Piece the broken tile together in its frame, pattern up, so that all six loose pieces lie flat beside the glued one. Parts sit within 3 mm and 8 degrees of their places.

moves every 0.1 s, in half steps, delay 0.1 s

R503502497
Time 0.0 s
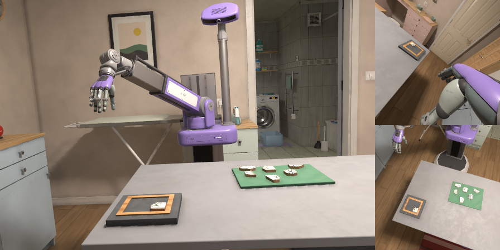C508 R422516544500600500490500401093t515490622i521603619m504605623r487605619l472601598e440476587

Rm500499500
Ri498500500m500485501r500493502l500498501
Ri496500500m500461494r500464501l501481507
Ri495500500m501442477r501442485l504457503
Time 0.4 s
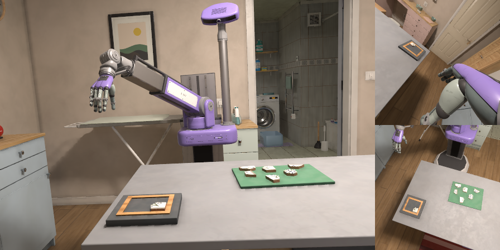C508 R422516544500600499490499401093t515490622i520603619m504597624r487602621l472600599e440476587

Rm502448466r503438464l509439482
Rm502469470r504460461l509451468
Ri499500500m501488483r503483471l507473470
Rm501497493r501497489l503492483
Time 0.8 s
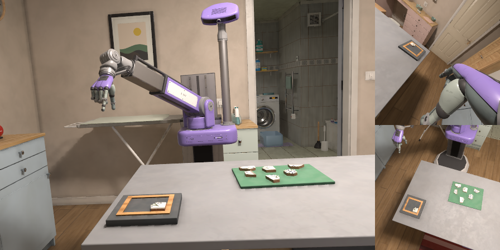C508 R422516544500600499490499401066t515490622i516603619m506538591r491534587l480537582e440476587

Rm500499497r500499495
R509504497r500499497
R523504492l501500498
R544504487l501500499
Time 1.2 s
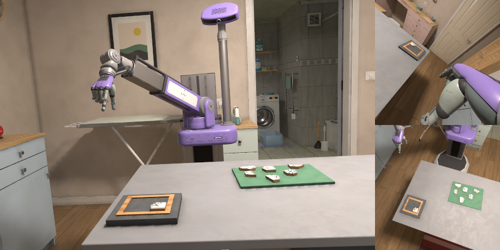C508 R422516544500600499490499401065t515490622i516603619m506537587r491532579l481532572e440476587

R566502482500498500500
R586502480
R604502476500496500500
R612504475
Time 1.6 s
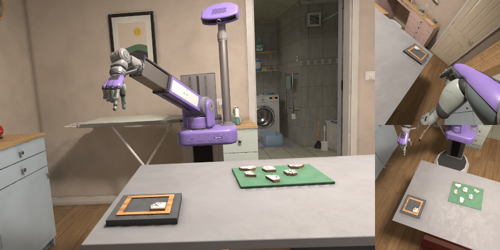C508 R436516541500600499491499400065t515490622i516603619m506537587r491532579l482532571e450477585

R616504474
R616504474502498499500
R618504474502496499500
R617504472
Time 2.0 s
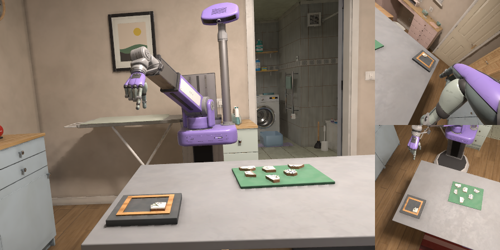C508 R458516536499600500492500400065t515490622i516603619m506537587r491532579l482532571e469477582

R615504472499496498500
R618504474499496498500
R614504475
R616504474500498500500
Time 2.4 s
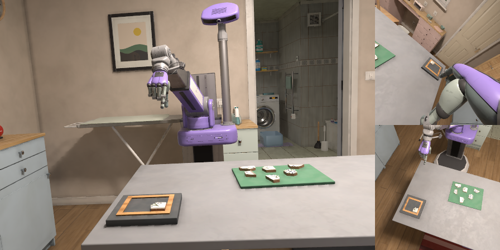C508 R481516531500600500495500400065t515490622i516603619m506537587r491532579l482532571e487478579

R616504474500496500500
R616504474
R616504474
R616504474499498498500
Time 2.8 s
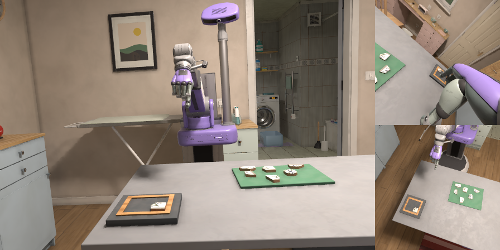C508 R503516527499600500496500400065t515490622i516603619m506537587r491532579l482532571e505478575

R614504475499496498500
R615504472
R615504472500496500500
R614516475
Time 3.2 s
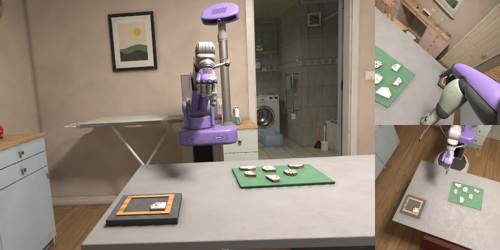C508 R526516522499600499498499400065t515490622i516603619m506537587r491532579l482532571e524478570

R610532476
R598556478501498497500
R582576481
R560584484499498498500
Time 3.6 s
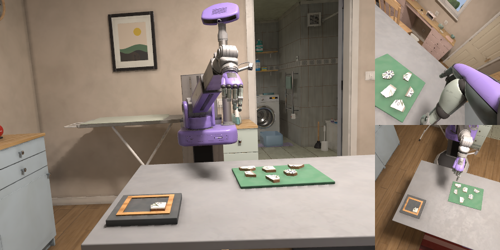C508 R546523518499600500500500400065t515490622i516603619m506537587r491532579l482532571e541483566

R540580489
R521564493
R509550497
R506534498
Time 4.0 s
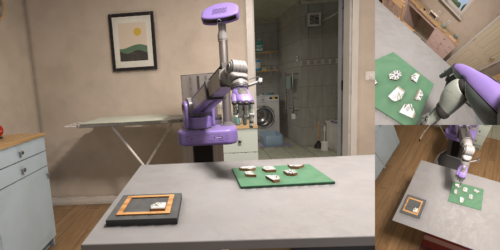C508 R553537516500600500500500400065t515490622i516603619m506537587r491532579l482532571e548495564

R504520499
R501512497
R501508497
hold
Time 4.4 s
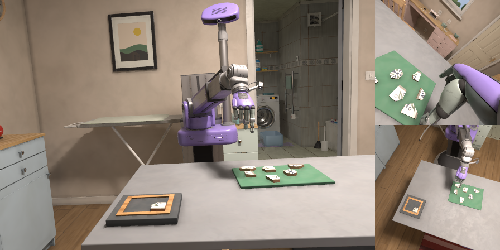C508 R553540516500600499500499400065t515490622i516603619m506537587r491532579l482532571e548499565

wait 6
R503506497
R503508495
hold
hold
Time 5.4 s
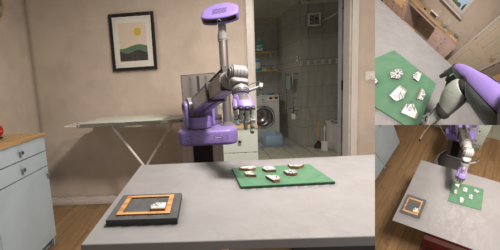C508 R554540516500600499500499400065t515490622i516603619m506537587r491532579l482532571e548499565

hold
R502512499500498500500t500503500i500497501
R503524501500496500500t500507500i500494502
R503542503500494500500t500510500i500491502
R503556503502492499500t500511500i499490502
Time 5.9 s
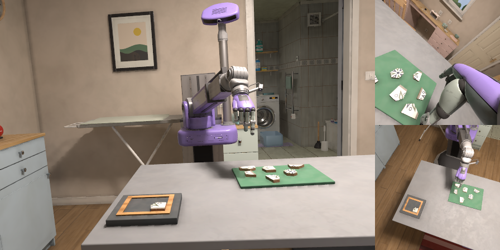C508 R554542516500600499502499400061t515493622i516601619m506537587r491532579l482532571e548501565

R503574508502488499500t500511500i499491502
R501582510500486500500t500511500i500495501
R502588512500484500500t500510500i500495501
R504584511500482500500t500508500i500494501
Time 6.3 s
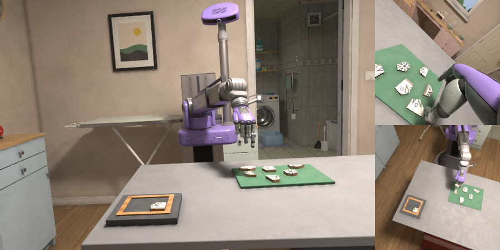C508 R554555518500600500509500400042t515506622i515590622m506536587r491532579l482532571e546512567

R504572513500480500500t500506500i500491501
R503554516500478500500t500497500i500495501r500500499
R503532514500480500500t501509499i501485500m500499497r500499496l501500498
R504514511500484500500t500495500i500499500m500500501r500500499l501500500
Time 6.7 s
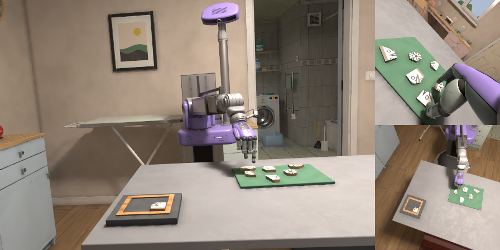C508 R554569521500600500522500402031t515514622i515582623m506536587r491532579l482532571e543523569

R503506508500490500500t500499500i499500500m500500501l500500501
R501504504502494499500t499499500i499504500
Rt500503500
hold
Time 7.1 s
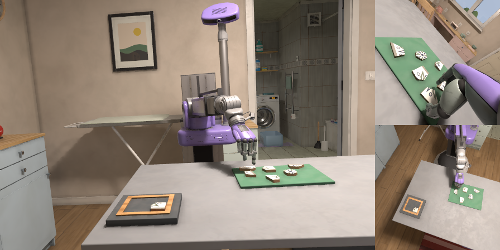C508 R555570523500600499530499405030t515513622i515580623m506536587r491532578l482532570e542524570

hold
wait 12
R501510497
R501514497501500502500
R499516498
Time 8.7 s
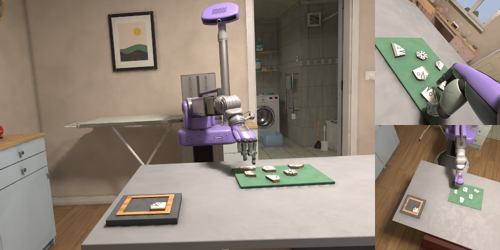C508 R555570523501600500530500405027t515516622i515579623m506536587r491532578l481532571e541524570

R499516498
R499516498
R501516497
R501516497
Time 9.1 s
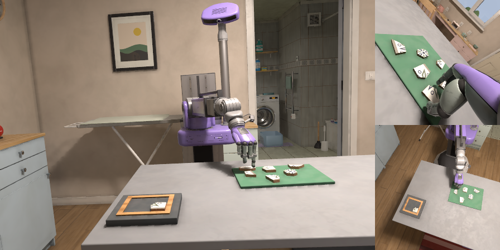C508 R554573523500600500530500405027t515516622i515579623m506536587r491532578l481532571e541526570

R503514497
R502512499
R502510499
R502510499
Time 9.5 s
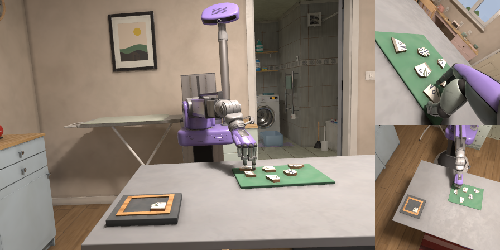C508 R554575523500600500530500405027t515516622i515579623m506536587r491532578l481532571e541528570

R501510497
R501510497
R501510497
hold
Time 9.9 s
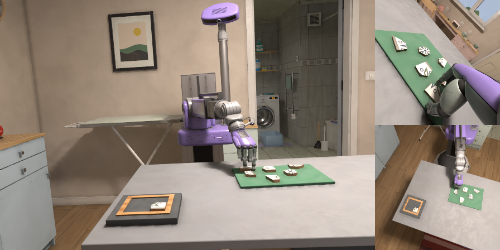C508 R554576523500600500530500405027t515516622i515579623m506536587r491532578l481532571e541529570

R501508497
R501508497
R501510497
R502504499
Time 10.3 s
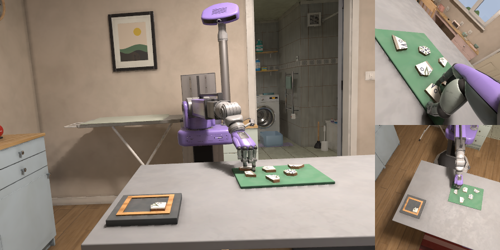C508 R554577523500600500530500405027t515516622i515579623m506536587r491532578l481532571e541530570

hold
hold
R501504497
hold
hold
Rt499500500
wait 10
Ri500504500
Rt500504500i500501500
Rt500508500i500496500
Rt500511500i500492500
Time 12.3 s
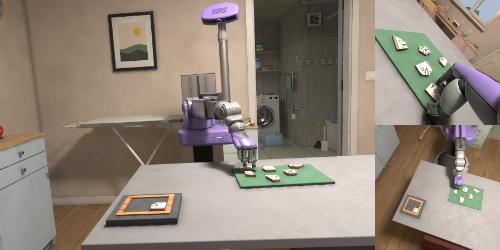C508 R554577523500600500530500405027t515517622i515581623m506536587r491532578l481532571e541530570

hold
Rt500507500i500494500
Rt500502500i500493500
Rt500500499i500496500
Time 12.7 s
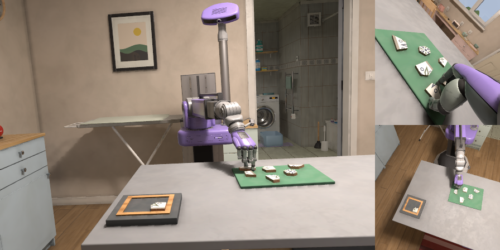C508 R554576523500600500530500405014t515525622i515573623m506536587r491532578l481532571e541529570

Rt500503498i500493499m500500499l501500500
Rt501509497i501490498m500499496r500499496l501500497
Rt501513497i501487498m500498496l502499496
Rt501510498i501492499m500498496r500499496
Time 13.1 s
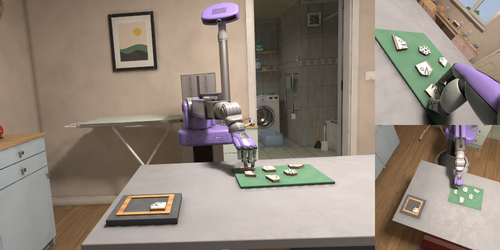C508 R554577523500600500530500405013t515525622i515570623m506536585r491531577l482532569e541530570

Rt501506499i501495500m500498496r500499496l502500496
R501502497m501498496r500499496l501499496
R501498497m501499496r500499496l501500497
R501490497t500505499m500499496r500499496l501500498
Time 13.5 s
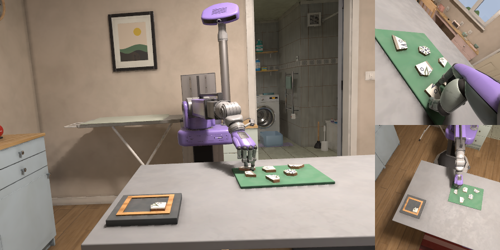C508 R554576523500600500530500405012t515525622i515570623m507533580r492530572l483531564e541529570

R502482499
R502474499
R503470497t500508498i500494499m500500499r500500497
R503468497
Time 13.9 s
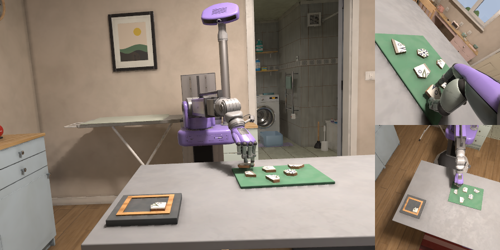C508 R554572523500600500530500405011t515525622i516569623m506533577r492529570l483531562e541526570

R501474497
R501484497
R501492497
R501498497
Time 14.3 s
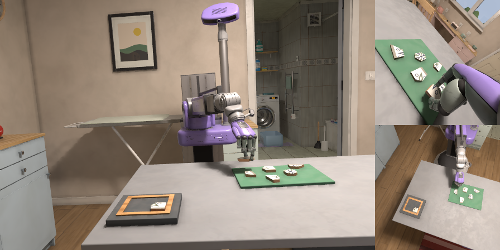C508 R554567523500600500530500405011t514525622i515570623m507533577r492529569l483531561e541521570

hold
hold
hold
B503498500
B511493500
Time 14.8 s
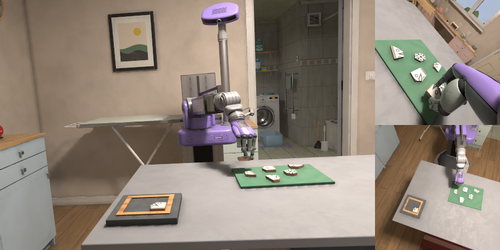C508 R554566523500600500530500405011t514525622i515570623m507533577r492529569l483531561e541521570

B524485500
B536477500
B544470501
B549467501
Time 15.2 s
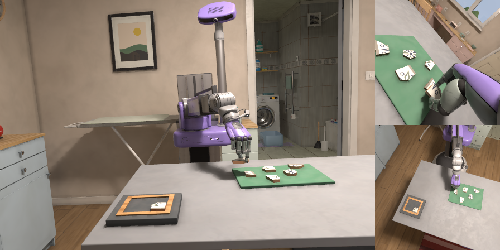C508 R546566513500600500530500405011t514525622i515570623m507533577r492529569l483531561e535521561

B553465501
B551467500
B547469500
B538476500
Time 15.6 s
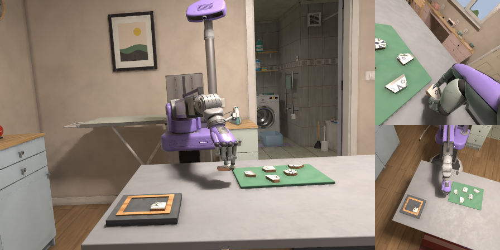C508 R530566493500600500531500405011t514525622i515570623m507533577r492529569l483531561e520521543

B527482500
B514491500
hold
hold
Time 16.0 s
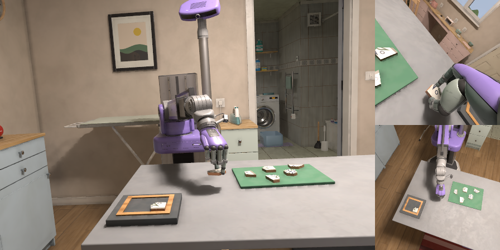C508 R524566485500600500531500405011t514525622i515570623m507533577r492529569l483531561e511521532

hold
hold
hold
hold
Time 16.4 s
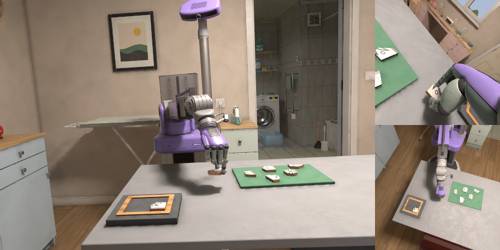C508 R524566485500600500531500405011t514525622i515570623m507533577r492529569l483531561e511521532

R496504493500508500500
R485504486501518502500
R471504476499534503500
R461504464499546503500
R450504456499560504500t502508498i501492499m500500499
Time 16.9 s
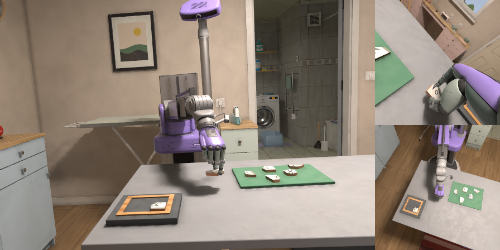C508 R521566483499600500520500402011t514525622i515570623m507533577r492529569l483531561e511521531

R439504450500570506500t502510498i501491499m500500498r500500497l501500500
R434502448498576507500t501511498i501489499m500500496r500500496l501500498
R434502446500576506500t501512497i502488498m500499496l500500497
R436504445500576506500t501512497i502486498m500499496r500500496
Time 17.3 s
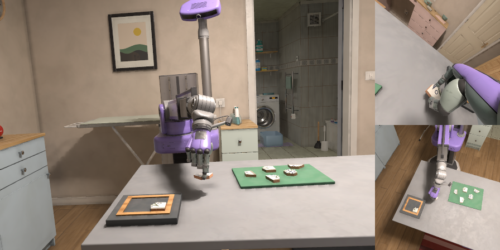C508 R509566474497600501476500403010t515526622i515570623m507533575r492529568l483531560e513521523

R435504444500576506500t501513496r500500496l500500498
R433504444503576508500m500500498
R433504444504576507500t501513497
R433506444504576505500
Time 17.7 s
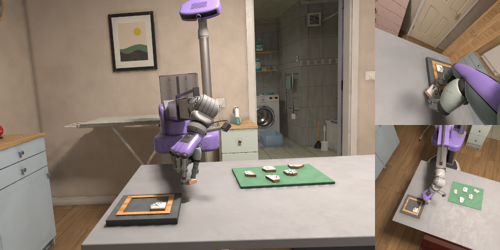C508 R496566464495600503431499427010t515525622i516568623m507532571r492529565l483531557e514521507

R434510446504574505500
R443514454504566505500
R453518461504554505500
R470520472503536503500
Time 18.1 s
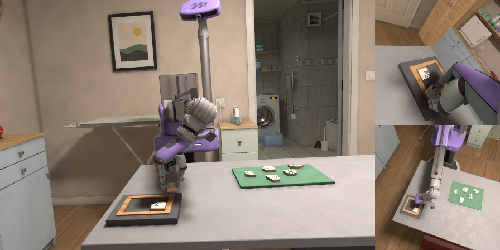C508 R483567455496600508405499468010t515524622i516567623m507532570r492529564l483531557e511522485

R479522482503522501500
R491518490
R498514494501504502500t501510497i500493499
Rt501507498i500496499m500500501l501500502
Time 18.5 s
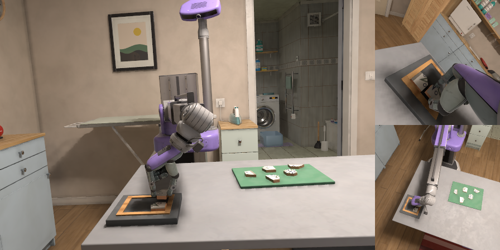C508 R478571451496599510401498486010t515524622i516567623m507532570r492529564l483531557e508525475

Rt501508498m500500503r499500501l501500503
Rm500501504r499500502l501500504
Rm500501504r499500502l501500504
hold
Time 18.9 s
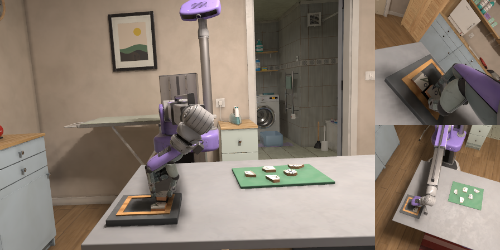C508 R478571451496599510401497487011t515524622i515568623m507533573r492529566l483531559e509526475

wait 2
R501504497501498497500
R498506494505494496500
R498506494505494496500
R500508494504496499500t500508498m500500501r500501500l501501502
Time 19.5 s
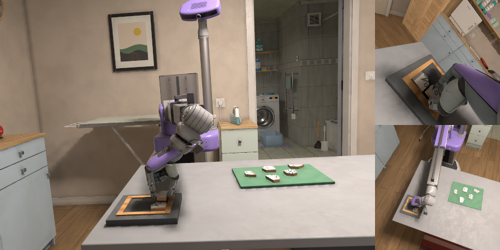C508 R478571451497599511401499485011t515524622i515568623m507533575r492529568l483530560e508526475

R501508497
R501510497
R501510497
R501510497
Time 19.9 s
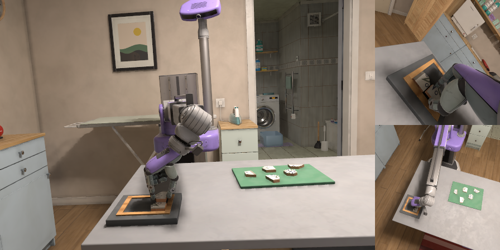C508 R478572450497599513401499483011t515524622i515568623m507533576r492530569l483531561e507526474

R501510496
R501508496
R503508495
R501508497499500498500
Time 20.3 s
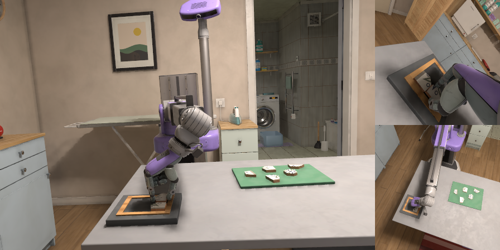C508 R478573450497599513401499483011t515524622i515568623m507533576r492530569l483531561e507527474

R501508497501500496500
R499510498501500491500i501493499r500499498
R499510496503500491500t501510498i501492499m500500499r500499497l501500500
Rt502510498i501490499m500499497r500499496l501500498
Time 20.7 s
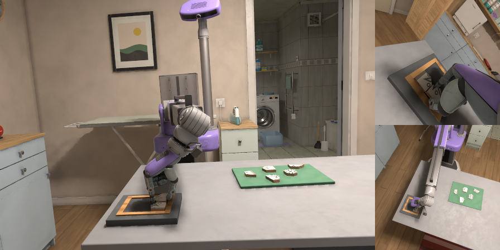C508 R478574450500599513401502483011t514525622i515569623m507533576r492530569l483531561e506527474

R499510498t502511497i501489498m500499496l500500497
Rt503513497i502488498m500499496r500500496
Ri502488498m500500497r500500496
R501504497l501500499
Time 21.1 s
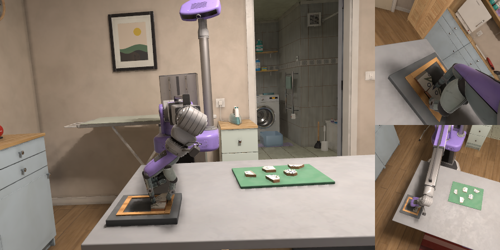C508 R478574450503599514402505483010t514525622i515568623m507533572r492529566l483531558e505526473

Rm500500498
hold
hold
hold
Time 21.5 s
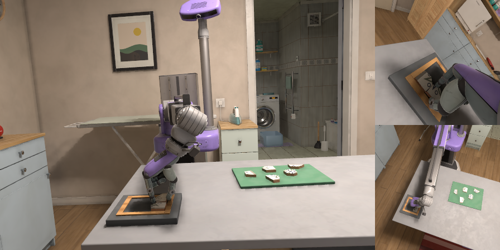C508 R478574450503599514402505483010t515525622i516568623m507533570r492529564l483531557e505526473

hold
R499504498
R499500498
R501500497499502503500
R504500499497504509500t502512497i501490498
R506504498496506512500t501508498i500493499
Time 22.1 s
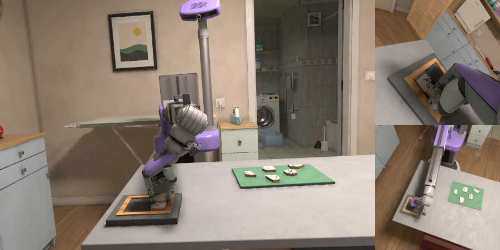C508 R478573450502599513401504484010t515525622i516569623m507533570r492529564l483531557e505526473

R504506499498504507500t501507498i500494499m500500503r499500500l501500502
R501508497500502500500m500500504r499500502l501500504
R499510496502500493500t501507499m500501505
R499510498502500493500r500501502l501500504
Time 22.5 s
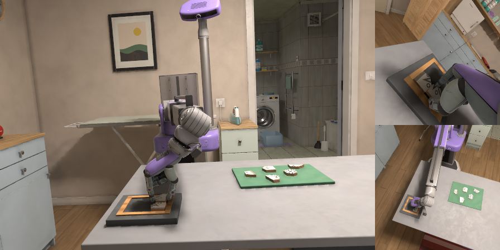C508 R478574450499599512401500486011t515525622i515569623m507532573r492529566l483531559e507527474

R501510497i501492499
R504510499t502508498i501491499r500500499l501500501
Rt501509498i501489499m500499498r499500497l501500499
R501504497t502510497i502488498m500499497r499500496l501500498
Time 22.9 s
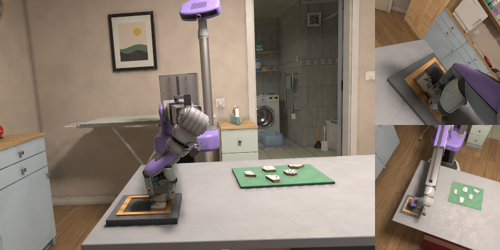C508 R478574450502599512401503486010t515526622i515570623m507533575r492530568l483531560e506527473

R499506498t502511498i502487498m500499496r500500496l500500498
Rr500500496
Rm500500498l501500499
hold
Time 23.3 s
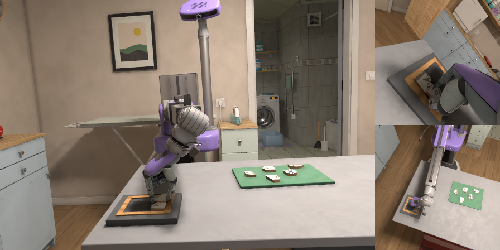C508 R478574450502599512401503486010t515526622i515569623m507532571r492529565l482530558e505526473

hold
R501508497t501513497i501487498m500500499
R501506497
R501504497
R504506499502500506500
R506508498501500510500
hold
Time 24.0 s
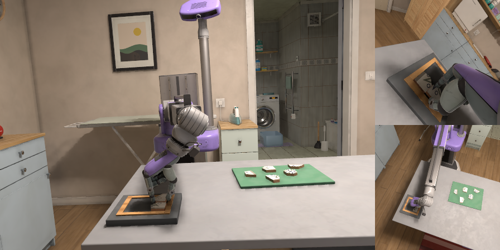C508 R478574450501599513401503486010t515525622i515568623m507532570r492529564l483530557e506527473

R503512497
R501504497
hold
R504504499
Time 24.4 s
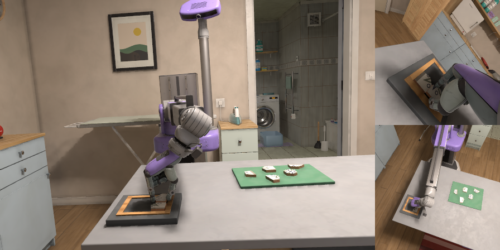C508 R478573449498599513401500486010t514525622i515568623m507532570r492529564l483530557e507527473

hold
hold
hold
Rt501509498i501492499
Rt500502500i500498500r500500499l501500500
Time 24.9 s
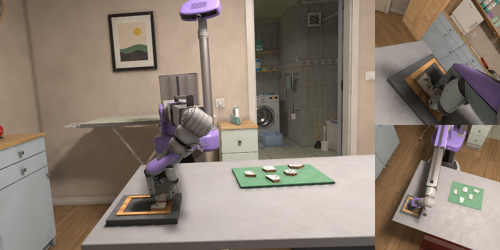C508 R478573449497599513401499486010t515525622i515568623m507532570r492529564l483530557e508527473

Rt500499500i500501500r500500499l499500500
Rr499500500l500500501
Rt500499500i500501500r499500500l500500501
Rt500499500i500501500r500500501l501500500
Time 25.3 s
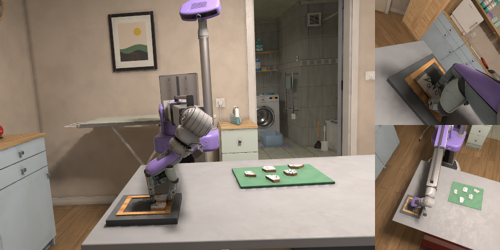C508 R478573449497599513401499486012t514524623i515570623m507532570r492529564l482530557e508527473

Rt500496500i500504500r501500500
Rt500494500i500505500m500501507r500500504l501500504
Ri500504500m500501506r499501507l500501509
Rt501496499i500501500m499502511r499501506l500501507
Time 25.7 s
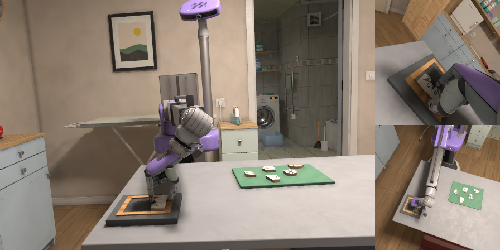C508 R478573449497599513401499486018t514520622i515574623m507533573r492529566l483530559e508527473

Rt501498499m499502506
Rt501500500m499503506r500501503l501500505
Rt500503500m500501503r500501503
Rm500501503r500501503
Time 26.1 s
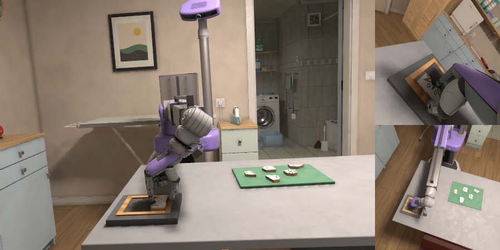C508 R478573449497599513401499486022t515518622i515574623m506535581r492531573l482531566e508527473

Rt500503500r499501503l500501502
Rm500501503l500501502
hold
Rr500500501l500501502
R505504503m500500502
R509504508
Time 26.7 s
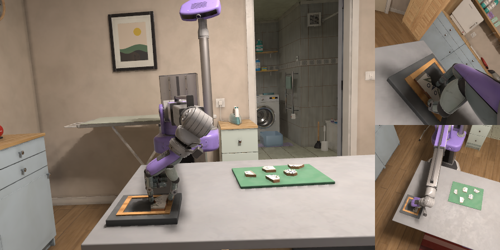C508 R478573449497599513401499486019t515521622i515574623m506536586r491532577l482531569e508527473

R511504509
R512504504
R511504501
R508504499i500498500
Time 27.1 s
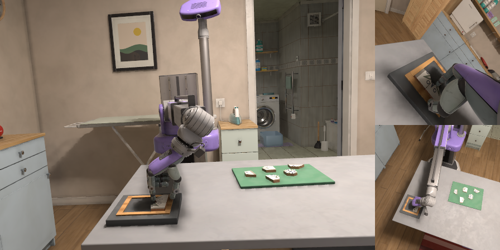C508 R480573451497599513401499486019t515521622i515575623m506536587r491532578l482532570e509527474

hold
Ri500495499
hold
R499506498i500494499
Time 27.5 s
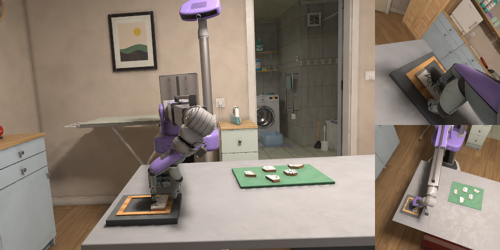C508 R481573451497599513401499486020t515521622i515577623m506536587r491532578l482532570e510527475

R497502499i501494499
R499496498i501494499
R501488497i501495500
R501482497i500499500
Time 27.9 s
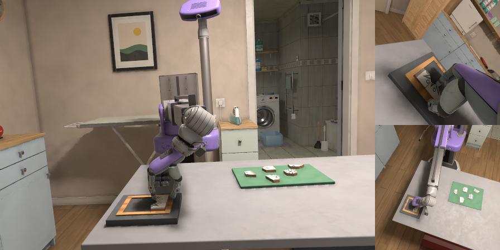C508 R480573451497599513401499486018t515521622i515572622m506536587r491532578l482532570e509527475

R499482498i500502501
R499484498i499503501
R501492497
R501496497
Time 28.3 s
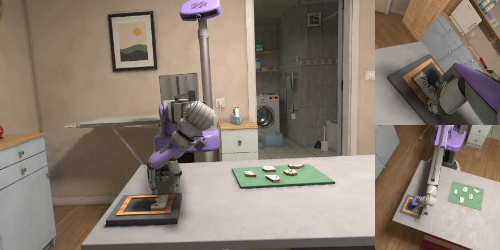C508 R480569451497599513401499486018t515522622i515572623m506536587r491532578l482532570e509523475

hold
hold
hold
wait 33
R513500502500494500500
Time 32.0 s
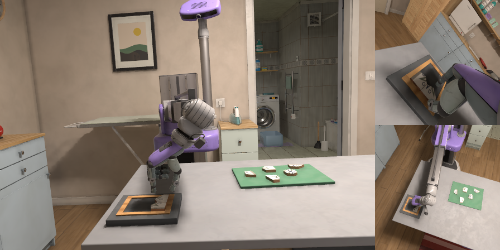C508 R480568451497599513401499486018t515522622i515573623m506536587r491532578l482532570e509522474

R527498510500486500500t500497500i500503500
R548498518500476500500t500493500i500507500
R565500525497468499500t500490500i500510500
R585500533497458499500t500489500i500511499
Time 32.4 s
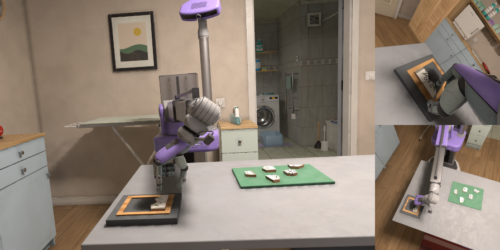C508 R486567454496599512403499475024t515518622i515578623m506536587r491532578l482532570e513521479

R595500540496450499500t500491500i500508499
R603502544495446497500t500495500
R605504543497448497500
R605506543497448497500
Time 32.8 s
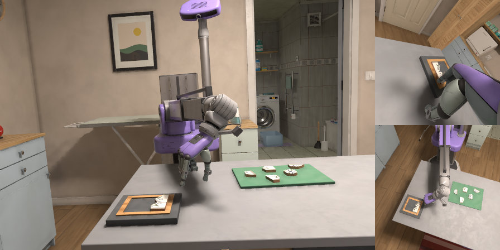C508 R505566462494600507417499445039t515508622i515587623m506536587r491532578l482532570e525521496

R604506541497446497500
R602504542496446495500
R602504542498448494500
R602504542498448494500
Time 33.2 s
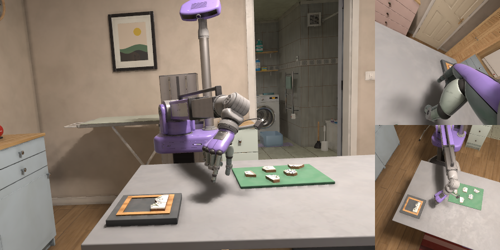C508 R525566470493600503442498419039t515508622i515587622m506536587r491532578l482532570e536521512

R602504540499446496500
R602504542500446494500
R602506542500446494500
R602508542500448494500
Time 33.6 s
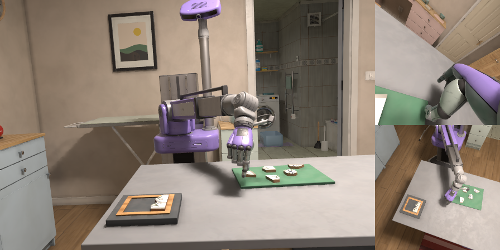C508 R545566479495600500475499403039t515508622i515587622m506536587r491532578l482532570e543522525

R602512540501448496500
R589514534501454496500
R572518527503462495500
R548520518503474495500
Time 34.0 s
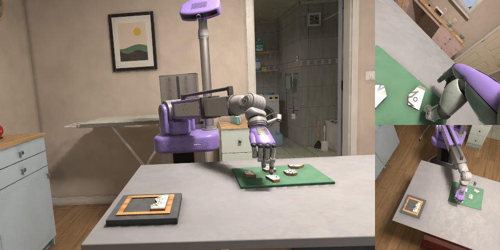C508 R564568487498600498508499400039t515508622i515587622m506536587r491532578l482532570e550523533

R531520511501484496500
R518516503501492497500
R508512499
hold
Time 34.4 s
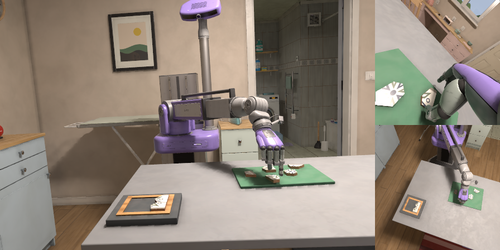C508 R569571489499600499518499402039t515508622i515587622m506536587r491532578l482532570e552525535

hold
R501504497
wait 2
R501504502500498500500
R497506505
R496510508500498500500
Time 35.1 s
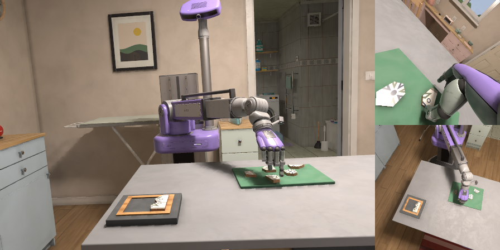C508 R569571489500600499518499402039t515508622i515587622m506536587r491532578l482532570e552525535

R496514506500498500500
R497518503
R498520501
R502520499502500499500
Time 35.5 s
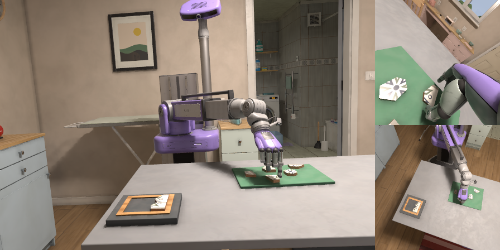C508 R568573491500600499520499402039t515508622i515587622m506536587r491532578l482532570e551527537

R501518497
R501516497
R501514497
R502510499
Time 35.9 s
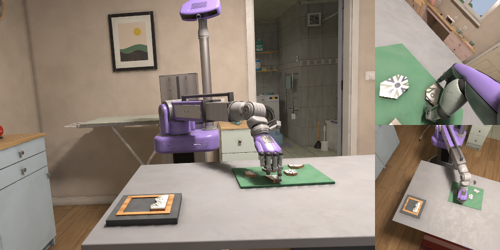C508 R568576491500600500520500402039t515508622i515587622m506536587r491532578l482532570e550529537

R502508499
hold
R501506497
hold
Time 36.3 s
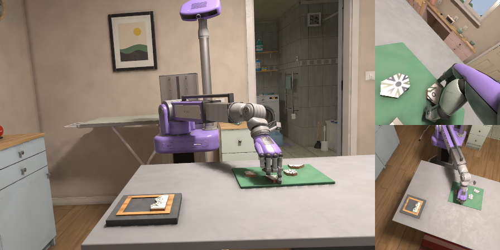C508 R568577491500600500520500402039t515508622i515587622m506536587r491532578l482532570e550530537

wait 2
Rt500504500i500496500
Rt500507500i500492500
Rt500510500i500489500
Rt500509500
Ri500494500
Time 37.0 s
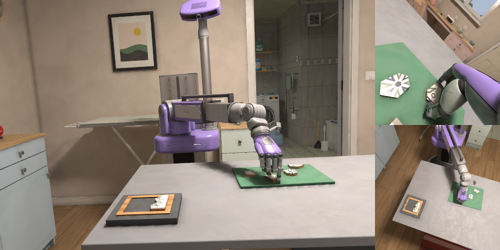C508 R568577491500600500520500402029t515514622i515579623m506536587r491532578l482532570e550530537

Rt500497500m500500499
Rt500502499i501490500m500499497r500499497l501500498
Rt500507498i501486499m500498496r500499496l502499496
Rt500510498i501489499m500498496r500499496
Rt500513498i501486499m500498496r500499496l502500496
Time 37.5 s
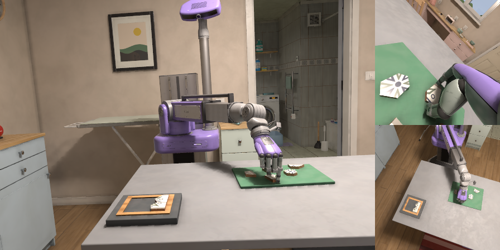C508 R568577491500600500520500402028t515513622i515576623m507535584r491531576l482531568e550530537

Rt501512498m500498496r500499496l502500496
R501500497m500499496r500499496
R501496497t501511498m500499496r500499496l501499496
R501488497t500511498m500499496r500499496l500499496
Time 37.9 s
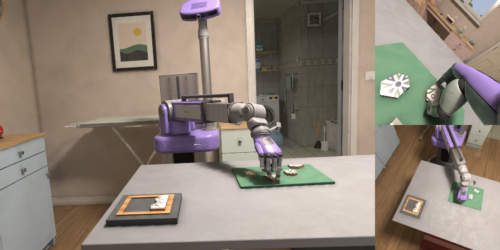C508 R568576491500600500520500402025t515514622i515576623m507533580r492530572l484531563e550530537

R501484497m500499496r500499496
R502484499m500499496r500499496l500500498
R502488499m500499496r500500496
R502492499m500500496r500500496l500501499
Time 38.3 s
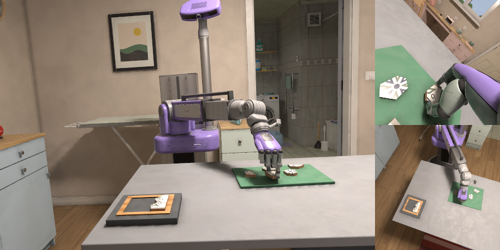C508 R568573491500600500520500402025t515514622i515576623m507532575r492529568l483530559e550527537

R501496497
Rm500501498r500500496l500501499
hold
hold
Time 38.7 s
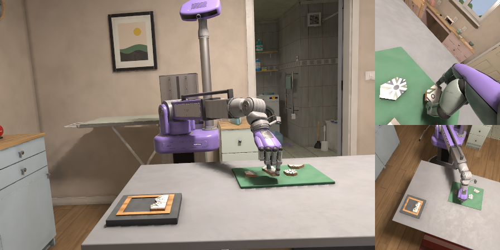C508 R568571491500600500520500402025t515514622i515576623m507532571r492529565l483531556e550526537

R494494494
R484486489
R462482481500502500500
R443484473500504500500
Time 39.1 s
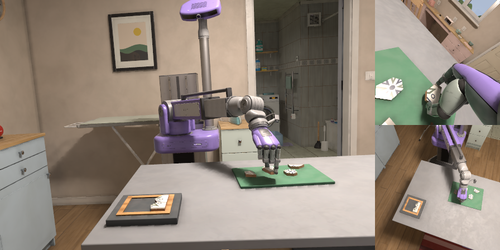C508 R566569490500600500520500402025t515514622i515576623m507532570r492529564l483531556e549524536

R420488461500506500500
R407492453500508500500
R401498450500508500500
R398502452500508500500
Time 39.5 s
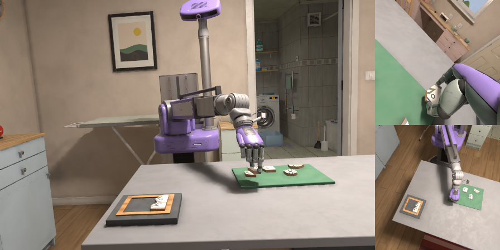C508 R550566482501600500515499401025t515514622i515576623m507532570r492529564l483531556e538521531

R398504452500508500500
R398504452500508500500
R398504452500508500500
R398504452500508500500
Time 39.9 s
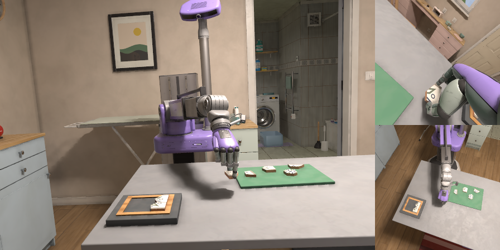C508 R529566473502600500510500401025t515514622i515576623m507532570r492529564l483531556e522521523

R400504451500508500500
R399504449500508500500
R400504451500508500500
R398502452498508501500
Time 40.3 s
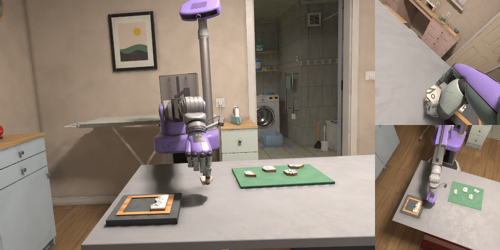C508 R509566464502600500505500400025t515514622i515576623m507532570r492529564l483531556e505521515

R398502452498508501500
R400504451500508500500
R400506451500508500500
R400506451500508500500
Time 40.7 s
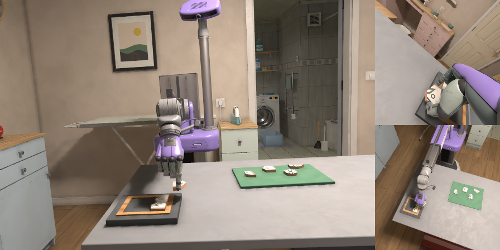C508 R489566455503600500500500400025t515514622i515576623m507532570r492529564l483531556e489521506

R398506452499508503500
R400510451501506502500
R414514457500506500500
R432518466500506500500
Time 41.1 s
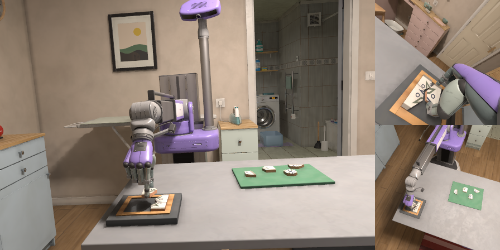C508 R468567446503600500496500400025t515514622i515576623m507532570r492529564l483531556e473521497

R457522478
R473524488
R489520493t499511498i502485498m500500499
R499514496
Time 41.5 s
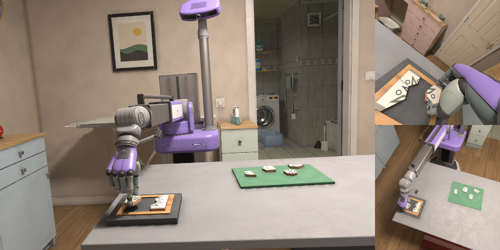C508 R460571442503600500493500400025t515514622i515576623m507532570r492529564l483531556e464524493

hold
R503506497
R501504497
hold
hold
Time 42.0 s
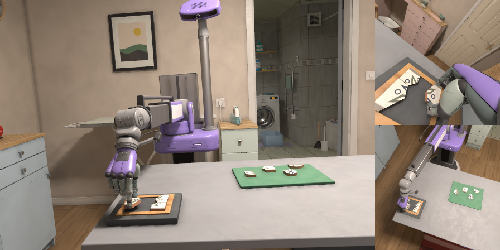C508 R460571442503600499493499400025t514514622i515576623m507533570r492529564l483531556e464525492

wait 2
R501504497500502500500
R500502500499506498500
R498502501499508498500
R498504501
R502508499t501511498
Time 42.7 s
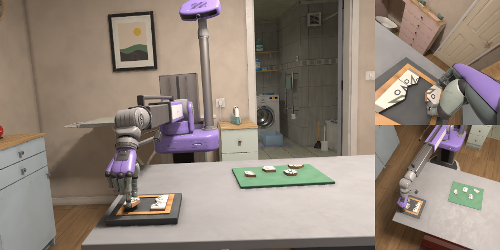C508 R459571442504600499490499400025t514514622i515576623m507533570r492529564l483531556e464525493

R501510497
R501512497
R501514497
R502514499498500501500
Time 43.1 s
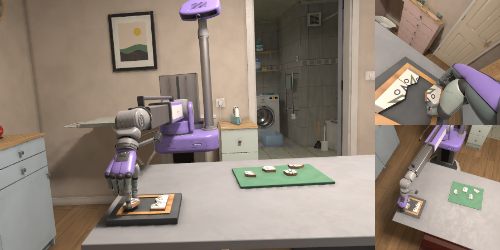C508 R459572442504600499489499401025t515514622i515576623m507533570r492529564l483531556e464526493

R502514499496500501500
R502512499496500501500
R501508497
R501506496498500501500
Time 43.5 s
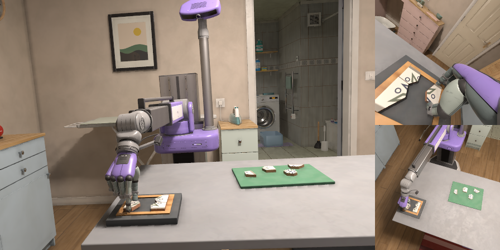C508 R459574442503600497490497401025t515514622i515576623m507533570r492529564l483531556e464528494

R499504496
R499504496
hold
hold
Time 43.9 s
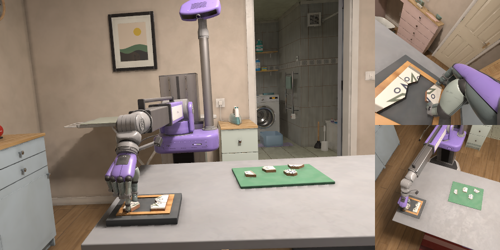C508 R459574442503600496490496401025t515514622i515576623m507533570r492529564l483531556e464528494

hold
Rt501506499i501493499r500500499
Rt500499500i500499500r500500501
Ri500501500r499500500
Rr500500499
Rt500499500i500501500r500500499
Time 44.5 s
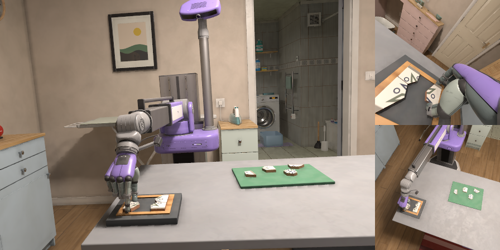C508 R459574442503600496490496401028t515512622i515578623m507532570r492529565l483531556e464528494

Rt500499500
Rt500495500i500505500m500500501r500500501
Ri500507500m500501508r500500505l500500502
Rt500497500m500502509r499501510l500500507
Rt500501500m500502509l500500511
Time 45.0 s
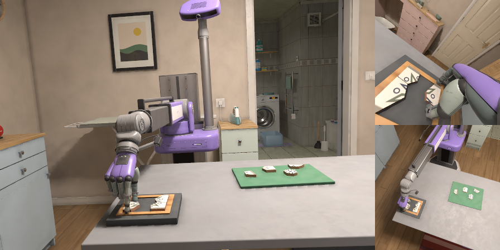C508 R459574442503600496490496401034t515508622i515582623m507533571r492529566l483531557e464528494

Rm499503508r499502508l499501508
Rm499502507l499501507
Rt500501500m500501503l500501505
Rm500501503r500501501l500501504
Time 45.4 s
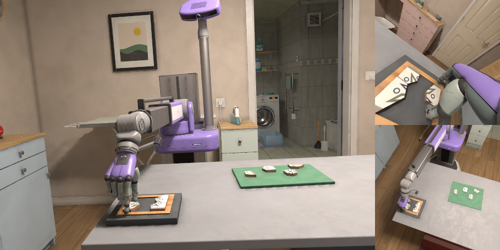C508 R459574442503600496490496401036t515509622i515585623m506535583r491530576l482532567e464528494

hold
hold
R507504496m500500502
R510504492
R508504491
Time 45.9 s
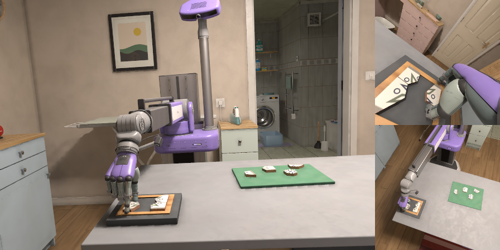C508 R459574442503600496490496401036t515510622i515585623m506536586r491532578l482532570e464528494

R503504489
hold
R499504492
hold
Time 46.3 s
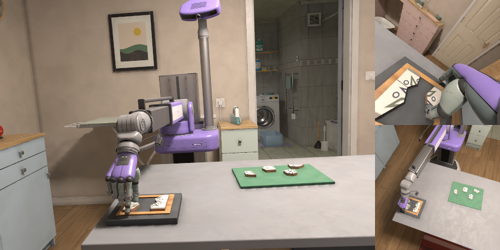C508 R460574440503600496490496401037t515509622i515585623m506536587r491532578l482532570e465528493

Rt500502499
R502504499
R503504503t499504499
R503498503
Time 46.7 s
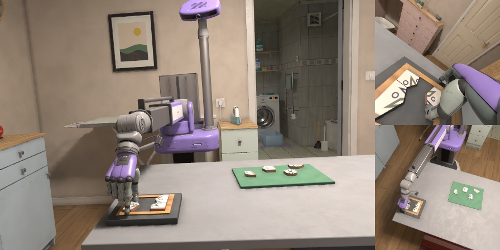C508 R460574440503600496490496401037t516509622i515585623m506536587r491532578l482532570e465528492

R504492499t499503500
R503486497
R501482497
R502484499
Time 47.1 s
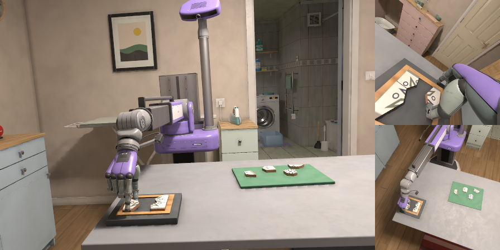C508 R460572441503600496490496401035t515511622i515585623m506536587r491532578l482532570e465526493

R501486497t500499500
R501492497
R501498497
hold
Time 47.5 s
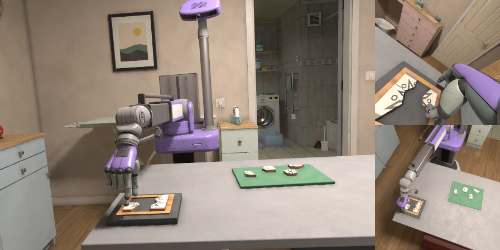C508 R460568441503600496490496401035t515511622i515585623m506536587r491532578l482532570e465523493

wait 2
R512500504500496500500t501502500i500496500
R523494513502490499500t501504500i500495500
R544492525502480499500i500495500
R561494537502472499500t500503500
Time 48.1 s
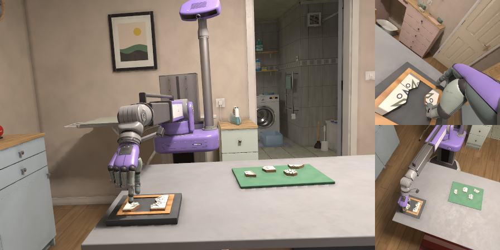C508 R462567443503600496494496400031t515513622i515581623m506536587r491532578l482532570e466522494

R578498550501464502500
R589500559501460502500t500498500i500498500
R597502563502456499500t500503500i500494500m500500498r500499498l501500499
R597504563502456499500t500499500i499500500m500501500r500500499l500500501
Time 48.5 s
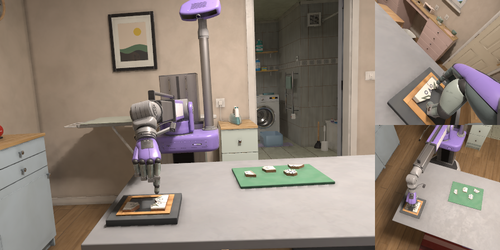C508 R478566453503600497518496402028t515514622i515579623m506536587r491532578l482532570e473521502

R597504563502454499500i499500500m500500501
R597504565503454501500t500500501i500503500m500500501
R599504564503454501500t500501500
R599504564502456499500
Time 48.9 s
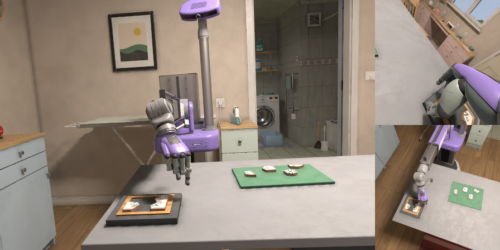C508 R497566466503600498547497412028t515514622i515578623m506536587r491532578l482532570e482521511

R598504562502456499500i500501500
R596504561502454499500
R598504562502454499500
R597504563502456499500
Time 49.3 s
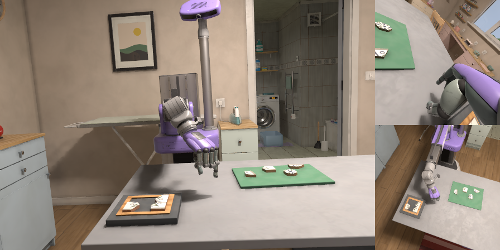C508 R515566479502600499571498430027t515516622i515579623m506536587r491532578l481532570e493521517

R597502565503456501500
R599502564501454502500
R598504562502454499500
R598504562502454499500
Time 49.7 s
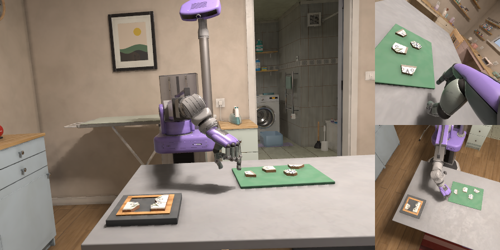C508 R534566492501600500589499454027t515516622i515579623m506536587r491532578l481532570e506521523

R598504562502454499500
R597504563500456500500
R597508563500456500500
R594510562501456502500
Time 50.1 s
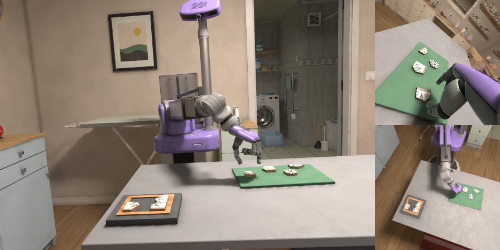C508 R553566505501600500599499483027t515516622i515579623m506536587r491532578l481532570e520521526

R583514553503462501500
R569516543502470499500
R547518529502478499500
R532518519502486499500
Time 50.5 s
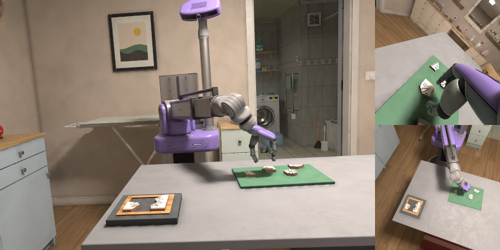C508 R568568515500600500600500507027t515516622i515579623m506536587r491532578l481532570e534522529

R518518509502492499500
R509514503
hold
R501504497500500500500
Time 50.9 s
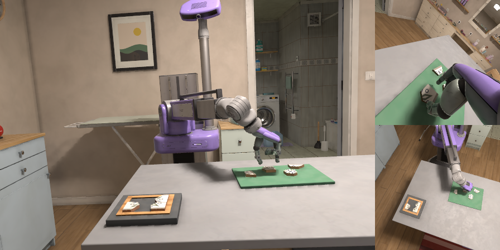C508 R571570517500600500599500512027t515516622i515579623m506536587r491532578l481532570e538525530

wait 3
R501510497
R499518498
R499524498
R501526497
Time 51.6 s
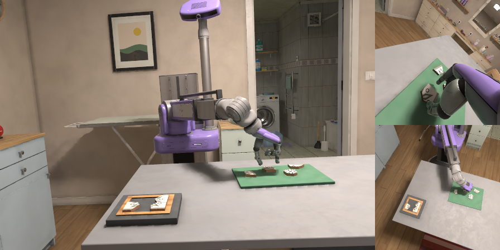C508 R571571517500600500599500512027t515516622i515579623m506536587r491532578l481532570e538526530

R502526499
R502524499
R502518499
R501512497
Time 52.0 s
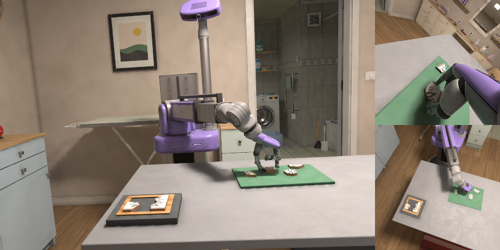C508 R571576517500600500599500512027t515516622i515579623m506536587r491532578l481532570e538529530

hold
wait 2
Rt500502500i500496500
Rt500505500i500493500
Rt500509500i500490500
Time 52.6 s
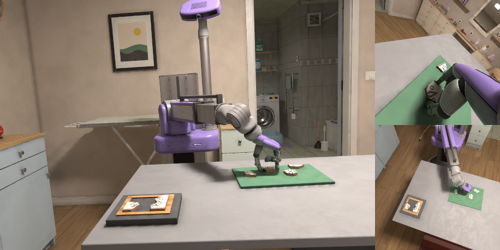C508 R571577517500600500599500512026t515516622i515579623m506536587r491532578l481532570e538530530

Rt500510500i500495500
Rt500501500
Ri500494499m500500499r500499499l501500500
Rt500505498i501489498m500498496r500499496l501500497
Rt501509498i502486498l502499496
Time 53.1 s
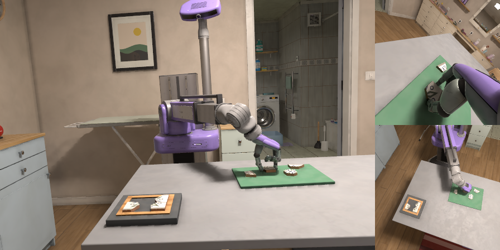C508 R571577517500600500599500512020t515520622i515573623m506536587r491532578l482532570e538530530

Rt501511498i502489499m500498496r500499496
Rt501512498i501489499m500498496r500499496l502500496
R501502497m500498496r500499496l502500496
R501500497m500499496r500499496
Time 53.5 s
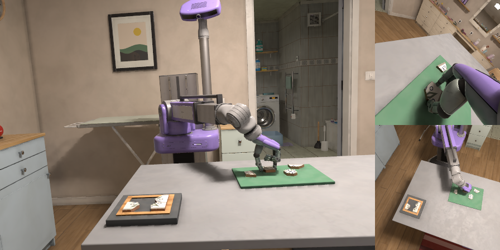C508 R571577517500600500599500512018t515519622i516571623m507534582r491530574l483531566e538530530

R501494497m500499496r500499496l501499496
R502488499m500499496r500499496l500499496
R502484499m500499496r500499496
R501484497m500499496r500499496l500500498
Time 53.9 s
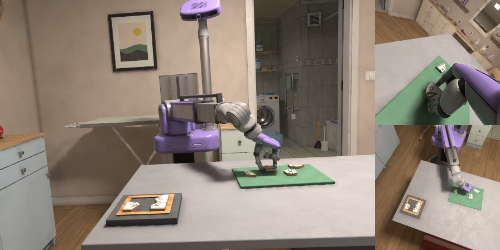C508 R571575517500600500599500512017t515519622i515570623m507533577r491529570l484530560e538529530

R501488497m500499496r500500496l500501498
R501492497
R501496497m500500497r500500496
hold
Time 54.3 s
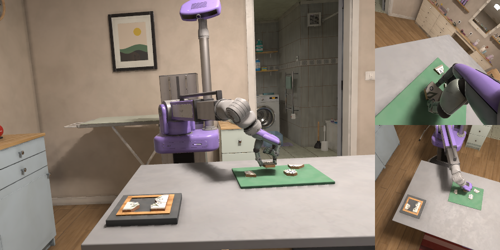C508 R571572517500600500599500512017t515519622i515570623m507531573r492529566l483531557e538526530

hold
hold
R494494494500506500500
R484486489500514500500
R465480478500530500500
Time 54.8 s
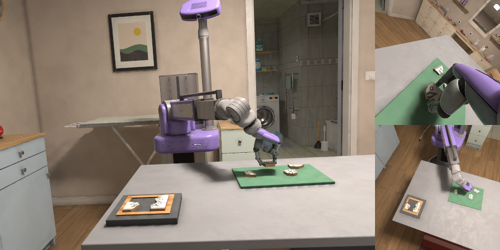C508 R571571517500600500599500511017t515519622i515570623m507532571r492528565l483531556e538525530

R450484468500544500500
R429488458500558500500
R421492452500566500500
R414498450500572500500
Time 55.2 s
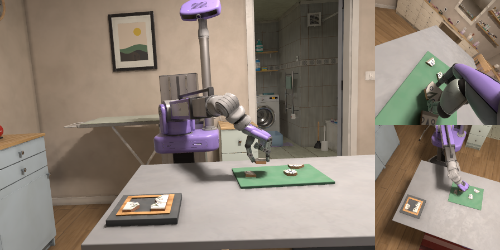C508 R561567511501600500599500484017t515519622i515570623m507532571r492528565l483531556e528522533

R414502448501572502500
R414504448499574503500
R414502448499574503500
R414504450499574503500
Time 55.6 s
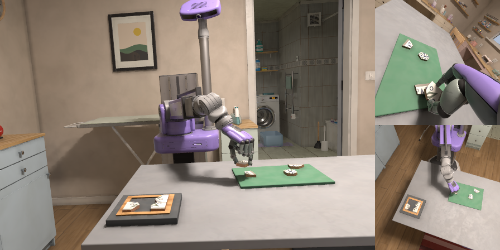C508 R544566502501600501580500440017t515519622i515570623m507532571r492528565l483531556e517521536

R414504448499572503500
R413504447499574503500
R413504447498574501500
R414504448499574503500
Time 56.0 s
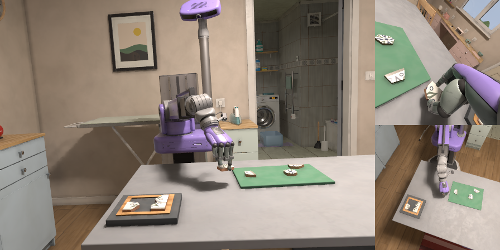C508 R527566492501600500542500409017t515519622i515570623m507532571r492528565l483531556e510521537

R414504449499572503500
R414504448501572502500
R413504447501574502500
R414504448501574502500
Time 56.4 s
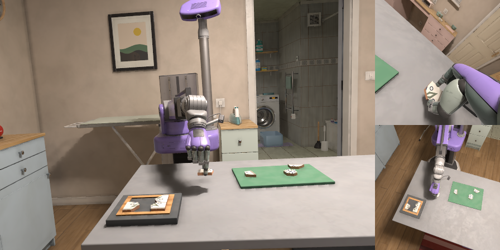C508 R509566483501600500493500400017t515519622i515570623m507532571r492528565l483531556e507521532

R414504449499576503500
R414504449499574504500
R414504448501574504500
R413504447501574502500
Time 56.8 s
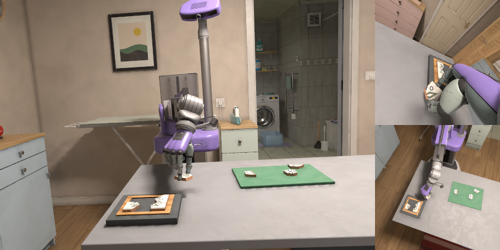C508 R492566473501600499446500416017t515519622i515570623m507532571r492528565l483531556e504520521

R413506447501574502500
R413508447501574502500
R415512448501572502500
R426514455501564502500
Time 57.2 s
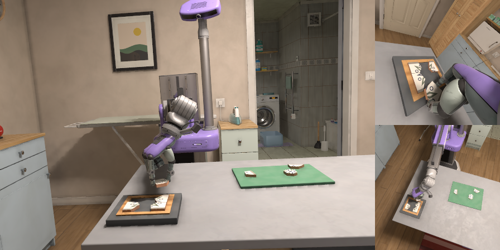C508 R474566463501600499413501451017t515519622i515570623m507532571r492528565l483531556e499520502

R439518463501550502500
R460520475501536502500
R475522483501522502500
R491520490
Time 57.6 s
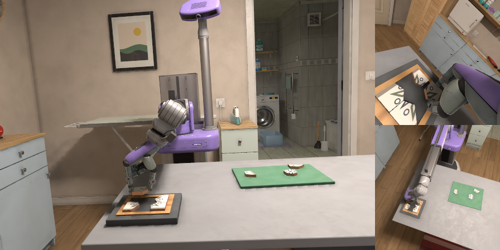C508 R462569456501600499401500486017t515519622i515570623m507532571r492528565l483531556e492523487

R498516494
hold
hold
hold
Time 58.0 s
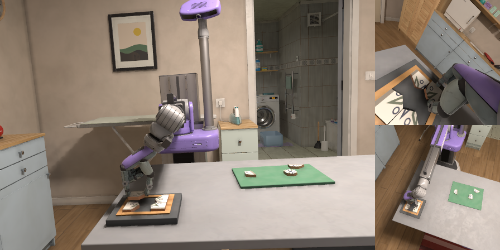C508 R460571455500600499401500490017t515519622i515570623m507532571r492528565l483531556e491525485

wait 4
R499504498502502499500
R499506498
R499508498
R500510500
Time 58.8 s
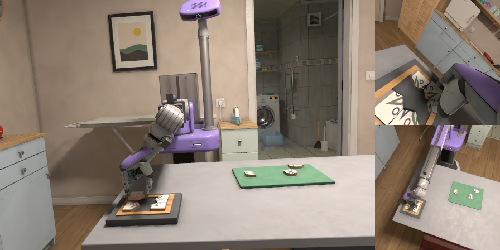C508 R460571455500600500400500491017t515519622i515570623m507532571r492528565l483531556e491525484

R501512497
R501512497
R503510495
R501508496
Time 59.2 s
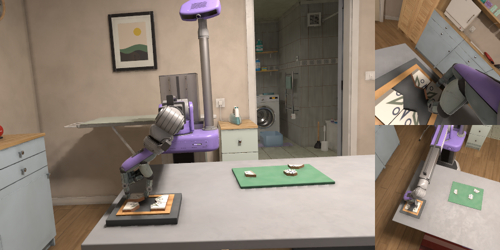C508 R460573455500600500400500491017t515519622i515570623m507532571r492528565l483531556e491526484

hold
R501508497
R504508499501500502500
R504508499500500506500
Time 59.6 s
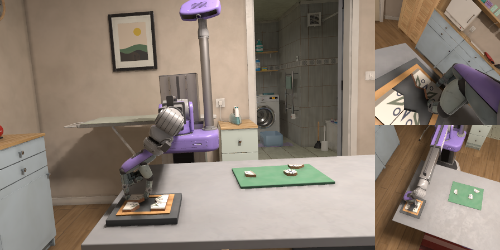C508 R460574455500600500400500491017t515519622i515570623m507532571r492528565l483531556e491527484

hold
R500506500
hold
R498506501
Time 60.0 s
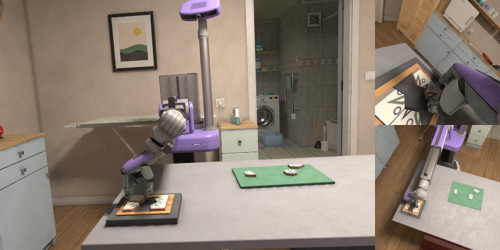C508 R460574455498600500400497491017t515519622i515570623m507532571r492528565l483531556e492528484

hold
hold
hold
Rt500506499i501495499r500500499
R502504499t500501500i500501500r500501500
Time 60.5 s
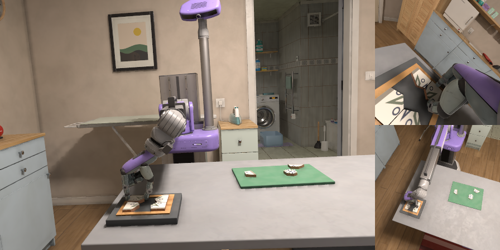C508 R460574455497600499400497490017t515519622i515570623m507532571r492528565l483531556e492528484

Rt500499500r499500500
Ri500501500r500500499
Rt500499500r500500499
Rt500499500i500501500
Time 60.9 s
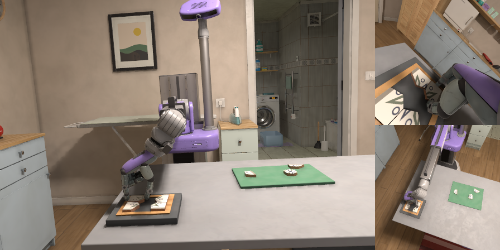C508 R460574455497600500400497491019t516517622i516572623m507532571r492528565l483531557e492528484

Rt500495500i500505500m500500501r500500501l500500501
Rt500494500i500511500m500500506r500501505l500500502
Rt499496500i499511500m500502510r500501506l500500505
Rt499500500i499505500l500500507
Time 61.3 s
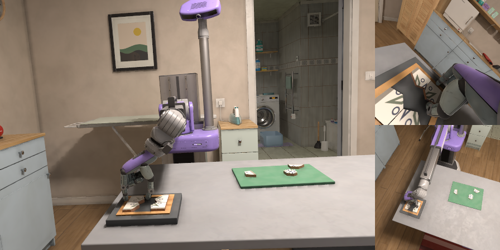C508 R460574456498600500400497491027t516513622i516579623m507532574r492529568l483531558e492528484

Ri500499500m500503509r499502508l500500510
Rt500503500i500497500m499503507r500501503l500500507
Rm499503505r500501503
Rm500501502r500501502l500501503
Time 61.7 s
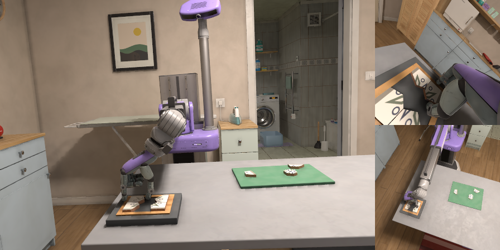C508 R460574456498600500400498491028t515514622i515580623m506535585r492531575l483531567e492528484

Rm500501501
hold
Rl500501502
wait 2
R503502484
R507502470
R501504466
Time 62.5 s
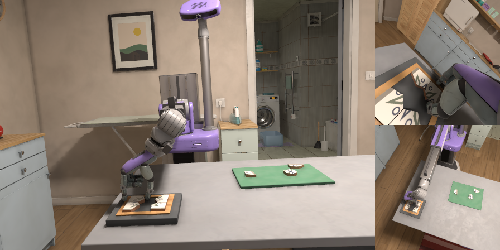C508 R460574455498600500400498491027t515516622i515580623m506536586r491532578l482532570e492528484

R494504475
R489504487
R492504496
R496504501
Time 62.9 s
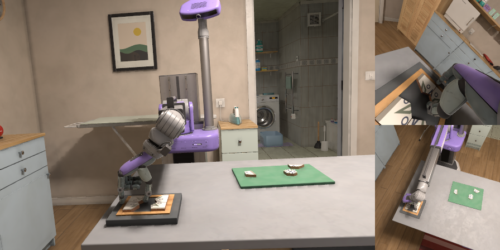C508 R459574450498600500400498491027t515516622i515580623m506536586r491532578l482532570e491528479

R498504501
hold
hold
R503504497
R505502496t499501500
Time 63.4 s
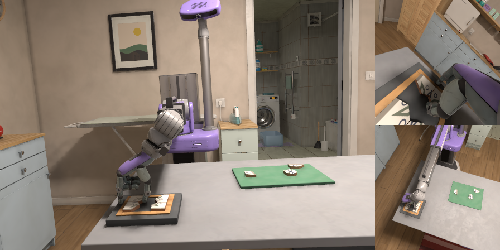C508 R458574450498600500400498491028t516515622i515580623m506536586r491532578l482532570e490528479

R505498496
R503492497
R501486497
R501482497
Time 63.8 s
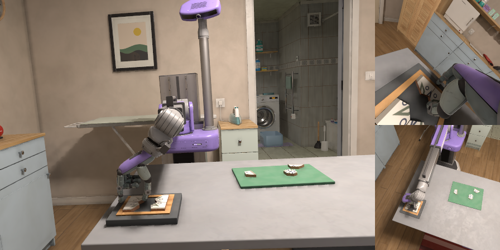C508 R459572450498600499400498491027t515516622i515580623m506536586r491532578l482532570e491527479

R501484497
R501486497
hold
R501498497
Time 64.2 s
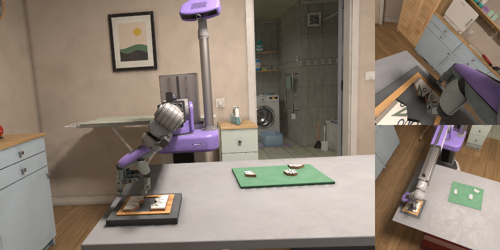C508 R459569450498600500400498491027t515516622i515580623m506536586r491532578l482532570e491524479

hold
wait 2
R514498504500498500500t500502500i500497500
R527494512500494500500t500504500i500496500
R550494524500488500500i500496500
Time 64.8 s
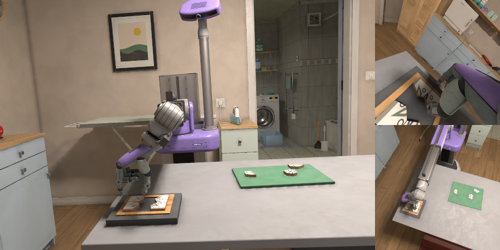C508 R459568450498600500401498490027t515516622i515579623m506536586r491532578l482532570e491523479

R568496532500484500500i500497500
R590498544500478500500
R601500551502476499500t500501500
R609504555502474499500t500502499i500495499
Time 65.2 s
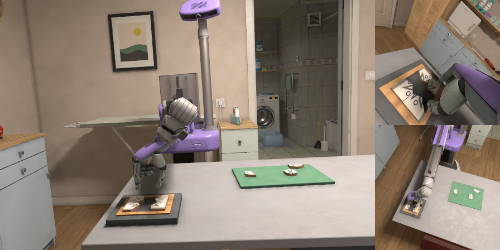C508 R472566457498600499402497480021t515519622i515575623m506536586r491532578l482532570e501521489

R611504554502474499500t500501500i499500500
R611504554502474499500i500501500
R611504554502474499500
R611504554502474499500
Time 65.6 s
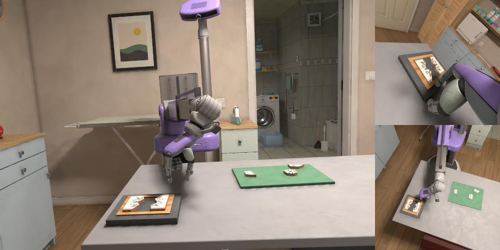C508 R493566468498600499407497463020t515520622i515574623m506536586r491532578l482532570e517521504

R611504554501474497500
R611504554501472497500
R611504554501472497500
R609504555502474499500
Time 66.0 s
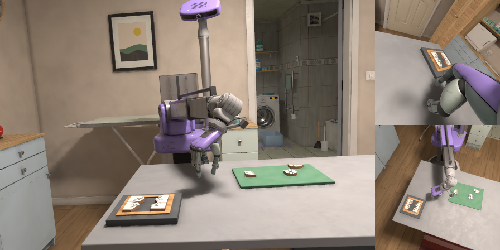C508 R515566479498600499415498447020t515520622i515575623m506537586r491532578l482532570e533521518

R611504554502474499500
R609504555501474497500
R611504554501474497500
R611504554502474499500
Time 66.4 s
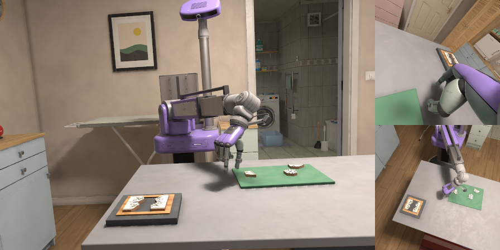C508 R536566490498600499426498432020t515520622i515575623m506537586r491532578l482532570e547522531

R608504553502474499500
R611504554501472497500
R609504555501472497500
R611504554502474499500
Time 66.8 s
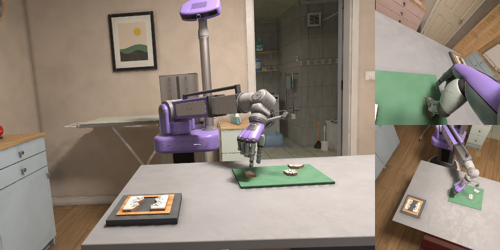C508 R557566501499600499440498420020t515520622i515575623m506537586r491532578l482532570e561522544

R611506554502474499500
R611508554502474499500
R608510553501474497500
R595514546501476497500
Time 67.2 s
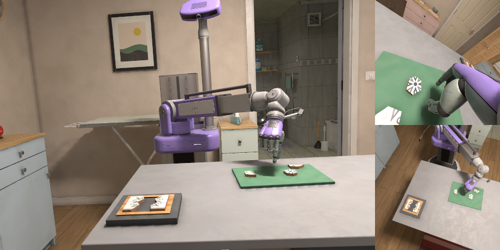C508 R579566512499600499455499411020t515520622i515575623m506537586r491532578l482532570e575522554

R575516536502482499500
R552518525502488499500
R534520514502492499500
R517518507
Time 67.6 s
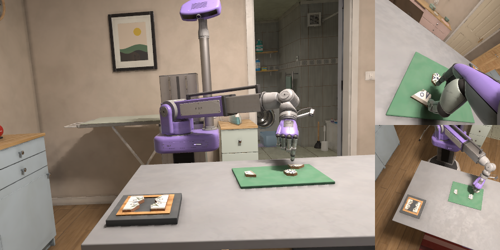C508 R594569520499600500467499406020t515520622i515575623m506537586r491532578l482532570e586524562

R509514503
hold
R503504497500498500500
R501504497
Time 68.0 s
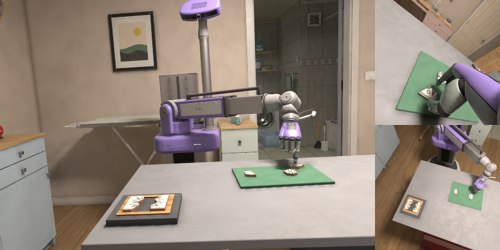C508 R597571521499600500469500405020t515520622i515575623m506537586r491532578l482532570e587525563

R501504497
hold
hold
R501510497
R501516497499500498500
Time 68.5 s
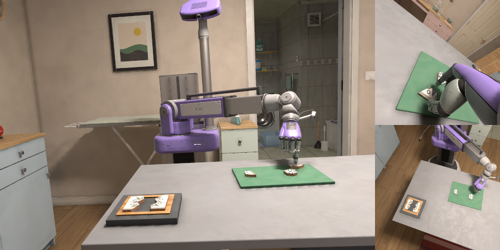C508 R597571521499600500470500405020t515520622i515575623m506537586r491532578l482532570e587525563

R501522496
R501524497
R501524497
R501522497
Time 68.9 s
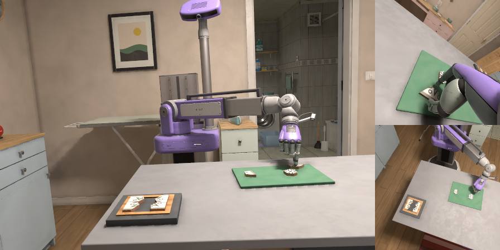C508 R597574521500600500470500405020t515520622i515575623m506537586r491532578l482532570e586528563

R501516497
R501512497
hold
hold
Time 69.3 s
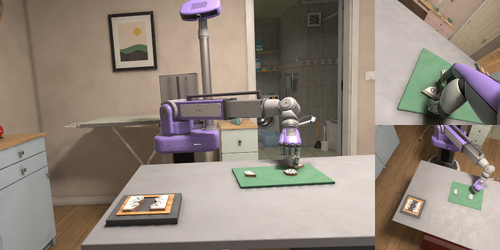C508 R597577521500600500470500405020t515520622i515575623m506537586r491532578l482532570e586530563

Rt500502500i500499500
R502504499t500506500i500496500
Rt500509500i500492500
Rt500511500i500490500
Rt500504499i500497500
Rt501507497i501494499m500499498r500499497l500500499
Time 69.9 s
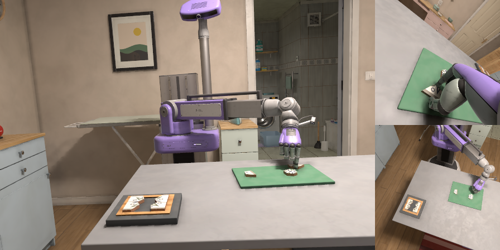C508 R597576521500600500470500405012t515526623i515569623m506537586r491532578l482532570e586530563

Rt501512496i501489498m500498496r500499496l501499496
Rm500498496
Rt500512497i501488498m500498496r500499496l502499496
Rm500498496r500499496l502500496
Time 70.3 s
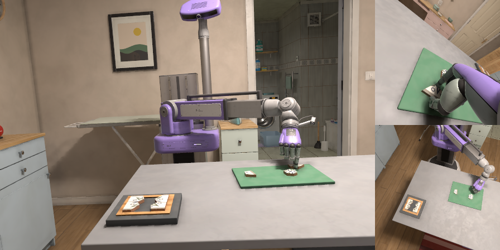C508 R597577521500600500470500405010t515527622i515569623m506535583r492531575l483531567e586530563

Ri502488498m500499496r500499496l501500496
R501500497t501512497m500499496r500499496l501499496
R501496497m501499496r500499496l500499496
R501492497m501499496r500499496
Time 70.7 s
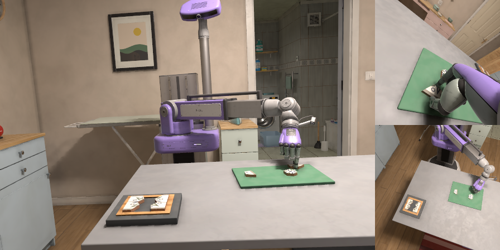C508 R597576521500600500470500405009t515527622i515569623m506534579r492530571l484531562e586530563

R501488497m500499496r500499496l500500498
R502484499m500499496r500500496l500501498
R504484499m500499496r500500496
R504488499
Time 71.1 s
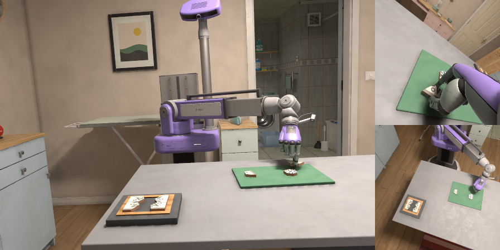C508 R597573521500600500470500405008t515527622i515569623m507532574r492529567l483530558e586528563

R501494497m500500497r500500497
R501498497
hold
hold
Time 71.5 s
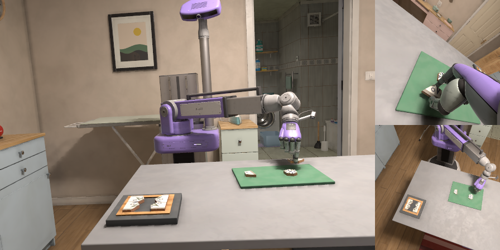C508 R597571521500600500470500405008t515527622i515569623m507532571r492529565l483531557e586526563

hold
R492494494
R481486487
R458480476500498500500
R438484466500496500500
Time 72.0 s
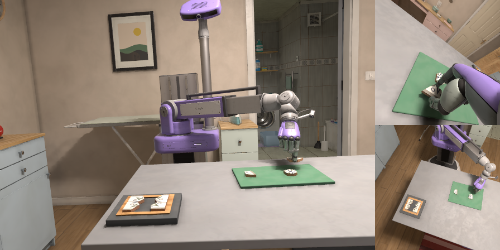C508 R595569520500600500470500405008t515527622i515569623m507532570r492529565l483531556e585524562

R415488454500496500500
R403494448500494500500
R393498443
R392502441500494500500
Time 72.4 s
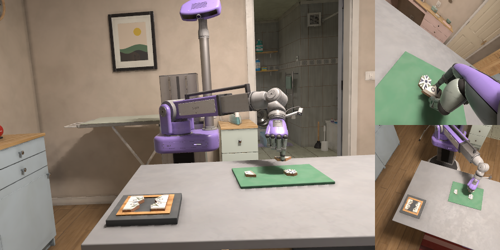C508 R580566512501600500473500404008t515527622i515569623m507532570r492529565l483531556e571521556

R392504441498494501500
R393504445499494503500
R391504443499496503500
R393502443498496501500
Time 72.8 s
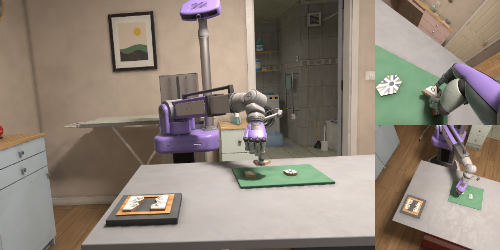C508 R558566501501600500477500403008t515527622i515569623m507532570r492529565l483531556e551521548

R395504442498496501500
R393504443500494500500
R392504441500494500500
R393502443498494501500
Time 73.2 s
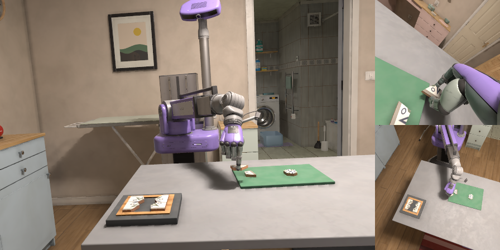C508 R537566490501600500480500402008t515527622i515569623m507532570r492529565l483531556e533521539

R393504443
R393504445499496503500
R393504443498494501500
R393502443498494501500t502512497r500500498
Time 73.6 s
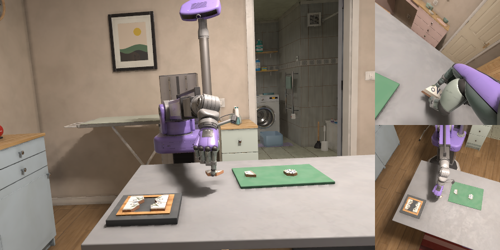C508 R515566479501600499484499401008t515527622i515569623m507532570r492529565l483531556e514521529

R393504443500496500500
R392504441501496502500
R390506441500494500500
R395510444498494501500
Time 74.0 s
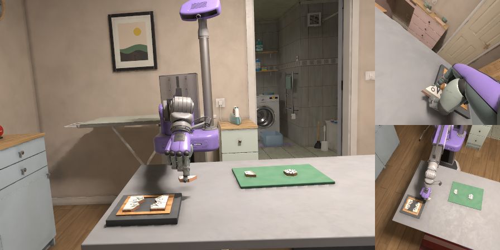C508 R493566468501600499488499401008t515527622i515569623m507532570r492529564l483531556e495521519

R410514452
R430518460498498501500
R453520473
R472524484
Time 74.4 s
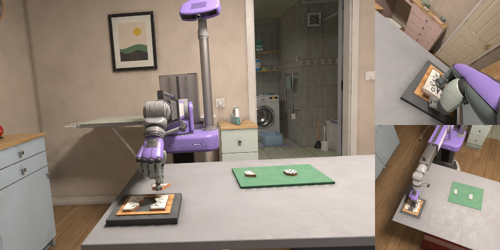C508 R475568459501600499491499400008t515527622i515569623m507532570r492529564l483531556e479522510

R489520491
R496516495
hold
R502506499
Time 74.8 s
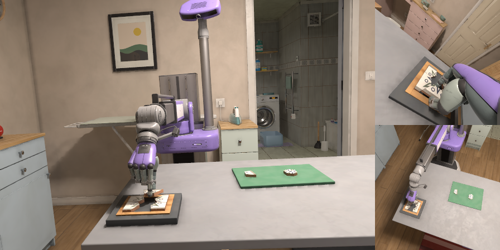C508 R471571457501600498491498400008t515527622i515569623m507532570r492529564l483531556e475525508

hold
hold
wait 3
R503504497501498502500
R503506497503496501500
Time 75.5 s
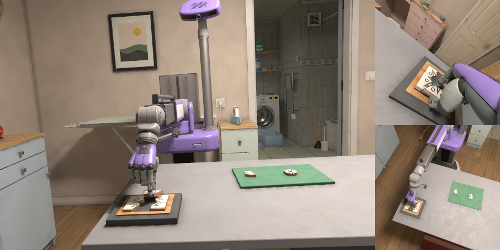C508 R471571457501600498491498400008t515527622i515569623m507532570r492529564l483531556e475525508

R503508497503496501500
R501510497
R501512496
R501512496
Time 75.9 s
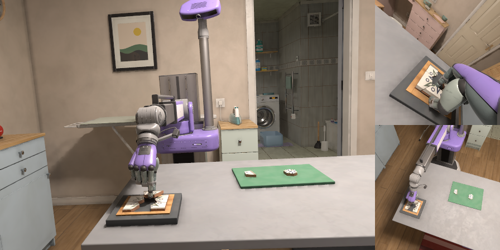C508 R471572457500600499493499400008t515527622i515569623m507532570r492529564l483531556e475525508

R502510493
R502508493
hold
R501508496502500499500
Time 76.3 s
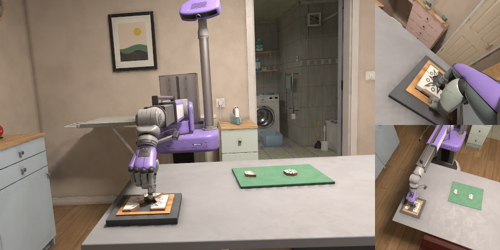C508 R471573456501600499493499400008t515527622i515569623m507532570r492529564l483531556e475526507

R501508497506500500500
R503508495510500499500
R503506495510500499500
hold
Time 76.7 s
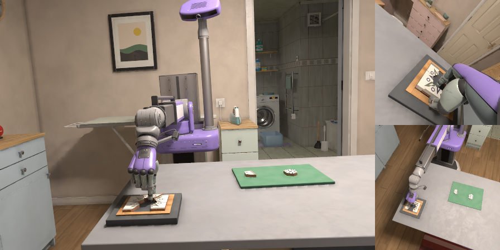C508 R471574456501600503493503400008t515527622i515569623m507532570r492529564l483531556e475526505

R501506497
hold
hold
Rt501506498i501494499r500500499
R502504499t499500500i500499500r500500501
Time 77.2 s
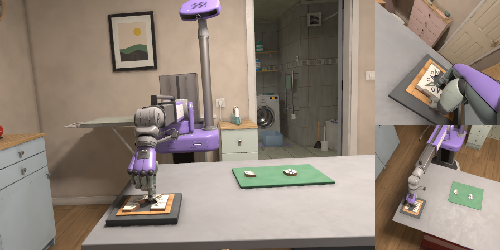C508 R471574456501600505493505400008t515527622i515569623m507532570r492529564l483531556e475526504

Rt500499500i500501500r499500500
Rt500499500r500500499
Rt500499500i500501500r500500499
Rt500498500
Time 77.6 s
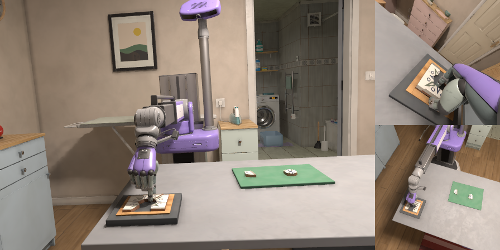C508 R471574456501600505493505400010t515526622i515571623m507532570r492529565l483531557e475526504

Rt500498500i500502500
Rt500498500i500501500
Rt500498500i500500499m500500502r500500501l500500501
Ri500499500m500502506r499501507l500500506
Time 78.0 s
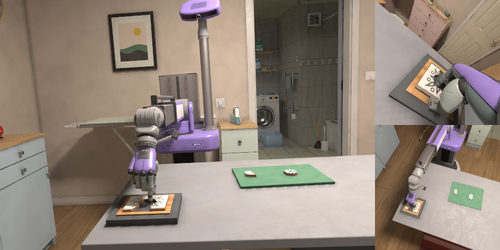C508 R471574456501600505493505400013t515524622i515572623m507532570r492529565l483531557e475526504

Rm500501506r499501506l500500505
Rm499502511l500501509
Rm499502507r500501503l500500504
Rm499503506r500501503l500500506
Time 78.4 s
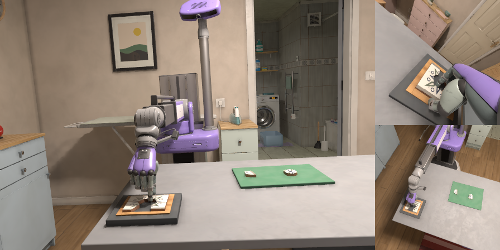C508 R471574456501600505493505400014t515523622i516571623m507533577r492530571l483531562e475526504

Rm500501503r500501503l500500505
Rm500501503r500501503
Rr500501503
Rm500501503l500501502
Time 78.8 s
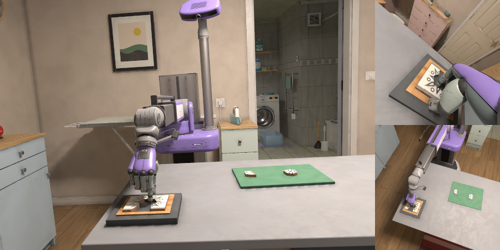C508 R471574456501600505493505400015t515523622i516571623m506536584r492531577l482531569e475526504

R502504499
R501502502
R501502504l500501501
hold
R503504501
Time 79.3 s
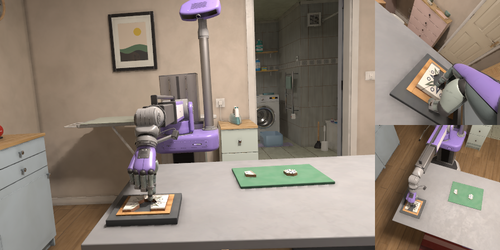C508 R471574457501600505493505400016t515523622i515572623m506536587r492532578l482532570e475525504

R502504499i499500500
R501504496
R502504493
R502500493i500499500
R501492496
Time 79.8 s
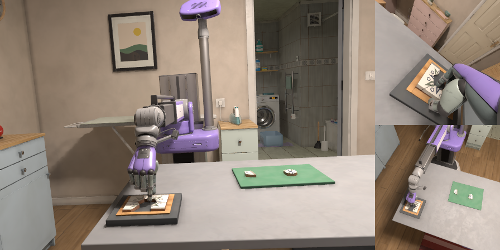C508 R471574456501600505493505400016t515523622i515572623m506536587r492532578l482532570e475525504

R501484497
R501482497
R501484497
R501488497
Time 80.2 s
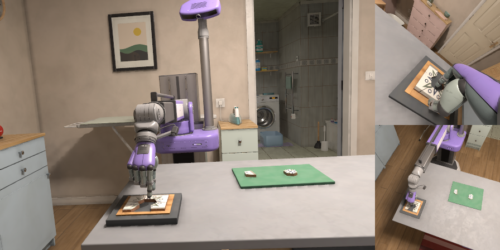C508 R471570456501600505493505400016t515523622i515572623m506536587r492532578l482532570e475523504

R501494497
R502498499
hold
hold
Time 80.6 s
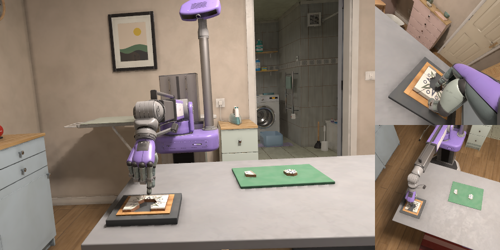C508 R471568456501600505493505400016t515523622i515572623m506536587r492532578l482532570e475521504

R503504497
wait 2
R501504497
hold
R507502502501496502500t500499500i500501500
R518498509501490502500t500498500i500502500
R536494520500480500500
R555494532500468500500
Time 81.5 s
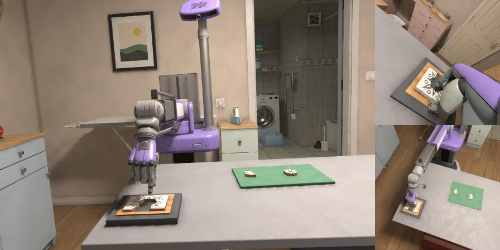C508 R472568457500600505496505400017t515522622i515572623m506536587r492532578l482532570e475520505

R576498545500456500500
R592500554500446500500
R602502559499442498500
R607504564499438498500
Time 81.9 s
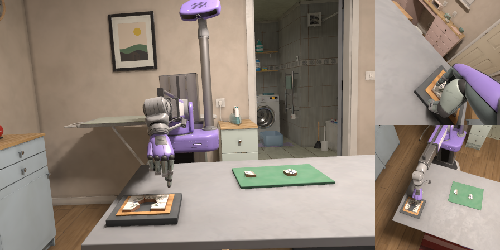C508 R485566465499600504522505403019t515521622i515573623m506536587r492532578l482532570e481519512

R605504564499438498500
R605506564499438498500
R605506562501440497500
R605506562501440496500
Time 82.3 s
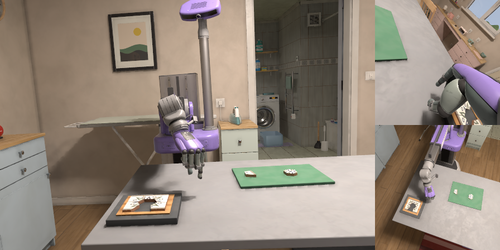C508 R506566478497600502560503420019t515521622i515573623m506536587r492532578l482532570e491519519

R605504562501438496500
R603504563501438497500
R605506564501438497500
R605510564501438497500
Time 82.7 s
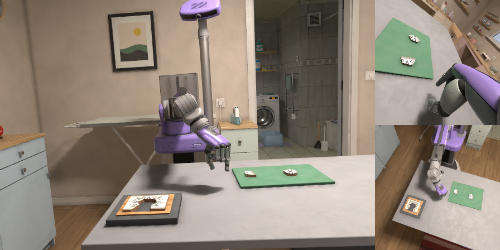C508 R526566491498600500587502451019t515521622i515573623m506536587r492532578l482532570e502520523

R597514557501444497500
R581516547503452497500
R563518536503464497500
R542520524501476497500
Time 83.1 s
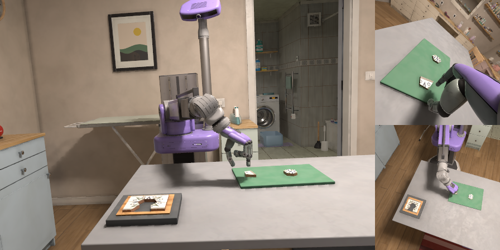C508 R545567503499600500599501487019t515521622i515573623m506536587r492532578l482532570e516522524

R525518513502486499500
R514516504502492499500
R506512500
hold
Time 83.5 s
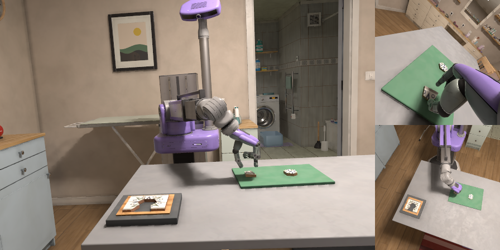C508 R551570507500600500600500499019t515521622i515573623m506536587r492532578l482532570e521524524

hold
hold
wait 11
R501510497500494500500
R501516497500490500500
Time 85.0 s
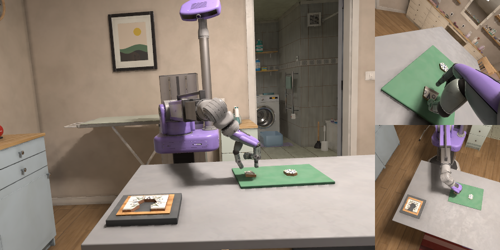C508 R551571507500600500600500500019t515521622i515573623m506536587r492532578l482532570e521525524

R503524495500490500500
R503526495500496500500
R501524497
R502520499
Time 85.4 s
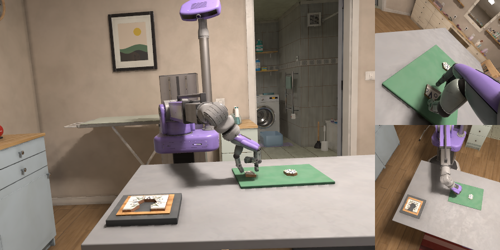C508 R551574506500600500600500505019t515521622i515573623m506536587r492532578l482532570e521527522

R501516497
R501512497
R501508497
hold
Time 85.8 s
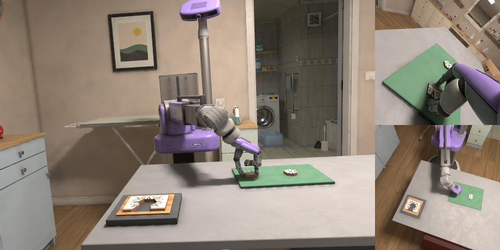C508 R551577506500600500600500505019t515521622i515573623m506536587r492532578l482532570e521530523

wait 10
Rt500503500i500492499
Rt500507500i501490499
Rt500510500
Rt500510500i500498500
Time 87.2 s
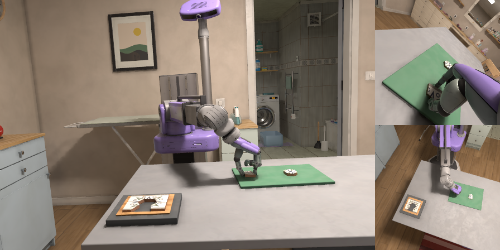C508 R551577506500600500600500505013t515524622i515566623m506536587r492532578l482532570e521530523

Rt500503499
Rt501506498i501493499m500499497r500499497l501500498
Rt501509496i502487497m500498496r500499496l502499496
Rm500498496r500499496
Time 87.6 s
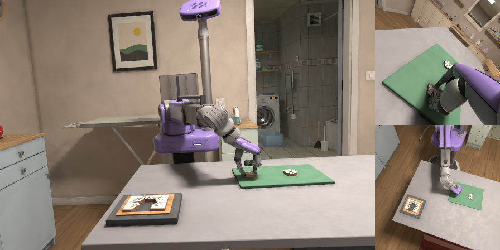C508 R551577506500600500600500505011t515526622i515567623m506536585r492531577l482532569e521530523

Rt502513496i502487497m500498496r500499496l502499496
Rm500498496r500499496l501499496
Rt501512498i501490499m500499496r500499496
R501500497t501507499i501494499m500499496r500499496l501499496
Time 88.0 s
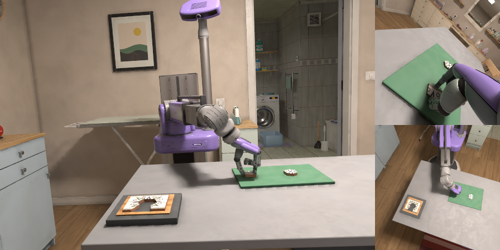C508 R551577506500600500600500505009t515526622i516566622m506534580r492530572l483531564e521530523

R501496497t500506499i500495499m500499496r500499496l501500497
R501490497m500499496r500499496l500501499
R502486499m500500498r500500497
R502484499
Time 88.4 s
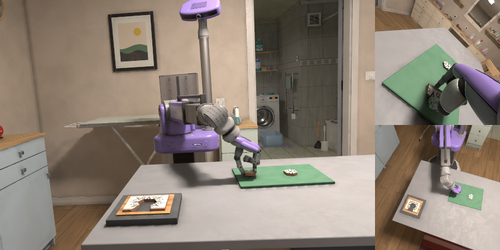C508 R551575506500600500600500505009t515525622i515566623m506533576r492529569l483531560e521529523

R501486497
R501490497
R501494497
hold
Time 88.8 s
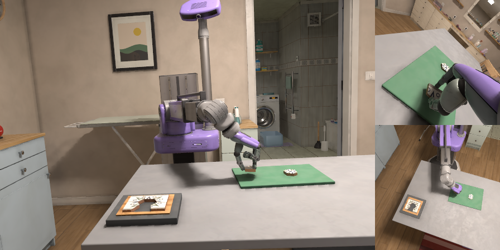C508 R551572506500600500600500505009t515525622i515566623m506533576r492529568l483531560e521526523

hold
hold
R495496491500504500500
R484486484500510500500
R467480471500520500500
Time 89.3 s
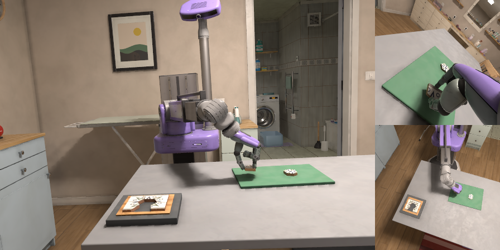C508 R551571506500600500600500504009t515525622i515566623m506533576r492529568l483531560e521525523

R450482457500530500500
R433488442500542500500
R421494431500550500500
R415498427500554500500t502508498i501494499
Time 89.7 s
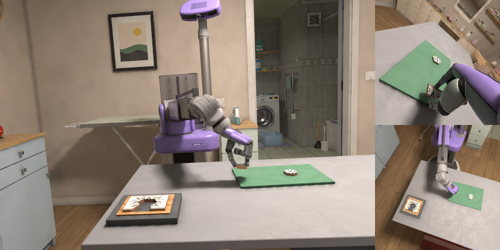C508 R542567499500600500599500485009t515525622i515566623m506533576r492529568l483531560e512521521

R414502423500554500500t502509498i501492499m500500499
R414502425499554503500t501510497i501491498m500500497r499500497l501500499
R414504425499554503500t501511497i502489498m500500496r500500496l501500498
R415504427499554503500t501512497i502488498l501500498
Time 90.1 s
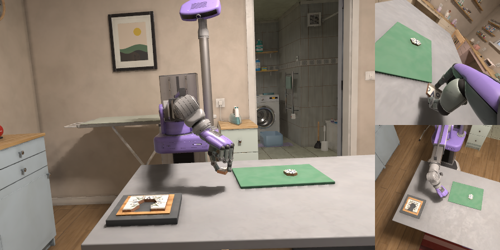C508 R524566484501600501587500451009t516526622i515566623m506533575r492529568l483531560e500521517

R414504425498554501500t501513497m500499497r500500496
R412504426498556501500l501500499
R412504426499556503500
R414504425499554503500
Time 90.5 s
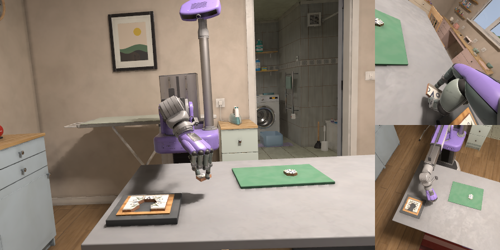C508 R507566470501600500563500422008t515525622i516565623m507532571r492529565l483531557e490520511

R414504423499556503500
R412504424499556503500
R414504425499554503500
R412506424499554503500
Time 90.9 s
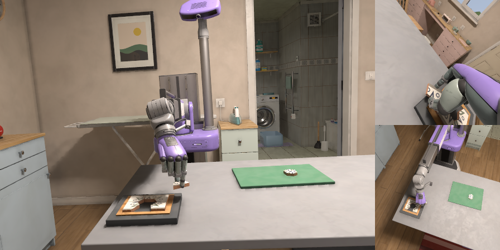C508 R490566456500600500531500405008t515525622i516565623m507532571r492529564l483531557e482520503

R417510428499552503500
R429514437499548503500
R441518448499538503500
R463522464499526503500
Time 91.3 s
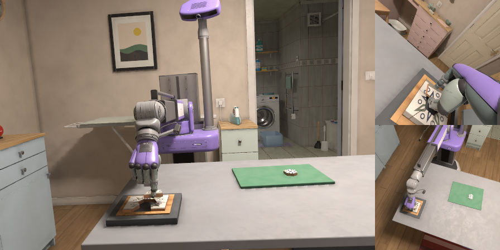C508 R473567443500600500496500400008t515525622i516565623m507532571r492529564l483531557e476521493

R480524477499514503500
R492522490499506503500
R499516496t501510497i500493499
Rt501507498i500497499m500500501r499500500l500500502
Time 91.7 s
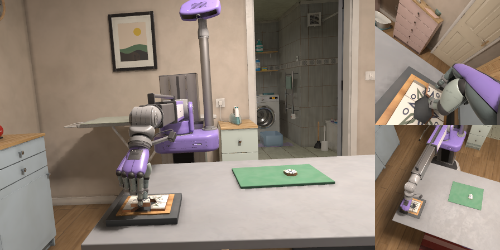C508 R467571438499600500484500401008t515525622i516565623m507532571r492529564l483531557e474524488

Rm500501503r499500501l501500503
Rm500501504r499501502l501500504
Rm500501504r500501502l501500504
hold
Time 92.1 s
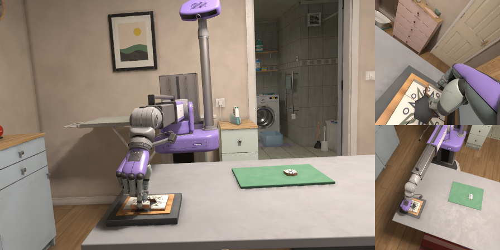C508 R467571438499600499484499401009t516525622i515566623m507533573r492529566l483531559e474525488

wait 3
R501506497501498502500
R501508497
R503510497501498502500
R504510499
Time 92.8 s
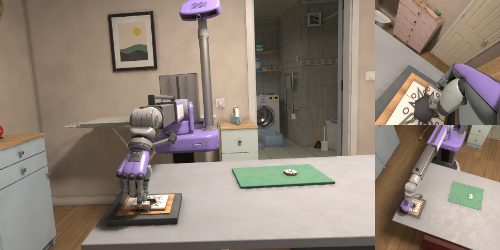C508 R467572438498600499485499401009t516525622i515566623m507533575r492530568l483531561e474525488

R503512501
R501510504
R501510504
R503508503
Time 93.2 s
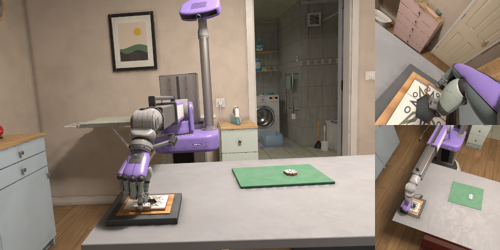C508 R467573438498600499485499401009t516525622i515566623m507533575r492530568l483531561e475526489

R503508501498500501500
R502508499496500501500t500506499i501495499m500500501r499500500l501500502
R502508499492500501500
R502508499492500501500
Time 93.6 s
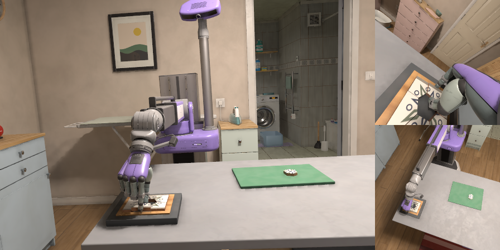C508 R467574439498600498485498401009t516525622i515566623m507533576r492530568l483531561e475527490

R502508499
hold
R501504496
hold
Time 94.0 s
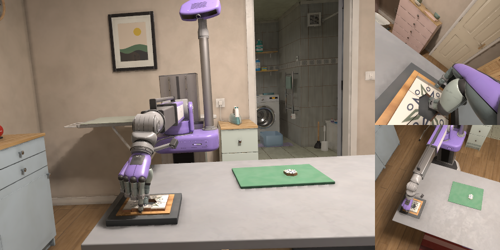C508 R467574439497600494485494401009t515525622i516566623m507533576r492530569l483530561e475529492

R501504496
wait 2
Rt500503499i500497500r500500499l500500501
Rt500501500i500501500r501500500l500500499
Rt500499500r499500500l501500500
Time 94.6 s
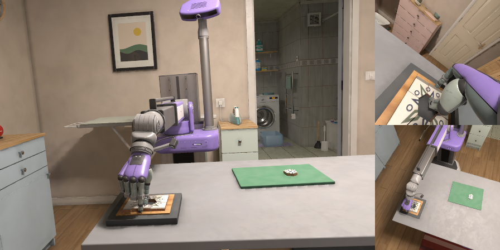C508 R467574439497600495485494401010t515525622i516566623m507533576r492530569l483530562e475528492

Ri500501500r499500500l501500500
Rt500499500i500501500
Rt500499500i500502500
Rt500497500i500503500
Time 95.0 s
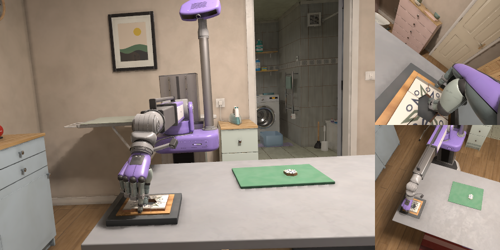C508 R467574439497600494485494401012t515524622i516567623m507533576r491530570l483530561e475528492

Rt500496500i500502500
hold
hold
hold
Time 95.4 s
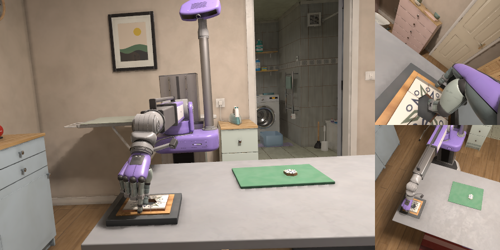C508 R467574439497600494485494401016t515521622i516570623m507533576r491530570l483530561e475528492

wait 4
Rt501499500
hold
hold
R503498497
R503492497
R502484499t500501500i500501500m500501503r500500502l500500502
R502482499t499501500i499502500m500500505r500501503l500500504
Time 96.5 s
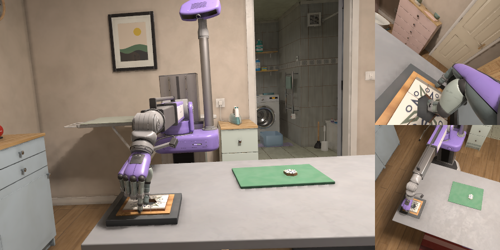C508 R467573438497600494485494401017t516520622i516570623m507533576r491530570l483530561e475527491

R501484497i499503500m500502507l500500505
R501488497t499501500m500502507r500501503l501500504
R501494497i500502500m500501503r500501503l500501502
R501498497m499501503r500501503l500501502
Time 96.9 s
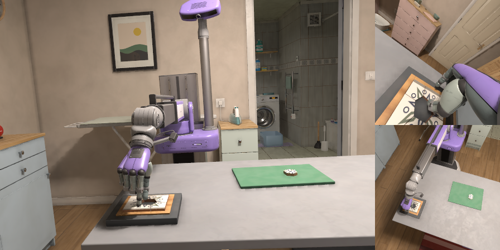C508 R467569439497600494485494401018t515521622i515572623m507535583r491531574l482530565e475524492

Rl500501502
Rr500500502l500501502
Rl500501502
Rr500500501l500501502
Rm500500501l500501503
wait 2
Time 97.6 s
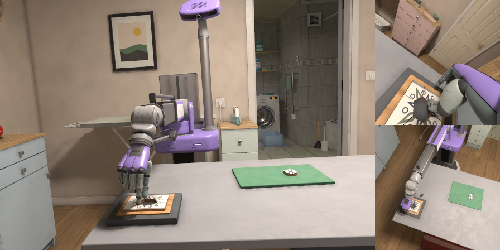C508 R467568438497600494485494401018t515521622i515573623m506536587r491532578l482532570e475524491

Ri500502500
Rt500493501i500509500
Rt500482501i500520498
Rt500475500i500526496
Rt500476499i500522496
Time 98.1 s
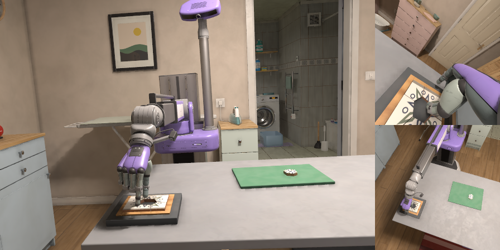C508 R467568438497600494485494401036t515510623i515586622m506536587r491532578l482532570e475524491

hold
Rt500492499
hold
hold
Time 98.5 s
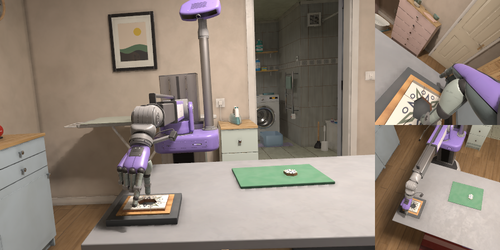C508 R467568438497600494485494401064t515490622i515603619m506536587r491532578l482532570e475524491

R514498504500496500500t500503500i500497501
R527494512500490500500t500507500i500494502
R548492524500480500500t500510500i500491503
R563496532503474501500t500511500i500490503
R581500543502466499500t500510497i500490498
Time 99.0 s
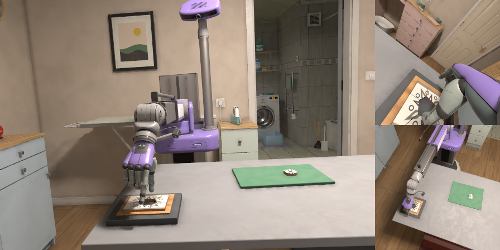C508 R472567441498600494491494401056t515496622i515598620m506536587r491532578l482532570e477522494

R595502551502462499500t500511489i500489491
R605502556502456499500t500510487i500489486
R604504554504456499500t501509488i501490486
R606504553504456499500t501506493i501497493
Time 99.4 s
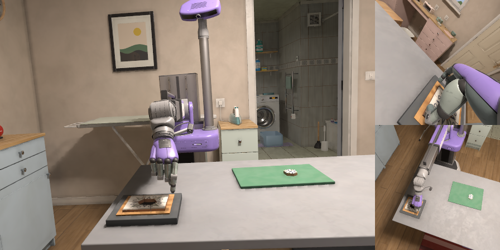C508 R489566451498600494516495401034t515511613i515584614m506536587r491532578l482532570e486522503

R604504554504456499500t501506496i501497496
R604504554502456499500t500503499i500498499m500500499r500499499l501500500
R604506554504456499500i500499499m500501500
R606504553504458499500t500501500
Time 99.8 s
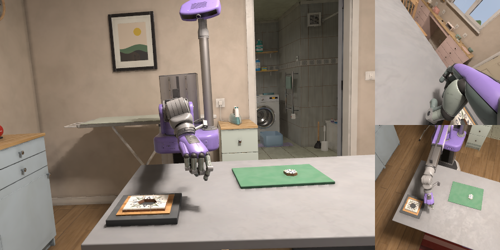C508 R509566462500600495545496411024t516518606i516578606m506536587r491532578l482532570e496521509

R607504555504456499500i500499499
R605504556502456499500t500501499
R604504554502456499500
R604504554504458499500
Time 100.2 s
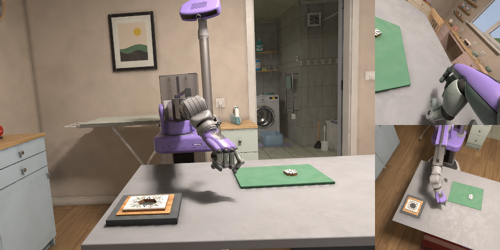C508 R530566473500600497569497427023t516519606i516578605m506537587r491531578l482532570e508521514

R606504553504456499500
R604504554504456499500
R606504553503456501500
R607504555503456501500
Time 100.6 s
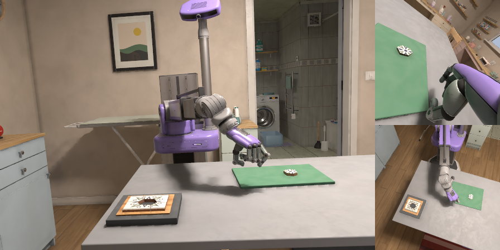C508 R550566484501600498587498450023t516519606i516577605m506537587r491531578l482532570e521521517

R606506553503458501500
R604510554504458499500
R602516553502458499500
R586522543502464499500
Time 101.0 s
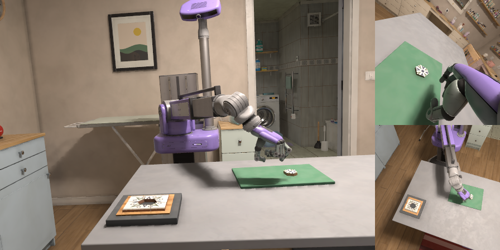C508 R571567495500600499597500477023t516519606i516577605m506537587r491531578l482532570e538521519

R570528534503472501500
R547530522503480501500
R530528513502488499500
R514522504
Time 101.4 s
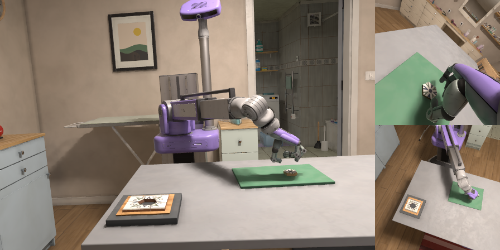C508 R585571503499600500600501498023t516519606i516577605m506537587r491531578l482532570e550525520

R506516500
R502510499500500500500
hold
hold
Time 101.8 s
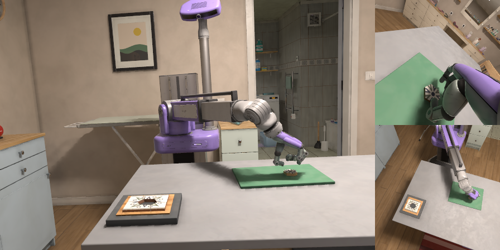C508 R586573504500600500600500500023t516519606i516577605m506537587r491531578l482532570e551527520

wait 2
R502510499
R502516499
R500524500
R500526500
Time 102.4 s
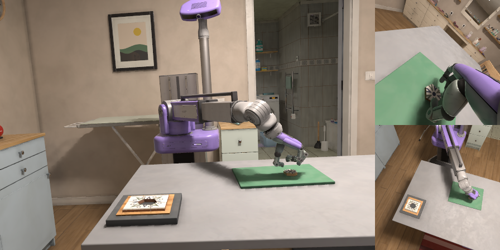C508 R586575504500600500600500500023t516519606i516577605m506537587r491531578l482532570e551528520

R500526500
R502522499
R501516497
R501512497
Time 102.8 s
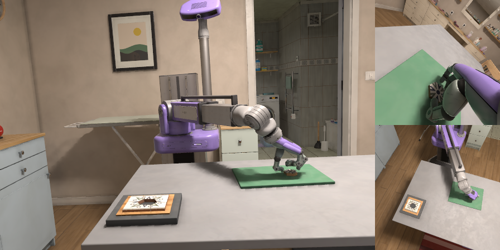C508 R586579505500600500600500500023t516519606i516577605m506537587r491531578l482532570e551532521

hold
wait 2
Rt500501499i500498500
Rt501505498i501495500
Rt501506498i501492500
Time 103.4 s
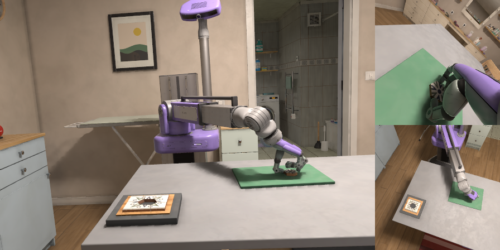C508 R586580505500600500600500500022t516519606i516577605m506537587r491531578l482532570e551533521

Ri501495500
Rt500501500i500498500
Rt500502499i500498499m500499499
Rt500504499i500496498m501498496r500499496l501500497
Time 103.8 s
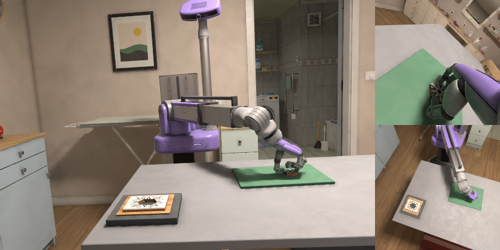C508 R586580505500600500600500500017t517523604i517573605m506537587r491531578l482532570e551533521

Rl501499496
Rt501505499i501496499m500498496r500499496
Ri500496500m500498496r500499496l501499496
Rt500505498i500496499m500498496r500499496l501500496
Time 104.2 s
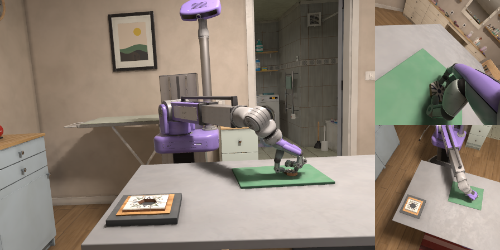C508 R586579505500600500600500500013t517524604i517571604m507534583r492530574l483531566e551533521

R502504499t500506498i501495499m500499496r500499496
R502500499m500499496r500499496l501500496
R501494497i501494498m500499496r500499496l501500496
R501486497t500506498m500499496r500499496
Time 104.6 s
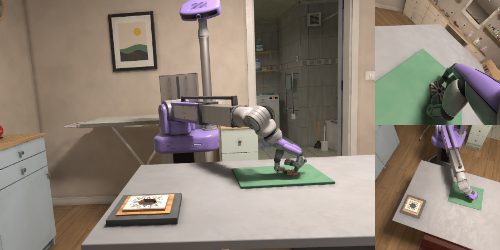C508 R586579505500600500600500500012t517525604i518571605m507533578r492529570l483531561e551532521

R501484497m500499496r500499496l501500497
R502484499
R501488497m500500497r500500497
R501492497
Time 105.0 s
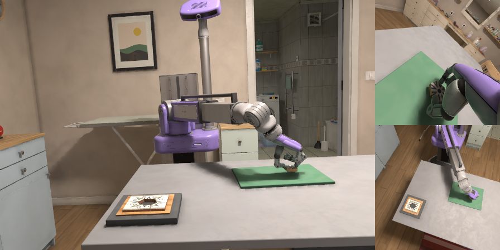C508 R586575505500600500600500500012t517525604i517571605m507532573r492528566l484531557e551529521

hold
Rm500501498r500501498
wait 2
R494494494502502499500
R481484487502508499500
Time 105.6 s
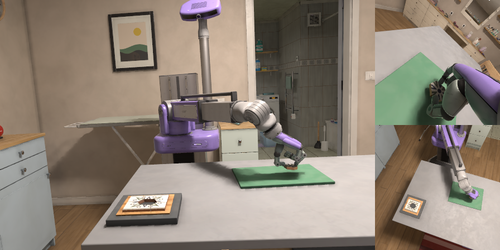C508 R586574505500600500600500500012t517525604i517571605m507533570r492529565l484531557e551528521

R459478478500518500500
R439482468500528500500
R416486456500536500500
R400492447500544500500
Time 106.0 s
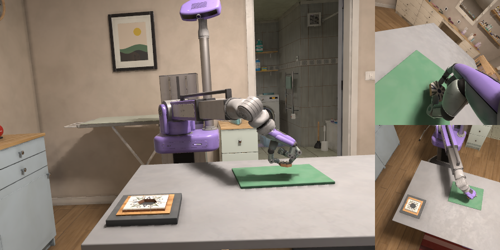C508 R579570501500600500599500489012t517525604i517571605m507533570r492529565l484531557e544525520

R391498445500548500500
R391502445500548500500
R393504445500548500500
R391504443498548501500
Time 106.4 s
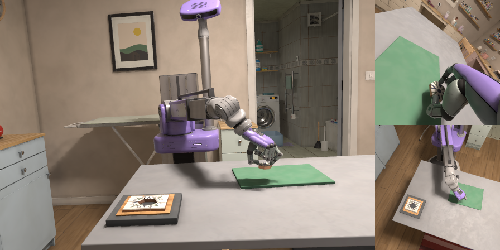C508 R558568491501600501591499460012t517525604i517571605m507533570r492529565l484531557e527523520

R391506443498548501500
R391504443498548501500
R391506443500548500500
R391504443501548502500
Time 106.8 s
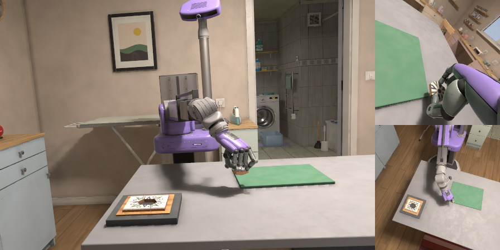C508 R537569480502600500574498432012t517525604i517571605m507533570r492529565l484531557e512523518

R391504443499548503500
R391504443499548503500
R391504443498548501500
R391506443498548501500
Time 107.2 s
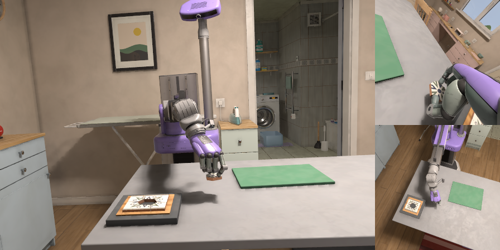C508 R515568470502600499548498412012t517525604i517571605m507533570r492529565l484531557e499523515

R390504441499550503500
R390506441499550503500
R391508443499548503500
R393512445499546503500
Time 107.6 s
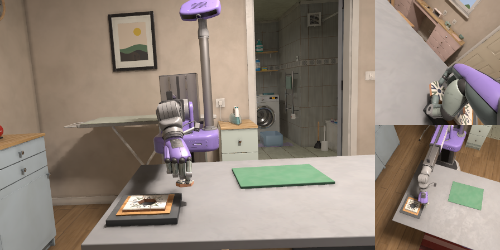C508 R493568459502600498517498402012t517525604i517571605m507533570r492529565l484531557e487523509

R410514452499542503500
R426518461499534503500
R451522474498522501500t500505499i501493497r499500498
R471522482498514501500
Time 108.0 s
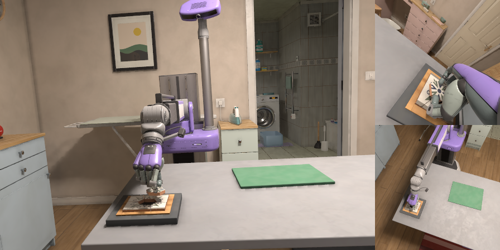C508 R474570450501600497489497401012t517525604i517571605m507533570r492529565l484531557e478525502

R489520491
R498516494
R501512497501500502500
hold
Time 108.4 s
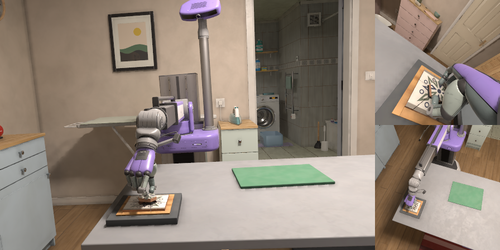C508 R470573448501600496483496402012t517524605i517570605m507533570r492528565l483531557e476527500

hold
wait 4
R501504497502500499500
R501504497504500499500
R501506497505500496500
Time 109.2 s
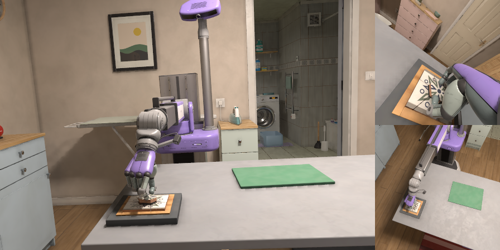C508 R470574448501600497483497401012t517524605i517570605m507533570r492528565l483531557e477528500

hold
R501508497
R503508497
R503510497
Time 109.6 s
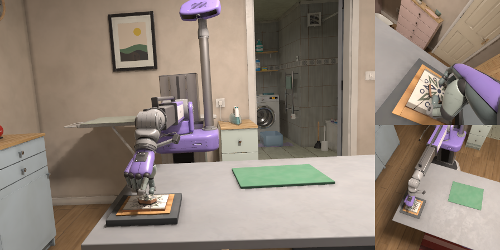C508 R470574448502600499483499401012t517524605i517570605m507533570r492528565l483531557e476528499

R501510497
R502512499
R502510499
R503510497
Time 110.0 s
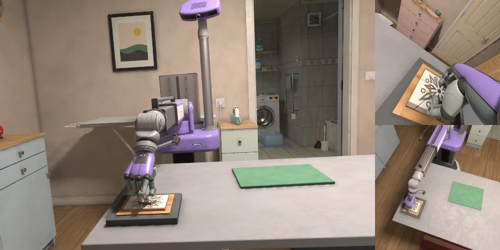C508 R470576448502600499483499401012t517524605i517570605m507533570r492528565l483531557e476529499

R501508497
hold
hold
hold
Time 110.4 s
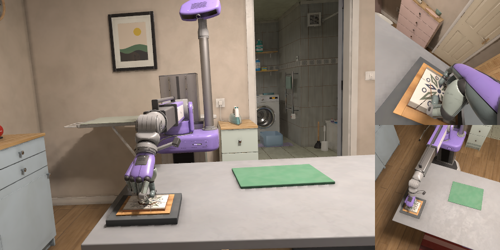C508 R470577448502600499483499401012t517524605i517570605m507533570r492528565l483531557e476530499

Rt500503499i501496499r500500499l500500501
Rt499500500i500500501r500499500l499500500
Rt500499500i500501500r499500500l501500500
R501502497r500501500l501500500
Rt500497500i499503499m500500503r500501502l501500502
Ri500503500m500501508r500500503l500499505
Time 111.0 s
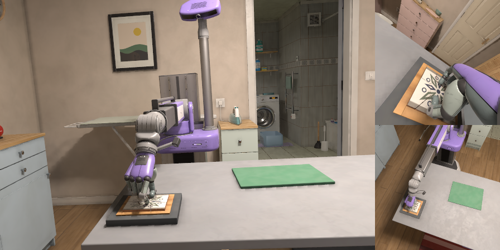C508 R470576448502600499483499401013t517524605i517571605m507533570r492528565l483531556e476529499

Ri500503500m500502509r499502509l499501507
Ri500502501m500502509l500500508
Rm500502508l500502508
Rm500502507r500501503l500501503
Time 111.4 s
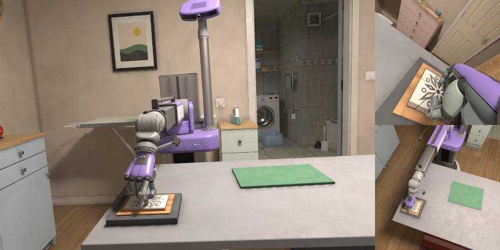C508 R470576448502600499483499401018t517521605i517574605m507534579r491530573l482531563e476529499

Rr500501503l500501502
Rl500501502
Rm500500501r500500502l500501504
hold
hold
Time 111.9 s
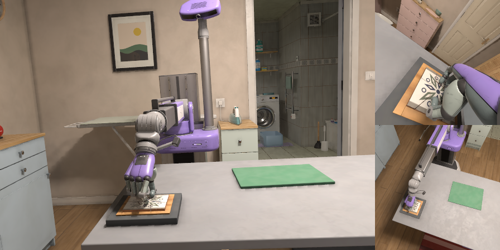C508 R470576448502600499483499401019t517521605i517575605m507536586r491531578l482532569e476529499

R501498497
R501492497l500500501
R501486497
R504482499
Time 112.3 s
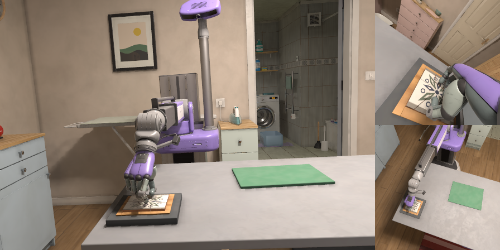C508 R470575448502600499483499401019t517521605i517575605m507536586r491531579l482532570e476528499

R504484499
R502488499
R501494497
R501498497
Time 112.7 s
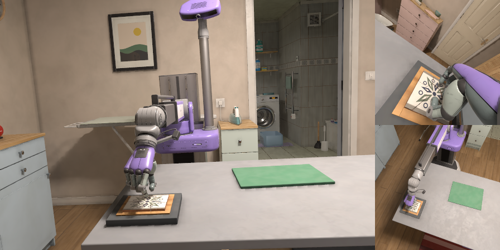C508 R470571448502600499483499401019t517521605i517575605m507536586r491531579l482532570e476525499

hold
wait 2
R501492497t499497502i499503500
R501480497t498493503i498506503
R497462499501500502500t498490507i498509508
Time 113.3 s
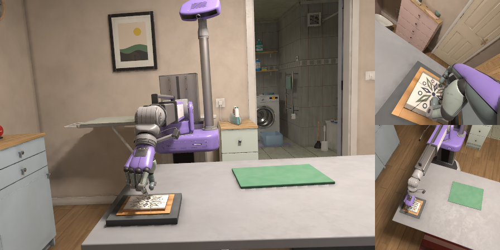C508 R470570448502600499483499401020t517521605i517575605m507536586r491531579l482532570e476524499

R492448503t499488512i499511513
R478436509t500490513i500515512
R460436519503500501500t500489510i500510508
R440454528t500489505i501508502
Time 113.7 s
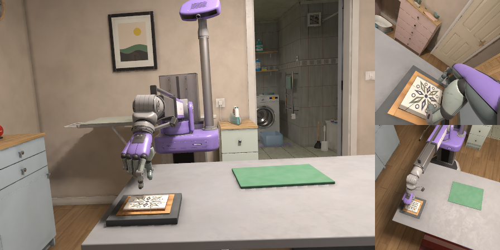C508 R468560449502600499483499401040t515508617i515589619m507536586r491531579l482532570e475515500

R427474535503500503500t501489502i501507499
R433492533t501489500i500508498
R444500527i500506498
R460504519t499495500
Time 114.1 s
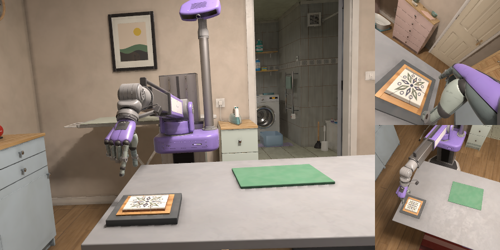C508 R455552456500600500483500401058t516495623i516600620m507536586r491531579l482532570e464508505

R473504513t499498500
R485504507
R492506503
R497506499
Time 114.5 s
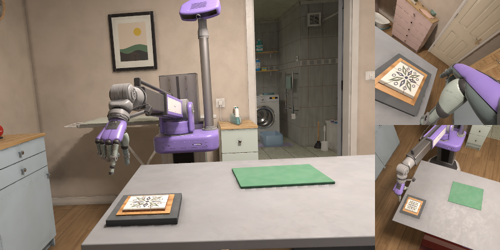C508 R449552459500600500483500401065t515490622i515603619m507536586r491531579l482532570e459508508

hold
hold
hold
hold
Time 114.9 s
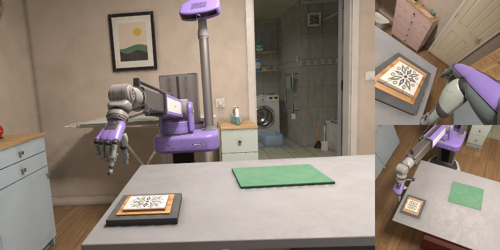C508 R448553459500600500483500401064t515490622i515603619m507536586r491531579l482532570e458508508

hold
hold
hold
hold
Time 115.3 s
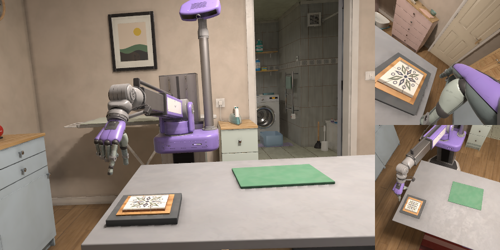C508 R448553459500600500483500401065t515490622i515603619m507536586r491531579l482532570e458508508

hold
hold
hold
hold
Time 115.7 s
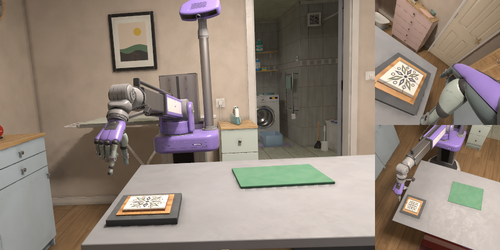C508 R448553459500600500483500401065t515490622i515603619m507536586r491531579l482532570e458508508

done
